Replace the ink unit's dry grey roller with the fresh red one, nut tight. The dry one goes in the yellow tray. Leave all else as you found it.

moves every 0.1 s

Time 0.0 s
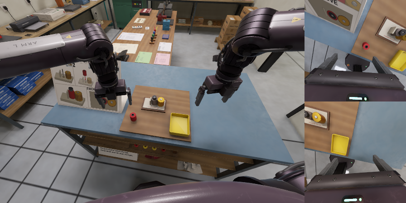C550 R561599330500600500599500516110e606505273 L460610335500600500599500516110e406531286

R499499499 L499499499
B500500494
B500500480
B500500462
B500500448
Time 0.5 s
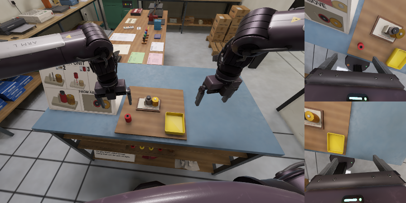C550 R562599330500600500599500516110e605504275 L460610335500600500599500516110e405530284

B500500441
B500500442
R500499498 B500500451
L498500498 B500500467
B500500485
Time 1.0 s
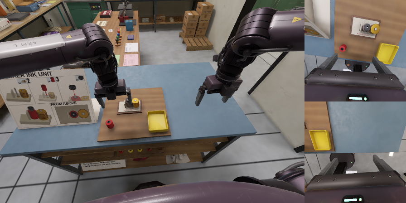C550 R561599330500600500599500516110e605505273 L459610335500600500599500516110e405530285

hold
hold
hold
hold
hold
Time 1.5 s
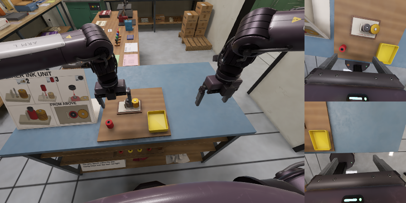C550 R562599330500600500599500516110e606505273 L460610335500600500599500516110e406531286

hold
hold
hold
L501501504500524500460e511479499
L502503508500548500460e521464497
L502503510500555500460e521472499
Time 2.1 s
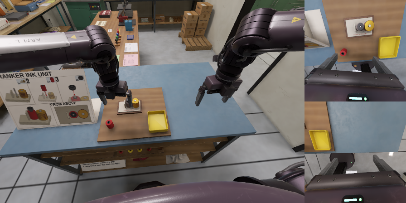C550 R562599330500600500599500516110e606505273 L461611337500600500598500480110e411522285

L502503510500556499500e517487502
L501503511500556499500e514496505
L500504510500556500463e515497505
L502504510501556500500e517494504
L503503510501556500500e518493503
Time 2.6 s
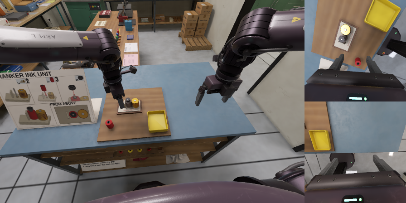C550 R562599330500600500599500516110e606504273 L462613343500600499530499404066e419517286

L502503510500556500500e519493503
L502503510500556500500e516499505
L502503510500556499500e511506507
L501504510500556499500e511507507
L501504510501556500500e511506506
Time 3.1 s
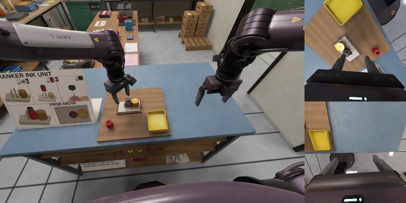C550 R561599330500600500599500516110e606505273 L463616349500600499430499428060e426517289

L502504510501556500500e510509507
L502503510500556500500e510510507
L502503510500557500500e511510507
L501504510500557500500e512508506
L502504509500556499500e511509506
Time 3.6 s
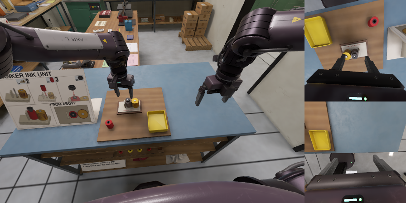C550 R561599330500600500599500516110e606505273 L464618356499600499404499528060e431520292

L502503510500556499500e511510506
L502503509501552500500e511510506
L501502505501533500500e508507504
hold
hold
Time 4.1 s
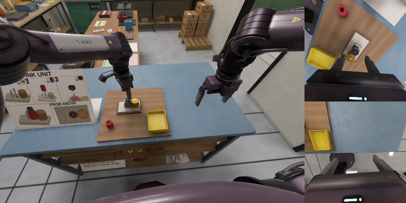C550 R561599330500600500599500516110e606504273 L466620360500600500446500584060e435523293

L498499498500500500500
hold
hold
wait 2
L499499498
L498499497
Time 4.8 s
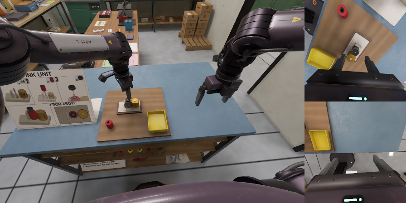C550 R561599330500600500599500516110e606504273 L465619360499600500446500584060e435523293

hold
L499499498
hold
hold
L499510499500519500480e500512504
L499521499500538499500e499522508
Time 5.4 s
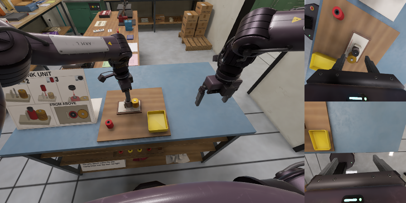C550 R561599330500600500599500516110e606504273 L465622360500600500464500593060e434524294

L499524499500541499500e499524508
L499520500500536500500e502522507
L499515499500524500500e502517505
L499510498500512500500e501512503
hold
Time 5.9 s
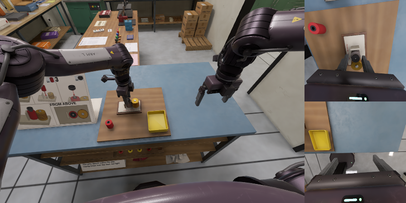C550 R561599330500600500599500516110e606505273 L465632360500600499510501599040e433534296

L499501499
hold
hold
L500499498500500499474
hold
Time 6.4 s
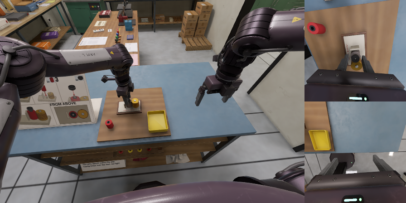C550 R561599330500600500599500516110e606504273 L465632360500600499510500599040e433534296

hold
hold
hold
hold
L499499498500496500500
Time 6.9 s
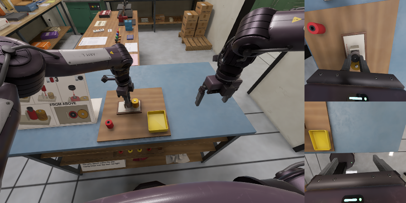C550 R561599330500600500599500516110e606504273 L465632360501600500510500600024e432534296

L499499498500475500500
L499499499500453500500
L499499498500444500500
L499499498500442501500
L499499498500442501500e502511502
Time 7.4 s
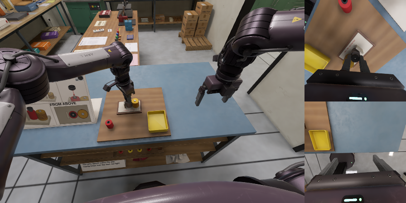C551 R561599329500600500599500516110e606504272 L465632360500600500435500576024e430540297

L499499498500442500500e501506501
L499499498500442500500e503503501
L499499498500442501500e505501501
L499499498500443501500e504503501
L499499498500443500500e505501501
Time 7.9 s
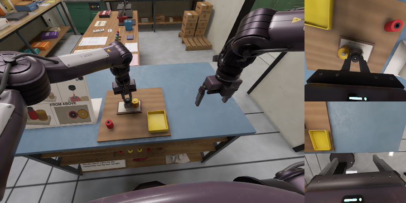C550 R561599329500600500599500516110e606505273 L465632360500600500403500477024e430541297

L499499498500442500500e505501501
L499499498500442501500e506501501
L499499498500442500500e505500501
L499499498500442500500e504502501
L499499498500442500500e505501501
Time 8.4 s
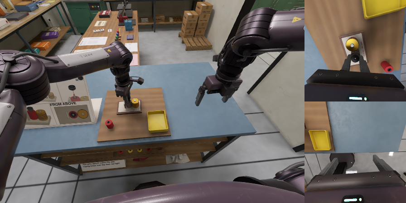C550 R561599330500600500599500516110e606504273 L465631360500600500488500401024e430541297

L499499498500443500500e505501501
L499499498500443500500e505501501
L499499498500442500500e504503501
L499499498500442500500e504503501
L499499498500442500500e505501501
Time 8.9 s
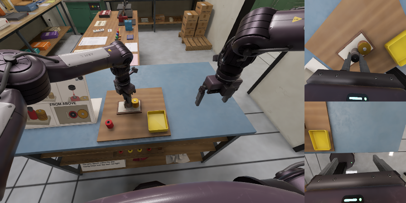C550 R561599330500600500599500516110e606504272 L465631360499600500576500435024e430541297

L499499499500442500500e505501501
L499499499500446500514e504503501
L499499499500466500510
hold
hold
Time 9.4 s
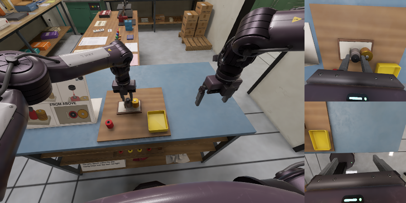C550 R561599330500600500599500516110e606504273 L465631360500600499600500504034e430541297

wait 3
L499499498
hold
hold
L499499498500524500500
L499499498500548500500e508490500
L500499498500556499500
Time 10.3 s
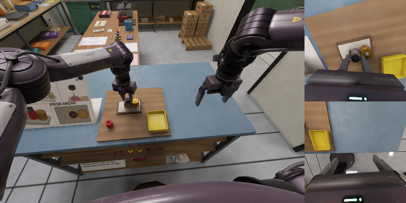C550 R561599330500600500599500516110e606504273 L465631360499600499595500468034e431539297

L500499499500557499500
L499500498500557500500
L499499498501557500500
L499499499501557500500e503498500
L499499499500557500500e502504501
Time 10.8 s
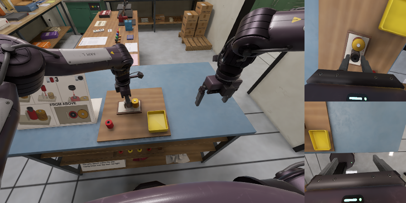C550 R561599330500600500599500516110e606505273 L465631360499600500515500401034e433534296

L499500498500557500500e502503501
L499499499500557500500e502503501
L499499499500557500500e502504501
L499499498500557500500e502503501
L499499498500557500500e503502501
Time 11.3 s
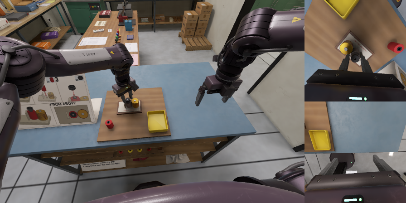C550 R561599330500600500599500516110e606504273 L465631360500600500420500441034e432534296

L499499499500557500500e503500500
L499500499500557500500e503500500
L499499498500557500500e503502501
L500499498500557499500e502503501
L499500498500557499500e502503501
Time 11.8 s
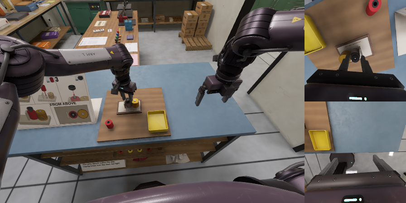C550 R561599330500600500599500516110e606504273 L465631360500600500410500544034e432534296

L499499499500557500500e503503501
L499499499500557500500e504502501
L499500498500557500500e504501501
L499499498500557500500e504502501
L500499498500557500500
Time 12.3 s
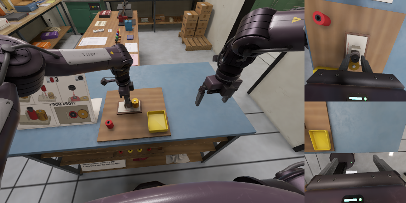C550 R561599330500600500599500516110e606505273 L465632360500600500486500599034e433533296

L500499498500553499480
L499499498500533500500
L499499499500511500500
hold
hold
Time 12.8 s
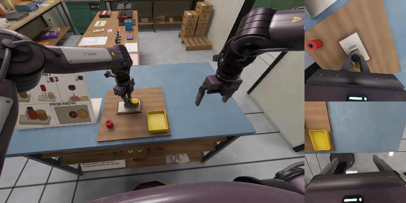C550 R561599330500600500599500516110e606504273 L465631360500600499547500588025e435530296

hold
L499500498500496500500
L499500499500476500500
L499500499500454500500
L499500499501445500500
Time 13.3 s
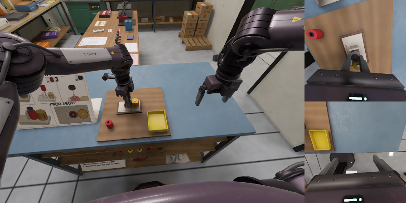C550 R561599330500600500599500516110e606504273 L465631360500600499523501597024e433533296

L499500498500443500500
L499500498500442500500
L499500498500443500500
L499500498500443500500
L499500498500443500500e500507501
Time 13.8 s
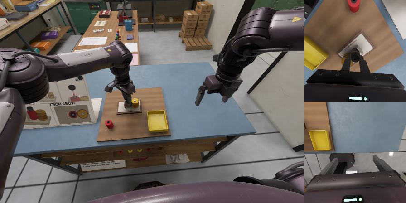C550 R561599330500600500599500516110e606504273 L465631360500600500418500557024e430540297

L499500498500443500500e503503501
L499500498500443500500e504502501
L499499498500443500500e504502501
L499499498500443500500e504501501
L499499498500443500500e505500501
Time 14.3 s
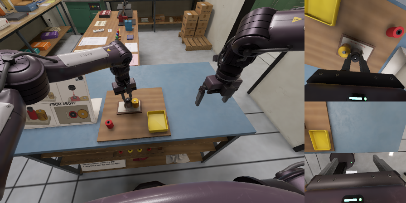C550 R561599330500600500599500516110e606504272 L465631360500600500412500453024e429541297

L499499498500443500500e505501501
L499499498500443500500e506504502
L499499498500443500500e507502502
L499499498500443500500e506499501
L499499498500443500500e505501501
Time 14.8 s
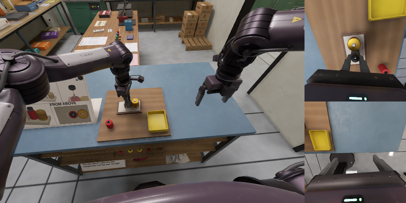C550 R561599330500600500599500516110e606504273 L465631360500600500500500400024e430540297

L499499498500442500500e506504502
L499499498500442500500e504502501
L499499498500443500500e505501501
L499499498500443500500e505501501
L499499498500443500500e504502501
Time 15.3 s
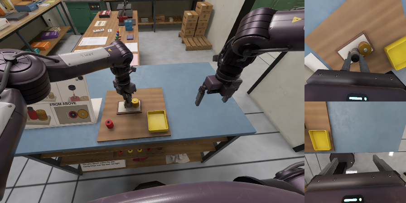C550 R561599330500600500599500516110e606505273 L465631360499600500583500445024e430540297

L499499499500447500514e504502501
L499499499500467500510
L499499499500488500500
hold
hold
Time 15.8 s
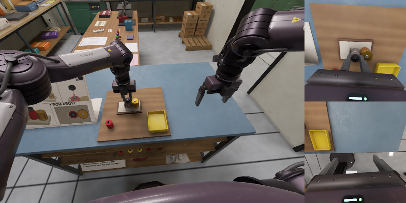C550 R561599330500600500599500516110e606505273 L465631360500600499600500505027e430541297

hold
hold
hold
L499500498500525500500e506494500
L499500498500549500500
L499499498500556500500
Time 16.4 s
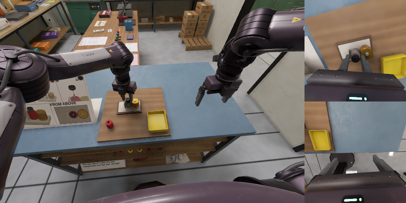C550 R561599330500600500599500516110e606505273 L465631360499600499595500468034e432538297

L500499498500557500500
L499499498500557500500
L499499499500557499500e504498500
L499499499500557499500e501501500
L498500498500557500500e502503501
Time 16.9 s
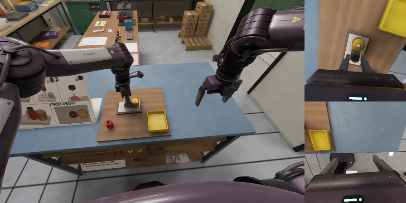C550 R561599330500600500599500516110e606504273 L465631360500600500516500401034e433534297

L499500498501557500500
L499500499501557500500e502499500
L499499499500557500500e503503501
L500499498500557500500e501505501
L500499498500557500500e502504501
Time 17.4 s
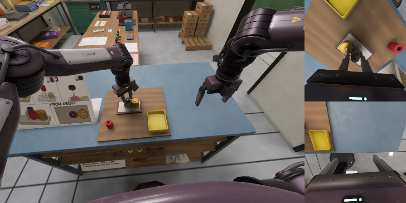C550 R561599330500600500599500516110e606504273 L465631360500600500420500441034e432534296

L499499499500557500500e503503501
L499499499500557500500e503502501
L499500498500557500500e502503501
L499500498500557500500e503502501
L499500499500557499500e503502501
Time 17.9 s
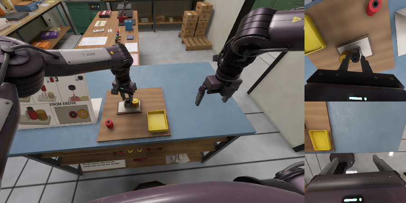C550 R561599330500600500599500516110e606504273 L465631360500600500410500544034e432534296

L499499499500557499500e503502501
L499499498500557500500e503503501
L499499498500557500500e503503501
L499499498500557500500e503503501
L499500499500557500500
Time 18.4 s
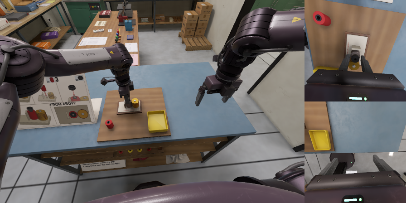C550 R561599330500600500599500516110e606505273 L465631360500600500486500599034e432534296

L499500499500553500480
L500499498500533500500
L500499498500512500500
hold
hold
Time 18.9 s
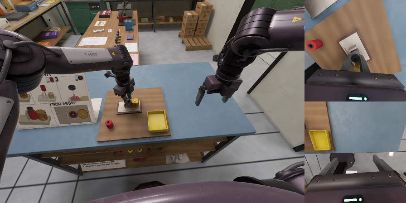C550 R561599330500600500599500516110e606504273 L465631360500600500547501588025e435531296

hold
L498499499500495499500
L498499499500475500500
L498499499500454500500
L499499499501445500500
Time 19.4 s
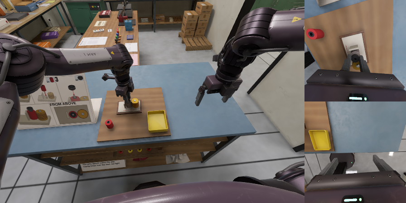C550 R561599330500600500599500516110e605504273 L465631360500600499512500599024e433533296

L499499498500443500500
L499499498500443500500
L499499498500443500500
L499499498500443500500
L499499498500443500500e501506501
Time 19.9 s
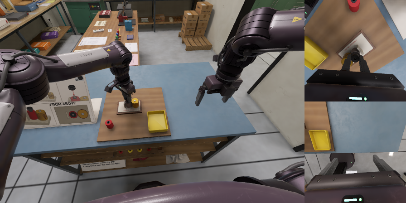C551 R561599329500600500599500516110e606504272 L465631360500600500418500557024e430541297

L499499498500443500500e505500501
L499499498500443501500e506500501
L499499498500443500500e505500501
L499499498500443500500
L499499497500443501500e504503501
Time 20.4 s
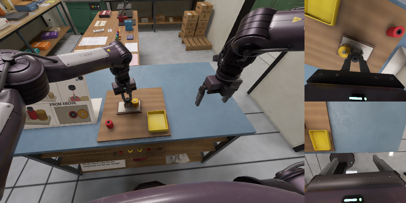C550 R561599330500600500599500516110e606504272 L465631360500600501412500453024e429541297

L499499498500443500500e506499501
L500499498500443500500e507498501
L500499498500443500500e505501501
L500499498500443500500e507503502
L500499498500443500500e505501501
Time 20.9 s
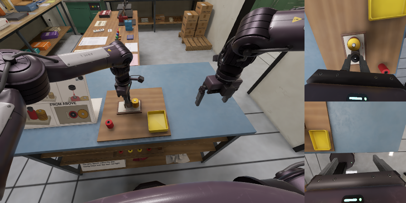C550 R562599330500600500599500516110e606504273 L465631360499600500500500400024e430540297

L500499498500442500500e505501501
L500499498500442500500e504503501
L500499498500443499500e503503501
L500499499500443499500e504502501
L500499499500443500500e505501501
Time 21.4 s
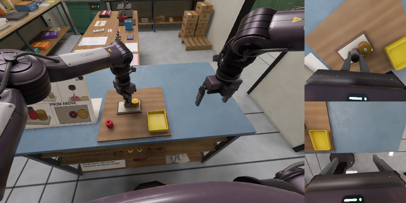C550 R562599330500600500599500516110e606504273 L465631360499600500589500454024e431540297

L500499499500447500514
L499499499500467499510e502504501
hold
L499499498500498500500
L499499498
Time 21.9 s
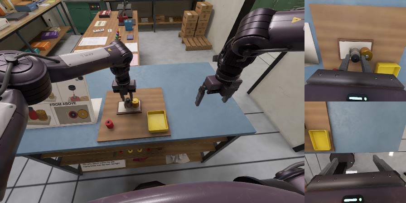C550 R561599330500600500599500516110e606505273 L465631360500600499600500504034e431541297

hold
hold
hold
L499500498501525500500
L499500498501549500500
L499499498500556500500
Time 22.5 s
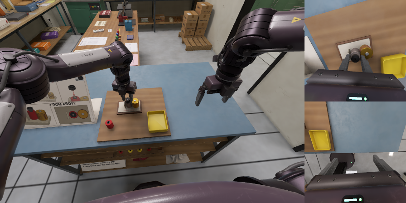C550 R561599330500600500599500516110e606505273 L465631360500600500595500468034e431539297

L499498499500557500500e510487499
L500499498500557500500
L500499498500557500500e507495500
L499499499500557500500e503500500
L498500499500557500500e503502501
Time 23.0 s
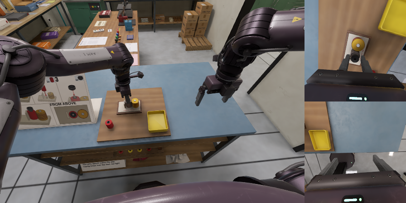C550 R561599330500600500599500516110e606504273 L465631360499600500515500401034e433534297

L499500498500557500500e502503501
L499499498500557500500e502503501
L499499499500557500500e503503501
L499499499500557499500e503502501
L499499498500557499500e502502501
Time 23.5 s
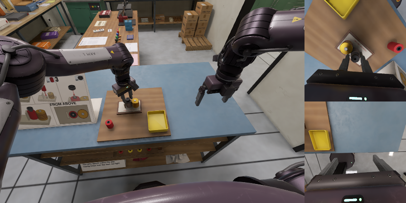C550 R561599330500600500599500516110e606504273 L465631360500600500420500441034e433534296

L499499498501557500500e502501501
L499499499501557500500e503501501
L499499499500557500500e502501500
L500499498500557500500e503502501
L500500498500557500500e503502501
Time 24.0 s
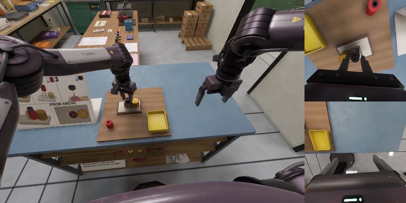C550 R561599330500600500599500516110e606504273 L465631360500600500406500534034e432533296

L499500498500557500500e504502501
L499499499500557500500e504502501
L499499499500557499500e503502501
L499499498500557499500e502502501
L499499498500557500500
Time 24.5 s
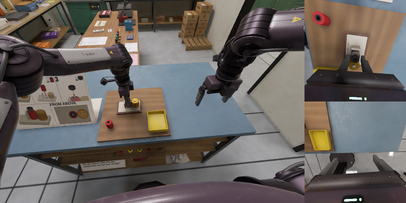C550 R561599330500600500599500516110e606504273 L465631360501600500497500600034e432533296

L499499498500553500480
L499500498500533500500
L500499499500511500500
hold
hold
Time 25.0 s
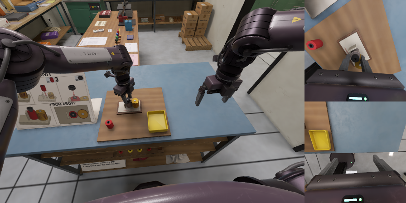C550 R561599330500600500599500516110e606504273 L465631360500600500547500588026e435530296

hold
L499500498500496500500
L499500498500476500500
L499500498500454500500
L499499498500445500500
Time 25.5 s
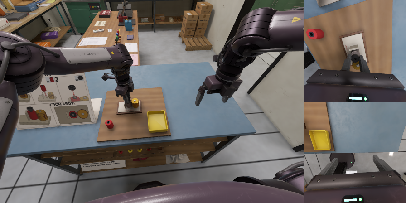C550 R561599330500600500599500516110e606504273 L465631360500600500523500597024e433533296

L499499498500443500500
L499499498500443500500
L499499498500443500500
L499499498500443500500
L499499498500443500500e502510502
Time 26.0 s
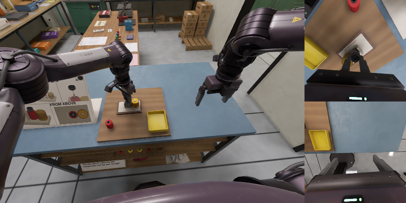C551 R561599329500600500599500516110e606504272 L465631360500600500418500557024e430540297

L499499498500443500500e504502501
L499499498500443501500e506500501
L499499498500443501500e505501501
L499499498500443500500e504502501
L499499498500443500500e505501501
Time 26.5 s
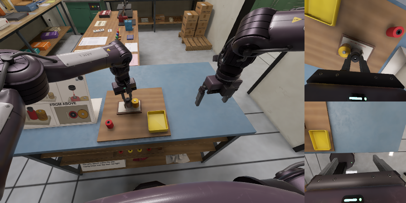C550 R561599330500600500599500516110e606505272 L465631360500600501407501463024e429540297

L499499498500443501500e506501501
L499499498499443500500e508502502
L499499498499442500500e505502501
L499499498500442500500e505500501
L499499498500443500500e505500501
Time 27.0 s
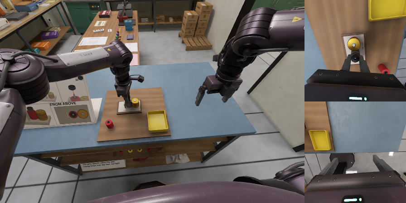C550 R561599330500600500599500516110e606504273 L465631360500600501501501400024e430540297

L499499498499443500500e505502501
L499499498499443500500e504504501
L499499498500443500500e504503501
L499499498500443500500e505501501
L499499498500443500500e504503501
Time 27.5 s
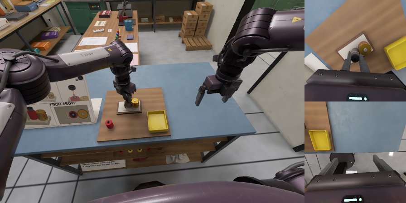C550 R561599330500600500599500516110e606504273 L465631360499600500583501445024e430540297

L499499498500446500514e504502501
L499499498500467499510
L499499498500489500500
L499499498500498500500
hold
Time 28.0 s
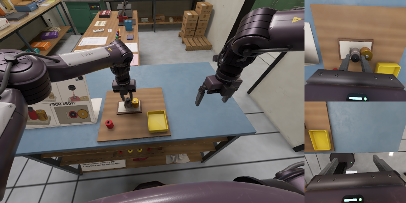C550 R561599330500600500599500516110e606504273 L465631360499600499600501504034e430540297

hold
hold
hold
L499500499500524500500
L499500499500549500500e509490500
L499499498500557500500
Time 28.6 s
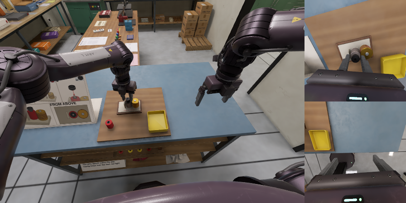C550 R561599330500600500599500516110e606504273 L465631360500600499595500468034e431538297

L499499498500557500500
L499499498500557500500
L499499499500557499500e505497500
L499499499500556499500e503502501
L499500499500556500500e502501500
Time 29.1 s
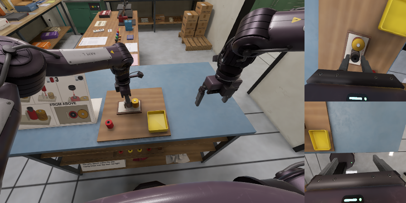C550 R561599330500600500599500516110e606505273 L465631360500600499516499401034e433534297

L499499498501557500500e503501501
L499499498501558500500e502502501
L499499499500557500500e503503501
L499499499500557500500e503502501
L499500498500557500500e503502501
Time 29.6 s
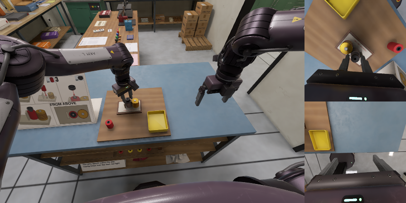C550 R561599330500600500599500516110e606504273 L465631360500600500420500440034e433534296

L499500498500557500500e503502501
L500499499500557499500e503502501
L500499499500557499500e503502501
L499499498500557500500e502504501
L499499498500557500500e502504501
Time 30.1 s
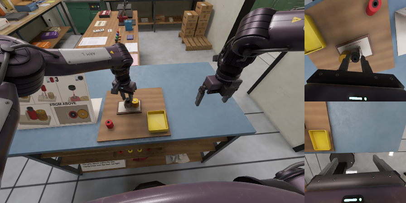C550 R561599330500600500599500516110e606504273 L465631360500600500410500544034e433534296

L499500498500557500500e503503501
L499500499500557500500e502501500
L499499499500557499500e503502501
L499499498500557499500e504500501
L499500498500557500500
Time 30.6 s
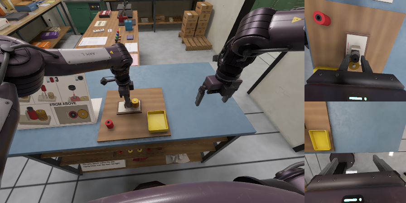C550 R561599330500600500599500516110e606504273 L465631360501600500497500600034e433533296

L499499498500553500480
L500499498500533500500
hold
L499500499500502500500
hold
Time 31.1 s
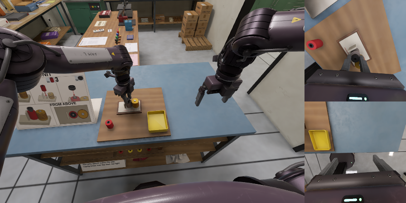C550 R561599330500600500599500516110e606505273 L465631360500600499547500588025e435530296

hold
L498500498500495500500
L498499498500475500500
L498499498500454500500
L498499498500445500500
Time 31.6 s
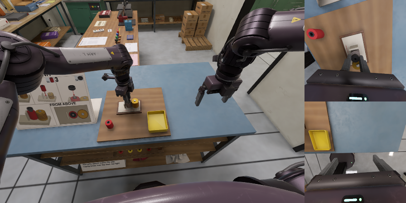C551 R561599330500600500599500516110e605504273 L465631360500600500512500599024e433532296

L499499498500443500500
L499499498500443500500
L499499498500443500500
L499499498500443500500
L499499498500443500500e500508501
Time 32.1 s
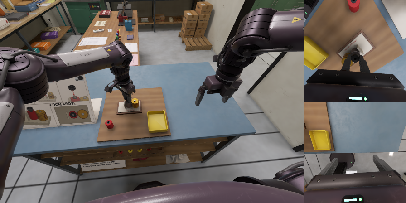C551 R561599329500600500599500516110e606504272 L465631360501600500418500557024e430540297

L499498498500443500500e504502501
L499498498500443501500e505502501
L499498498500443501500e504503501
L499498498500443500500e505501501
L499498498500443500500e506499501
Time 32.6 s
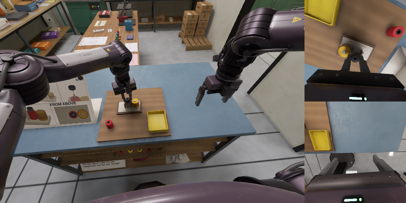C551 R561599329500600500599500516110e606505272 L465631360500600501407500463024e429540297

L499498498500443501500e506500501
L499498498500443500500e507502502
L499498498500442500500e506500501
L500498498500442500500e506500501
L500497498499443500500e506502501
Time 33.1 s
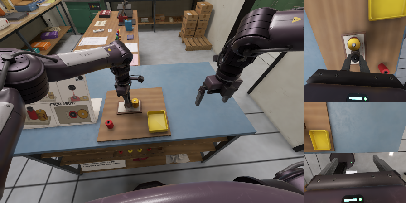C550 R561599329500600500599500516110e606504272 L465631360499600500501500400024e430540297

L500497498500443500500e504503501
L500497498500443500500e505501501
L499497498500443499500e505499501
L499497498500443499500e504501501
L499497498500442500500e504502501
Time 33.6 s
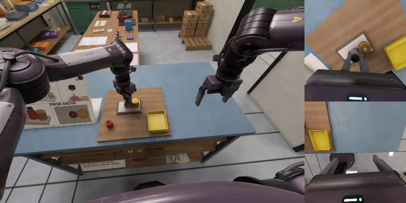C551 R562598329500600500599500516110e606504272 L465631360499600500583500445024e431540297

L499498498500446500500e504501501
L499500498500467500500
hold
hold
hold
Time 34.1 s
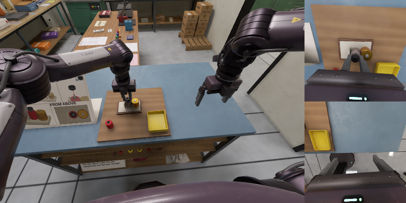C550 R561599330500600500599500516110e606505273 L465630360500600499600500504024e431540297

L499492498500506500500
L500485495500513499500
L501487484500522499500e491484495
L501493472500532500500
L501498465500539500500
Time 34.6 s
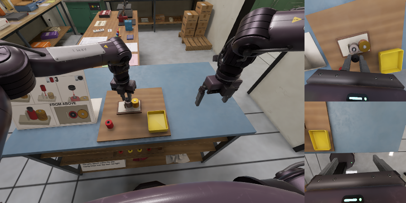C551 R561599329500600500599500516110e606504272 L466625354500600500596500471024e425533295

L502503462500542499500
L502511465500542499500
L502518469500541500500e493495496
L502525477500541500500e501499500
L501530484500541500500e504505503
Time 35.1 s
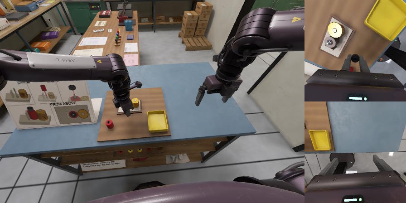C550 R562599330500600500599500516110e606504273 L468633337500600500545500411024e418529292

L500530490500534500500e507509505
L499526496500523499500
L499519499500512499500
L499513499e502512504
L499508498e500512503
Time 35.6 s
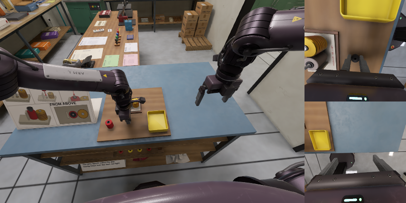C550 R561598330500600500599500516110e606504273 L468645335501600499509499400024e420534294

L499504499501500500516e499511502
hold
hold
hold
hold
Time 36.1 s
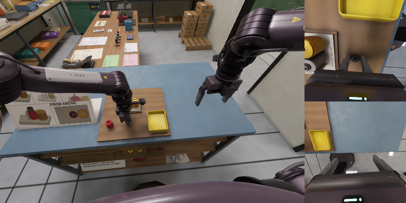C550 R561599330500600500599500516110e606504273 L468648335501600500509500400040e419537294

hold
hold
hold
L499477499500499500514
L499455501
L499449510
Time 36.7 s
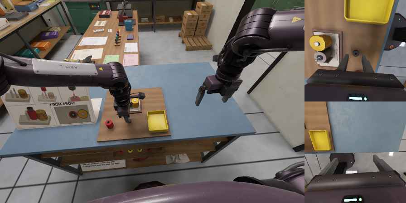C550 R561599330500600500599500516110e606504272 L468638335500600500510500400040e418532292

L498456520
L496471535
L495489545e532501510
L495504544
L497513535
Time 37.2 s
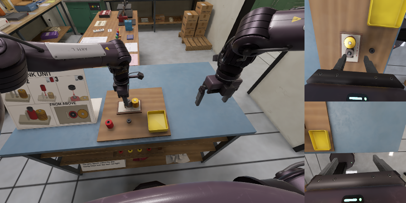C551 R561599330500600500599500516110e606504273 L465627357500600499510499400054e429528294

L498523518
L498528505e508528508
L498525499
L498518498
L499508499
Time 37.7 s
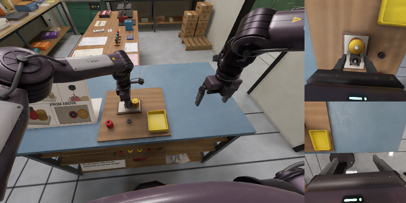C550 R561599330500600500599500516110e606504273 L465639360500600499510499400054e433539298

L500502498
hold
L499499498501500500469
hold
hold
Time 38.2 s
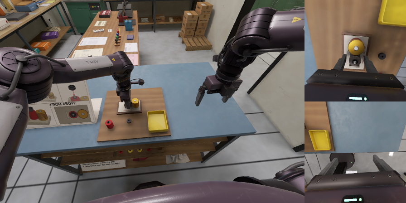C550 R561599330500600500599500516110e606504273 L465639360500600500510500400054e432540298

hold
hold
hold
hold
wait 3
L499482498
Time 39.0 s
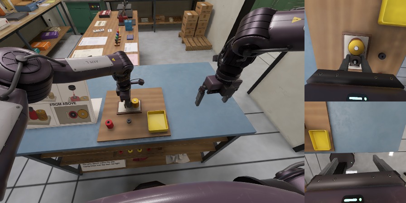C550 R561599330500600500599500516110e606504273 L465639360500600500510500400033e432540298

L499465498
L500459498500500500500
L502461496
L513471490
L526483482
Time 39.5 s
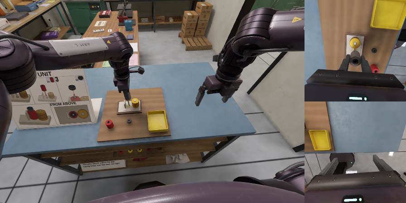C550 R561599330500600500599500516110e606504273 L468621358500600500510500400033e431529295

L538494476
L544501472e517499502
L546505470
L546506470500500500500
L544509471
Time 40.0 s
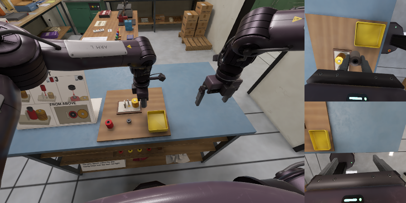C550 R561598330500600500599500516110e605504273 L491621344500600500510500400033e439528296

L541513473
L531519479
L520523486
L509519492
L502512497
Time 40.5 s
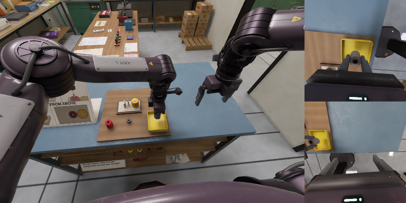C550 R561598330500600500599500516110e605504273 L507631335499600500510500400033e447535298

L499505499
L499501499
hold
hold
L499508498
L499516498e505507501
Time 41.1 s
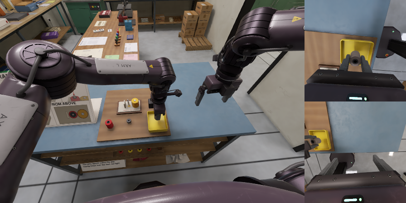C550 R561598330500600500599500516110e605504273 L507634335500600500510500400033e448537298

L499517499
L499513499
L499510498
L499507499
L499504499
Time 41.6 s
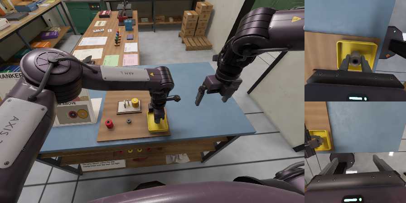C550 R561599330500600500599500516110e605504273 L507641335500600500510500400033e449541298

L499502499500500500515
L499501499
hold
hold
hold
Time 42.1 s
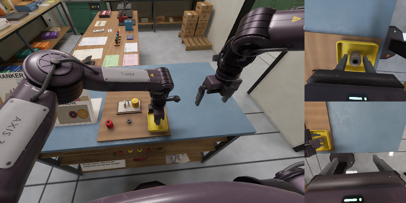C550 R561598330500600500599500516110e605504273 L507642335500600500510500400048e449541299

hold
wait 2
L499481498
L496465498
L482469497
L468482495500500499512
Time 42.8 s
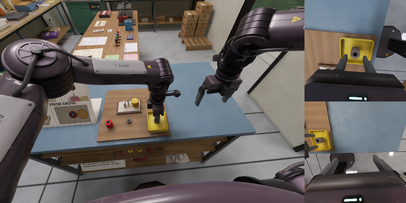C550 R561599330500600500599500516110e605504273 L503632334500600500510500400048e444535298

L456491495e462490496
L450497494500500500500e459491493
L448500493e459495491
L448501493e459496488
L448501492e460496485
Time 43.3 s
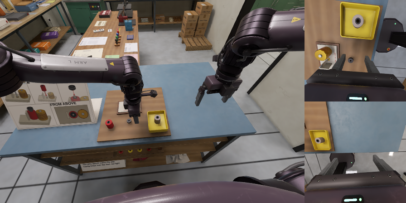C550 R561599330500600500599500516110e606504273 L478631331500600500510500400060e421531293

L448500493e462497483
L448501493e464498482
L450501494e467499481
L457501494e474499483
L465502495500500500500
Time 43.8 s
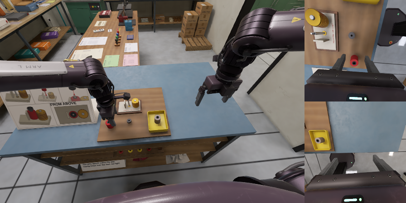C550 R562599330500600500599500516110e606505273 L451631328500600500510500400060e402529282

L475503497
L483504497
L492502498
hold
hold
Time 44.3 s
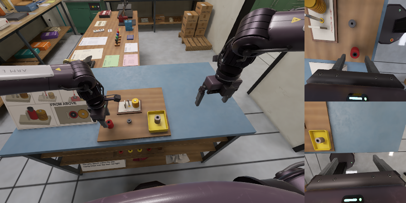C550 R562599330500600500599500516110e606505273 L443633328501600500510500400060e397530279

hold
hold
L499507499
L500515499
L500516499
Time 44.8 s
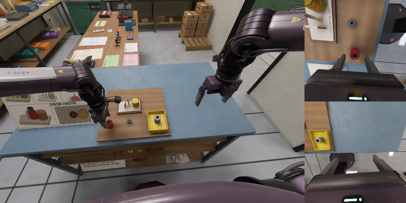C550 R562599330500600500599500516110e606505273 L443635328500600500510500400060e397532280

L500514500
L501513500
L501511499500500500488
L500508499
L500506499
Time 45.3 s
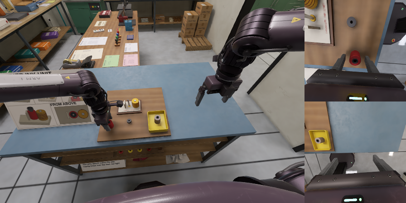C550 R562599330500600500599500516110e606505273 L443643328500600500510500400057e398536282

hold
hold
L499499499500500500476
hold
hold
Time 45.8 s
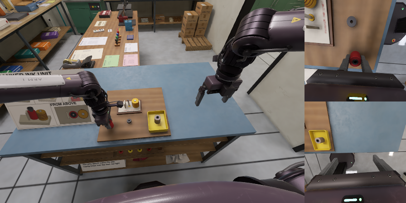C550 R562599330500600500599500516110e606505273 L443644328500600500510500400033e398536282

L500500499
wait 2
L500477499e502486497
L501456501
L505451506
L510459513
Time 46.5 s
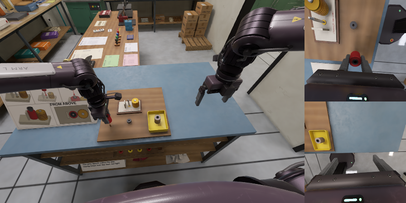C550 R562598330500600500599500516110e606504273 L445629329501600500510500400033e398528279

L516471524500501501500
L522482532
L526491536
L527497537e542503523
L524500533e541506520
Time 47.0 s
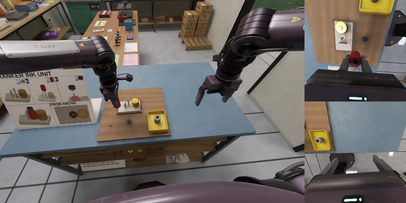C550 R562599330500600500599500516110e606504273 L455620345500600499509499400033e416526289

L520501528e537508516
L516502523
L512503518
L507506511
L504506506
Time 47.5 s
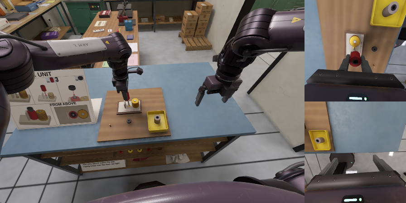C550 R561599330500600500599500516110e606504273 L465622359500600500509500400033e431530295

hold
L499500499501500500500
hold
hold
L499501499
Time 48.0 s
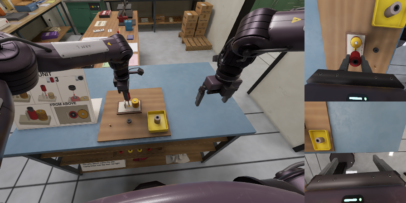C550 R561599330500600500599500516110e606505273 L465623360500600501509501400033e431531296

L499503499
L499507498
L499510498
L499515498
L499518498
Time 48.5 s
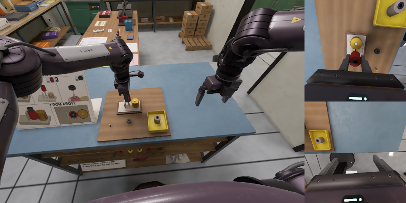C550 R561599330500600500599500516110e606505273 L465628360500600500509500400033e432534296

L499520499
L499521499
L499517498
L499512498
L499507498
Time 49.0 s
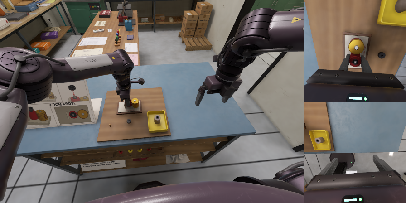C550 R561599330500600500599500516110e606504273 L465639360499600500509501400033e432540298

L499503498500500500515
L499501499
hold
hold
L499499498
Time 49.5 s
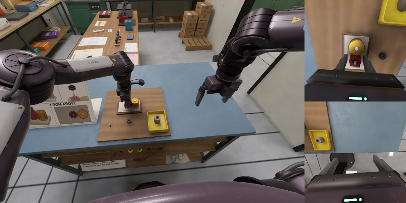C550 R561599330500600500599500516110e606505273 L465640360499600500509500400048e433541298

hold
hold
hold
L499488498
L499477498
L499473498
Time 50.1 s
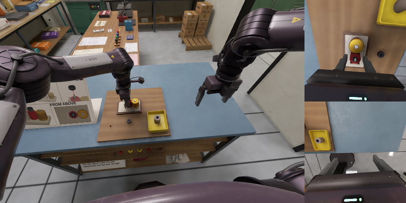C551 R561599330500600500599500516110e606504273 L465635360499600501509501400048e432538297

L500475494
L501480480500500499500e488483494
L502488465
L502500454
L503510451
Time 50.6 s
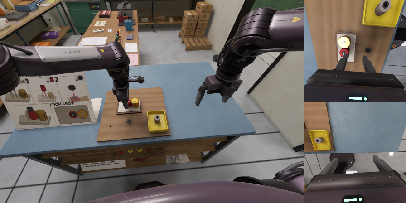C550 R561599330500600500599500516110e606504273 L466627347500600501509501400048e421530293

L503520461
L502526475
L501525487
L500519495e504510504
L500510498e505504503
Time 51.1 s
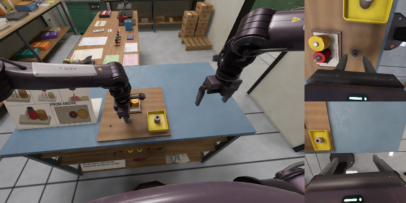C550 R562599330500600500599500516110e606504273 L468639335500600500509500400048e416536292

hold
hold
hold
hold
hold
L499499500
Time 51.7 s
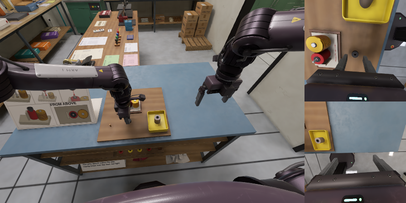C550 R561599330500600500599500516110e606505273 L468640335500600500509500400048e416536292

hold
hold
hold
L499510499500500500490
L499519499
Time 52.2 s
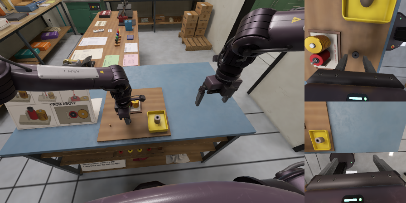C550 R561599330500600500599500516110e606505273 L468643335500600500509500400048e417537293

L499519499
L499512500
L500506499
L500501498
hold
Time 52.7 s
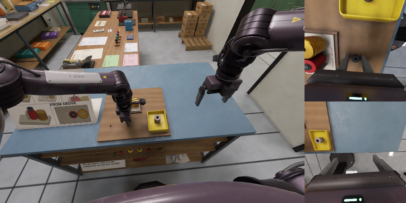C550 R561599330500600500599500516110e606504273 L468648335500600500509500400038e418541294

L499499499500500500476
hold
hold
hold
hold
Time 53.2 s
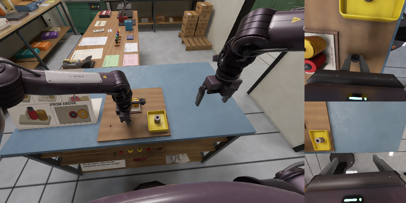C550 R561599330500600500599500516110e606505273 L468648335500600500509500400024e418541294

hold
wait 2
L499476499500481500500
L499455501500462500500e492485494
L498452506500455500500e495485495
L498461511500454500500e501489498
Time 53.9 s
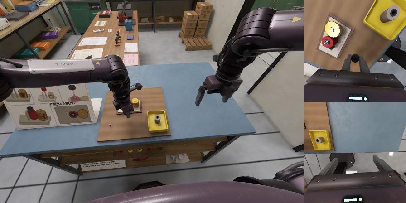C550 R562599330500600500599500516110e606505273 L467631338500600501559500419024e415536292

L497471521499454500500e511489502
L497481529499456500500e520490505
L497491533500457500500e524496507
L497497534501458500500
L496502529501466500500
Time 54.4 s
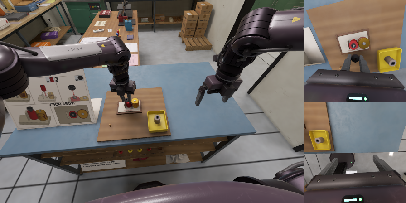C550 R561599330500600500599500516110e606504273 L466624354500600500599500489024e424533294

L496505522501477500500
L497507513501488500500
L499507506
L499504502
hold
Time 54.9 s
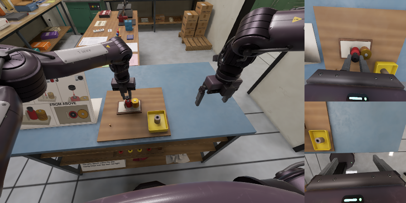C550 R561599330500600500599500516110e606504273 L465627360500600500600500504024e430538297

hold
hold
hold
L499499498
L499499497
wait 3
L500501499
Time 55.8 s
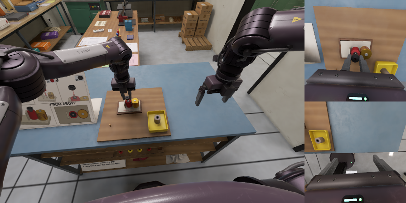C550 R561599330500600500599500516110e606504273 L465627360500600500600500504024e429538297

L500502499
L500504498
L499505498
L499506498
L499506498
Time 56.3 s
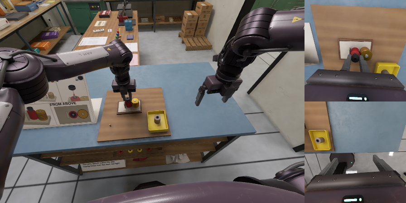C550 R561599330500600500599500516110e606504273 L465630360500600500600500504024e430539297

L499504498
hold
hold
hold
L499501499500524500500
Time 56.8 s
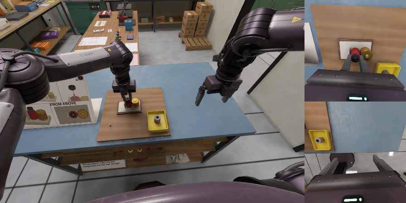C550 R561599330500600500599500516110e606504273 L465631360500600500600500499024e430540297

L499501499500548499500e508490500
L499501499500557499500
L500501498500558500500
L500501498500558500500
L500501498500558500500e504499500
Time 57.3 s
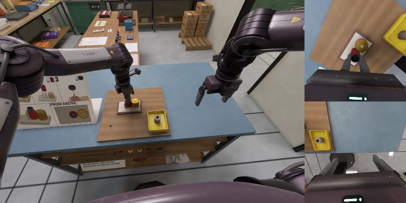C550 R561599330500600500599500516110e606504273 L465631360500600500547500412024e433533297

L500501498500557500500e501505501
L500501498500557500500e502503501
L500501498500558500500e504502501
L500501498500558500500e504502501
L500501497500557500500e503502501
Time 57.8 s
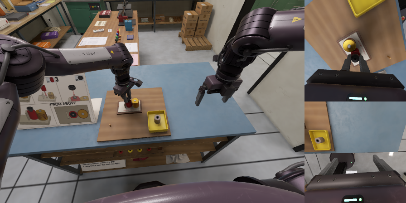C550 R561599330500600500599500516110e606505273 L465631360500600500444500417024e433533296

L500501497500558500500e503505502
L500501497500558500500e501505501
L500501497500558499500e502503501
L499501497499558500500e504503501
L499502497499557500500e504503501
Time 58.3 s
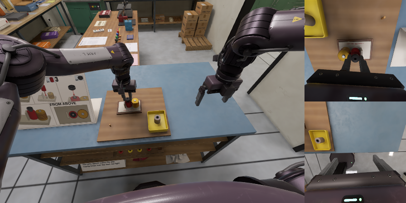C550 R561598330500600500599500516110e606504272 L465631360499600500401499512024e433533296

L499502497499557499500e503503501
L499502497500558500500e503502501
L499502497500558500500e503502501
L499502497499557500500e503503501
L499502497500557500500e503504502
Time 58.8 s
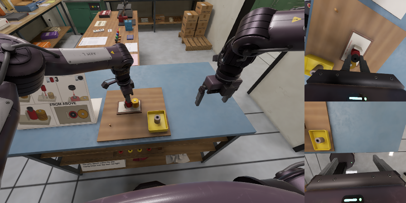C550 R561599330500600500599500516110e606504273 L465631360500600500455500589024e433533296

L499502497500558500500e502505502
L498502498500558500500
L498502498500553500514
L498502498500533501510
L498502498500512501500
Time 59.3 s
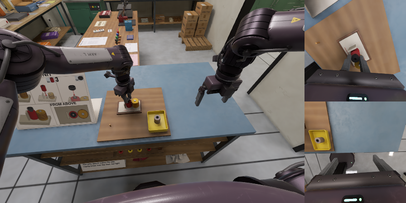C550 R561599330500600500599500516110e605505273 L465631360500600500546500589033e434531296

hold
hold
hold
L500498498
hold
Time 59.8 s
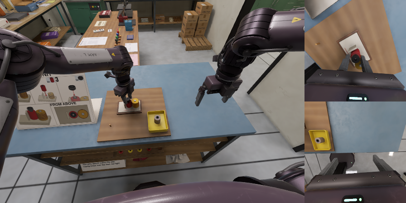C550 R561599330500600500599500516110e606505273 L465632360499600500547500588034e435530296

hold
hold
hold
L499499498500476500500
L499499498500451500500
L499500499500443499500
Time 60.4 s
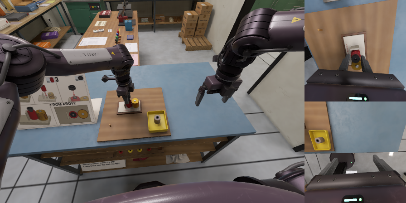C550 R561599330500600500599500516110e606505273 L465632360499600500512500599034e433533296

L499500499500443500500
L499499499500443500500
L499499498500443500500
L499499498500443500500
L499499498500443500500e501507501
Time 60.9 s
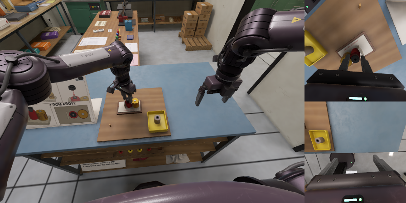C550 R561599330500600500599500516110e606504273 L465631360500600499412500547034e430541297

L499499498500444500500e504502501
L499499498500444501500e505501501
L500499498500443500500e504501501
L500499499501443500500e503503501
L499499498500443500500e504502501
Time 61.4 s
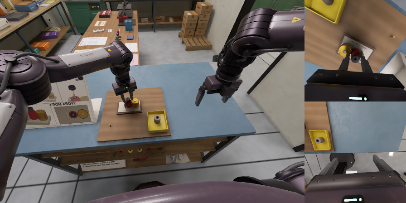C550 R561599330500600500599500516110e606504273 L466631360500600500417500444034e430541297

L499500498500443500500e505500501
L499499499500443500500e504501501
L499499498500443500500e503503501
L499499498500442500500e503503501
L499499498500443500500e504501501
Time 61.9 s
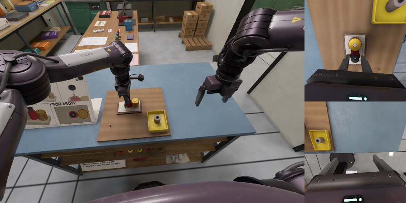C550 R561599330500600500599500516110e606505273 L465631360500600500512500401034e430541297

L499499498500443500500e503503501
L499499498500443500500e503503501
L499499498500443500500e504501501
L499499499500443500500e505500501
L499499498500443500500e504502501
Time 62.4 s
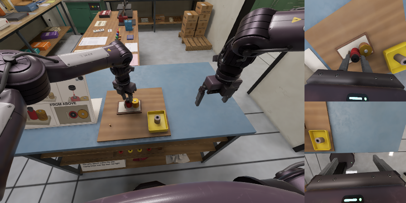C550 R561599330500600500599500516110e606504273 L465631360500600500593500464034e430541297

L499499498500447500480e504502501
L499499498500467500500
L499499499501489500500
hold
L499500498500500500500
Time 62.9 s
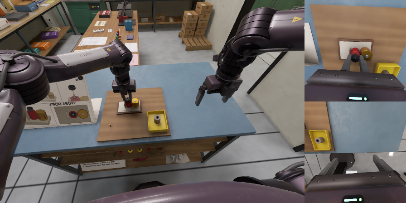C550 R561599330500600500599500516110e606504273 L465631360500600500600500504024e429541297

hold
L499500498500504500500
L499500498500525500500
L499500498500546500500e508490500
L499500498500555500500
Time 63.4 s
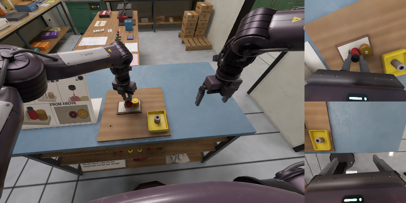C550 R561599330500600500599500516110e606504273 L465631360500600500591500458024e430538297

L500500498500557500500
L500500498500557500500
L500500498500557500500
L500500498500557500500e505501501
L500500498500557500500
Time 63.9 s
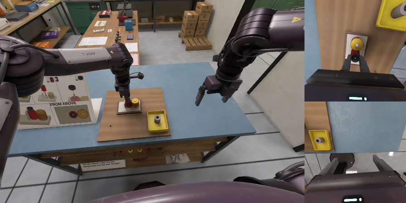C550 R561599330500600500599500516110e606504273 L465631360500600500505500400024e433533296

L500500498500557500500e503503501
L500500498500557500500e503506502
L500500497500557500500e503505502
L500500497500557500500e503503501
L499500497500557500500e502503501
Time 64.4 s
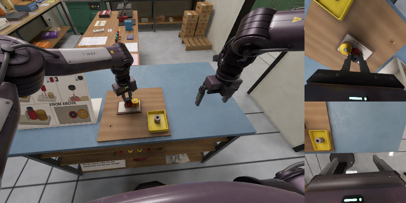C551 R561599329500600500599500516110e606504272 L465631360500600500414500449024e433533296

L499500497500557500500e504504502
L499500497499557500500e504503501
L499500497499557500500e504503501
L499500497500557500500e503502501
L499500497500557500500e503502501
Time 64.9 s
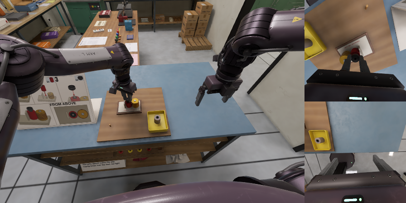C551 R561599329500600500599500516110e606504272 L465631360500600500410499544024e433533296

L499500497499557500500e505505502
L499500497499557500500e503503501
L499500498500557500500e503502501
L499500498500557500500e505501501
L499500498500557500500
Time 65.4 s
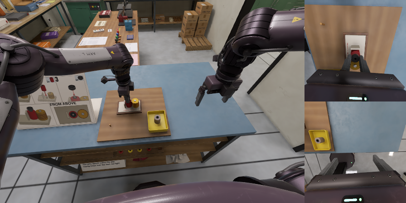C550 R561599330500600500599500516110e606504273 L465631360500600500497500600024e433533296

L498500498500553500515
L498500498500533500510
hold
L499500498500501500500
hold
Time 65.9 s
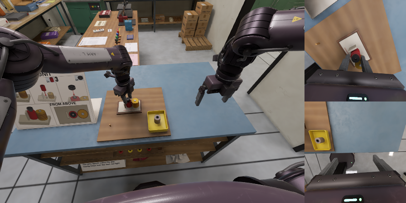C550 R561598330500600500599500516110e606504273 L465631360500600500547500588034e435529296

L499499499
hold
L499499499500500500500
hold
hold
L499499498500476500500
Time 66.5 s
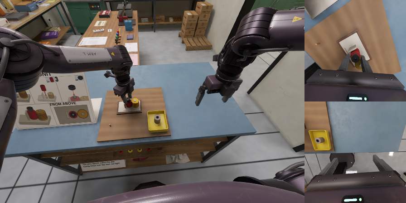C550 R561598330500600500599500516110e606504273 L465631360500600500542500591034e435529296

L499499498500451500500
L499500499500443500500
L499500499500444500500
L499500498500443500500
L499499498500443500500
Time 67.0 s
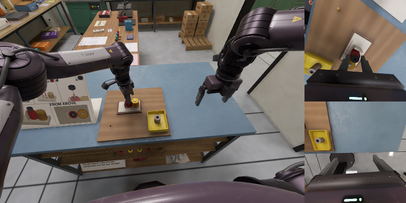C550 R561598330500600500599500516110e606504272 L465631360500600500440500580034e431537297

L500499498500443500500
L500500498500443500500e502510502
L499500498500443500500e504501501
L499499498500443500500
L499499498500443500500e503503501
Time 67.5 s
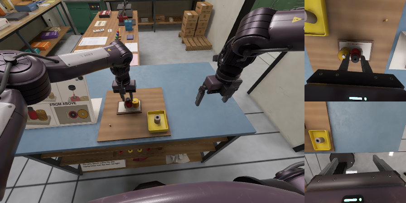C550 R561599330500600500599500516110e606504273 L465631360500600500400500495034e430541297

L499500498500443500500e504501501
L500499499500443500500e505500501
L500499498500443500500e504502501
L499499498500443500500e503503501
L499499498500443500500e503502501
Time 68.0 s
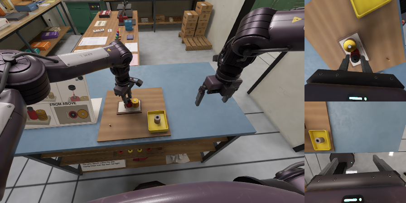C550 R561599330500600500599500516110e606505273 L465631360501600500469500405034e430541297

L499499499500443500500e505500501
L499500498500443500500
L499500498500443500500e503503501
L499500499500443500500e505500501
L500498499500443500500e506499501
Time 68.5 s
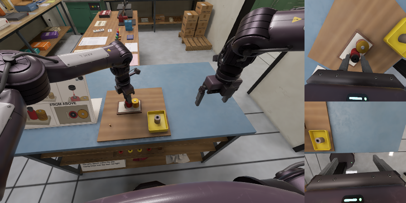C550 R561599330500600500599500516110e606504273 L466631360500600500569500428034e430541297

L499499498500443500500e504502501
L499499498500443500500e503503501
L499500498500447500480
L498500498500467500500
L499499498500488500500
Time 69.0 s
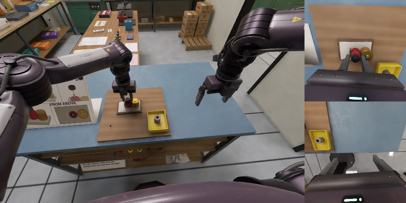C550 R561599330500600500599500516110e606504273 L465631360500600500600500504034e429542297

hold
hold
hold
L499500498500504500500e503497500
L499500498500525500500e505493500
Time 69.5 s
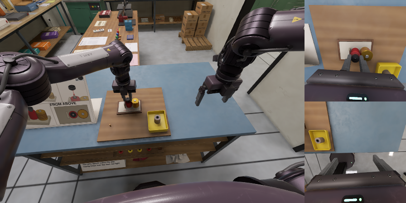C550 R561599330500600500599500516110e606504273 L465631360500600500600500497024e429542297

L499500498500546500500
L499500498500555499500
L499500498500557500500e508488499
L499500498500557500500
L499500498500557500500
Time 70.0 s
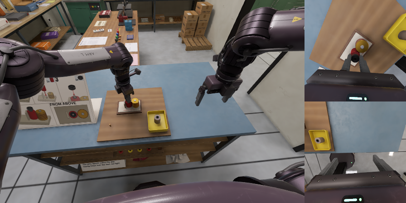C550 R561598330500600500599500516110e606504273 L465631360500600500547500412024e432535297

L499500498500557500500e507497501
L500500498500557500500e504501501
L499500498500557500500e503503501
L499500498500558500500e503503501
L499500498500558500500e504505502
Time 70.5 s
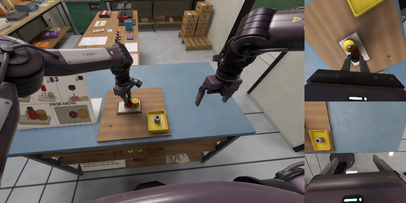C550 R561599330500600500599500516110e606504273 L465631360500600500443500418024e433533296

L499500498500557500500e504505502
L499500497500557500500e503502501
L499500497500557500500e504501501
L499500497499557500500e505502501
L499500497500557500500e505504502
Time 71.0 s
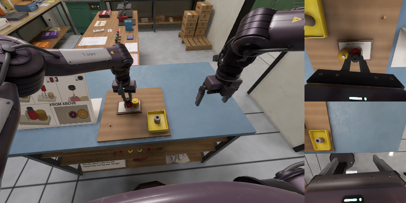C551 R561599329500600500599500516110e606504272 L465631360500600500401500512024e433533296

L499500497500557500500e504502501
L499500497500557500500e505503502
L499500498500557500500e504504502
L499500498500557500500e503503501
L499500498500557500500e503503501
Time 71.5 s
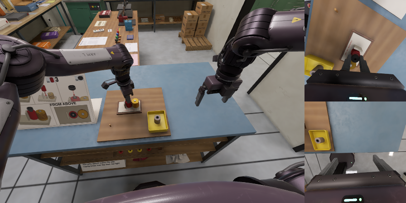C550 R561599329500600500599500516110e606504273 L465631360500600500465500594024e433533296

L499500498500557500500e503503501
L499500498500557500500e505501501
L499500498500554500514
L499500498500533500510
L499500498500511500500
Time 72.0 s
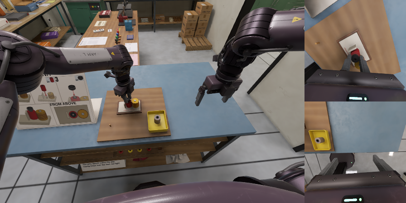C550 R561599330500600500599500516110e606504273 L465631360500600500546500589025e434531296

hold
hold
hold
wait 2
L499499499500476500500
L499499499500452500500
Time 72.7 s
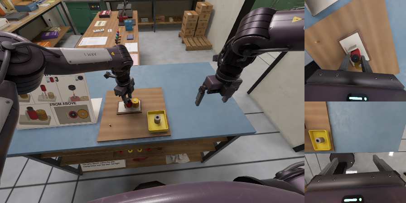C550 R561599330500600500599500516110e606504273 L465631360500600500533500594034e434532296

L499500498500443500500
L499499498500443500500
L499499498500443500500
L499499498500443500500
L499500498500443500500e502510502
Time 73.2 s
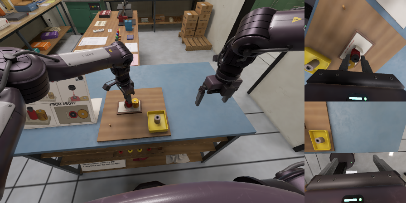C550 R561599330500600500599500516110e606504273 L465631360500600500440500580034e430540297

L499500499500443500500e504503501
L499499498500443500500e504502501
L499499498500443500500e503502501
L499499498500443500500e503502501
L499499498500443500500e503503501
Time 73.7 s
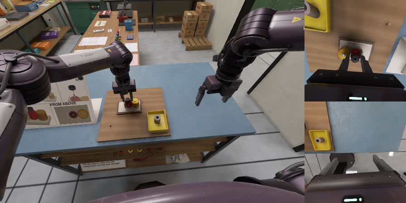C550 R561599330500600500599500516110e606504273 L465631360500600500404500473034e430541297

L499500498500443500500e504502501
L500499498500443500500e504501501
L500499498500443500500e504501501
L499499498500443500500e504501501
L499499499500443500500e503503501
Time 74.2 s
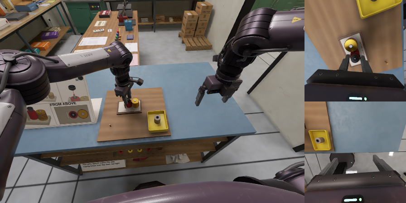C550 R561599330500600500599500516110e606504273 L465631360500600500479500402034e430540297

L499499499500443500500e503503501
L499500498500443500500e504502501
L499499498500443500500e503503501
L499499498500443500500e503503501
L499499498500443500500e505500501
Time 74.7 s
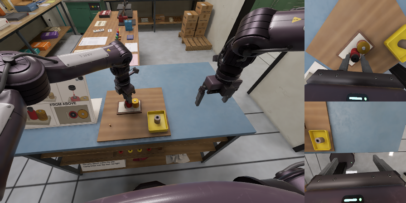C550 R561599330500600500599500516110e606504273 L465631360500600500577500436034e429541297

L499499498500443500500e505500501
L499499499500447500480e504502501
L499500499500467500500
L499500498500489500500
hold
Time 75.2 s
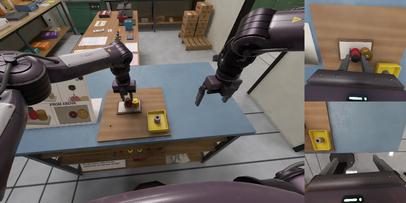C550 R561599330500600500599500516110e606504273 L465631360500600500600500504030e430541297

hold
hold
L499499498500504500500
L499499498500524499500
L499499498500546499500
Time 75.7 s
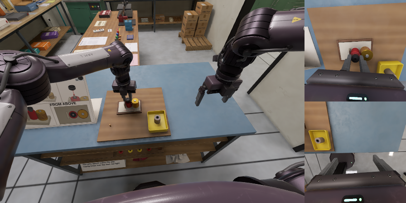C550 R561599330500600500599500516110e606504273 L465631360500600500600500496024e430540297

L499499498500555500500e508487499
L499499498500557500500
L500499498500557500500
L500499498500557500500
L500499498500557499500e505500501
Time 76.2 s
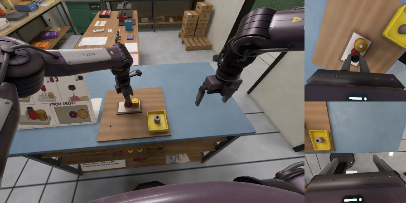C550 R561599330500600500599500516110e606504272 L465631360500600500537500407024e433533296

L499499498500557500500e503505502
L499499498500557500500e504504502
L499499498499557500500e504503501
L499499498500557500500e504502501
L499499498500557500500e503503501
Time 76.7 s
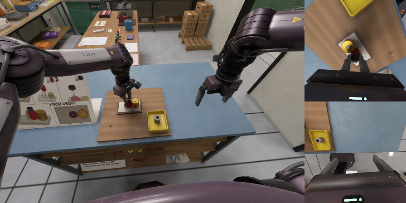C550 R561599329500600500599500516110e606504272 L465631360500600500434500425024e432534296

L499499498499557500500e505503501
L499499497500557500500e506502502
L499499497500557500500e504501501
L499499497500557500500e505503502
L499499498500557500500e503504501
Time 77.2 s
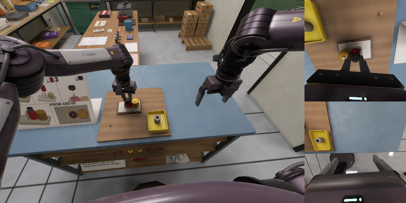C551 R561599329500600500599500516110e606504272 L465632360500600500403500523024e433534296

L499499498500557500500e503503501
L499499498500557500500e504502501
L499499498500557500500e504502501
L499499498500557500500e504502501
L499499498500557500500e504502501
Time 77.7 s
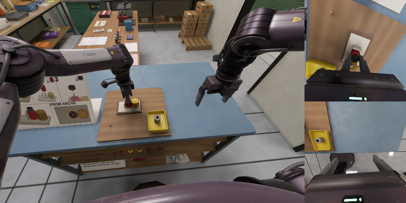C550 R561599329500600500599500516110e606504272 L465632360500600500475500597024e433534296

L499499498500557500500
L499499498500553500514
L499499498500534500510
hold
hold
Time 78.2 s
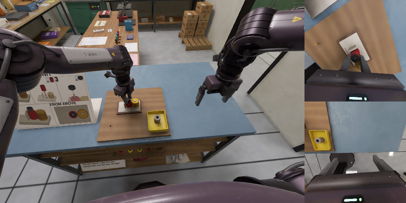C550 R561598330500600500599500516110e606504272 L465631360500600500547500588035e435530296

hold
hold
hold
hold
L499499499501476500500
L499499499501453500500
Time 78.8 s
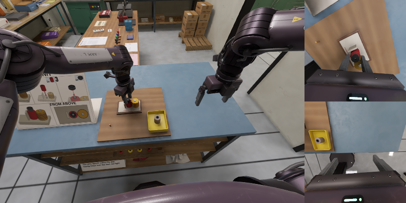C550 R561599330500600500599500516110e606504273 L465631360500600500533500594034e434531296

L498500498500445500500
L499500498500444500500
L499500499500444500500
L499499498500444500500
L499499498500444500500
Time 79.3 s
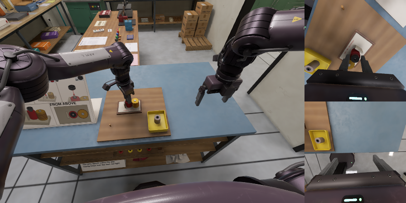C550 R561599330500600500599500516110e606504272 L465631360500600500434500575034e431539297

L499499498500444500500e502510502
L499500498500444500500e503503501
L500500498500444500500e506499501
L499499499500444500500e505501501
L499498499500444500500e504502501
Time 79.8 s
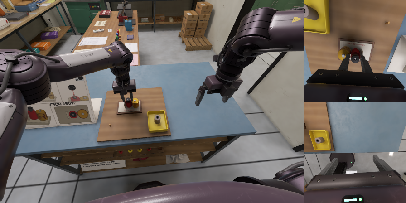C550 R561599330500600500599500516110e606504273 L465631360500600499403500477034e430540297

L499499498500443500500e503502501
L499500498500444500500e503502501
L499500498500444500500e503503501
L499499498500444500500e503503501
L500499498500444500500e503503501
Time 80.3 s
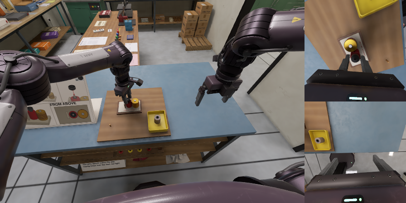C550 R561599330500600500599500516110e606504273 L465631360501600500474500404034e430541297

L499500498500444500500e503503501
L499500498500443500500e504501501
L499499499500444500500e504501501
L499498499500444500500e504502501
L499499498500444500500e504502501
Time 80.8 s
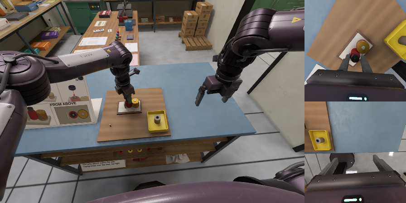C550 R561599330500600500599500516110e606505273 L465632360501600500564500423034e430541297

L499499498500444500500e504501501
L499499498500448500480
L499500498500467500500
hold
hold
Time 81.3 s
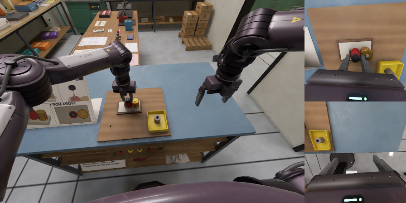C550 R561599330500600500599500516110e606504273 L465632360500600500600500495034e429543297

L500499498500500500500
hold
L499499498500504500500
L499499498500524500500e506493500
L499499498500546500500
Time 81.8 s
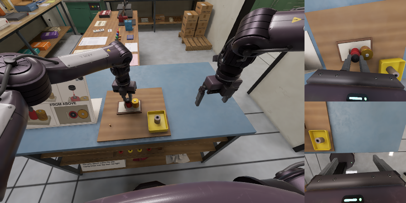C550 R561599330500600500599500516110e606504272 L465632360500600500598500480024e430541297

L500499498500555500500
L500499498500556500500
L500499498500557500500e509487499
L500499498500557500500
L500499498500557500500e506496500
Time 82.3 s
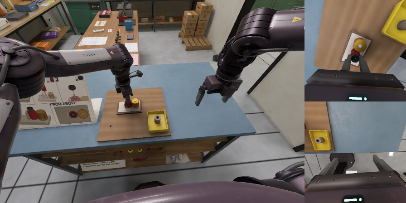C550 R562599330500600500599500516110e606504273 L465632360500600500530500405024e433534296

L500499498500557500500e503503501
L499499498500556500500e503503501
L499499498500556500500e504502501
L499499498499557500500e505502501
L499499498499557500500e505505502
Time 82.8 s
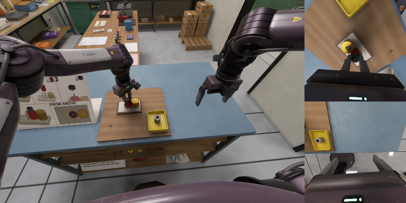C550 R561598330500600500599500516110e606504272 L465632360500600500429500429024e433534296

L499499498500557500500e504504502
L499499498500557500500e504502501
L499499498500557500500e505502501
L499499498500557500500e504502501
L499499498500557500500e504501501
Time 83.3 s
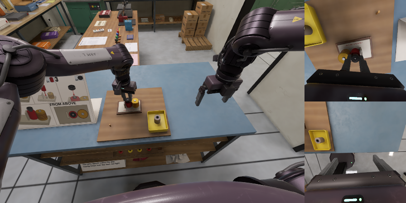C551 R561599329500600500599500516110e606504272 L465632360500600500404500530024e433534296

L499499498500556500500e504502501
L499499498500556500500e503503501
L499499498500557500500e503503501
L499499498500557500500e503503501
L499499498500556500500e503502501
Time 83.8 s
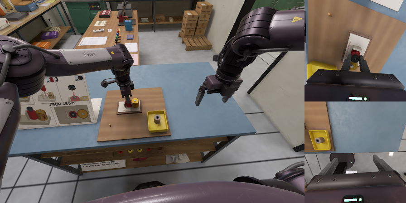C550 R561598329500600500599500516110e606504272 L465632360499600500469500595025e433534296

L500500498500549500500e504501501
L500500498500539500500
L500500497500529500500
L499499497500520500515
L499499497499511500509
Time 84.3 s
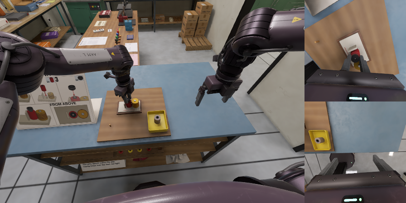C551 R561599329500600500599500516110e606504272 L465632360499600501544500590025e434532296

hold
L499499498
hold
hold
hold
hold
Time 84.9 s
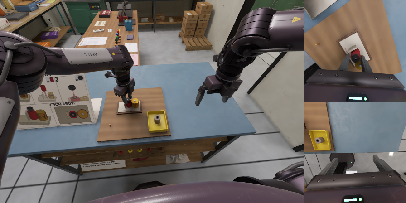C550 R561599330500600500599500516110e606504273 L465632360499600500547501588034e434532296

hold
L499481498
L498462496501500499540
L494454487501500499540
L488456475500500500540
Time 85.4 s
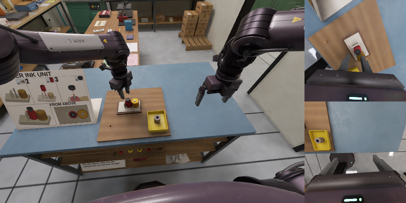C551 R561599329500600500599500516110e606504272 L464616356500600501547499588037e430523292

L483463465500500500540
L480472459499500500536
L482481464
L487488473500500499500
L493494485
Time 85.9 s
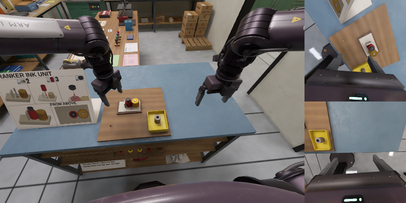C550 R562599330500600500599500516110e606504273 L456604340501600501547498588080e414512281

L497498494499500500500
hold
hold
hold
hold
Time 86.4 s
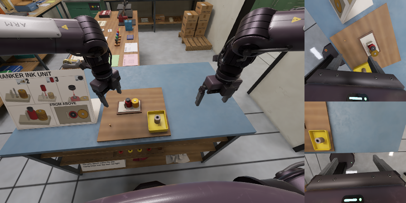C550 R562599330500600500599500516110e606504273 L456604339500600500547499588080e413511280

hold
hold
hold
hold
hold
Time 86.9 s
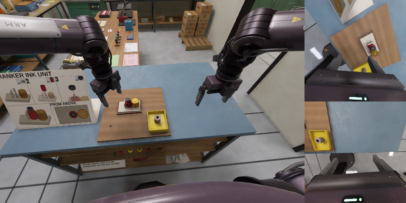C550 R562599330500600500599500516110e606504273 L456604339500600500547499588080e413511280

hold
hold
hold
hold
hold
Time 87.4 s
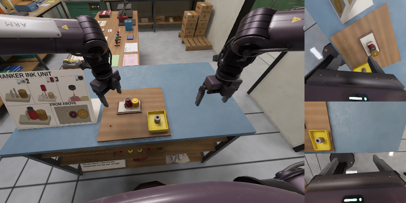C550 R562599330500600500599500516110e606504273 L456604339500600500547499588080e413511280

done
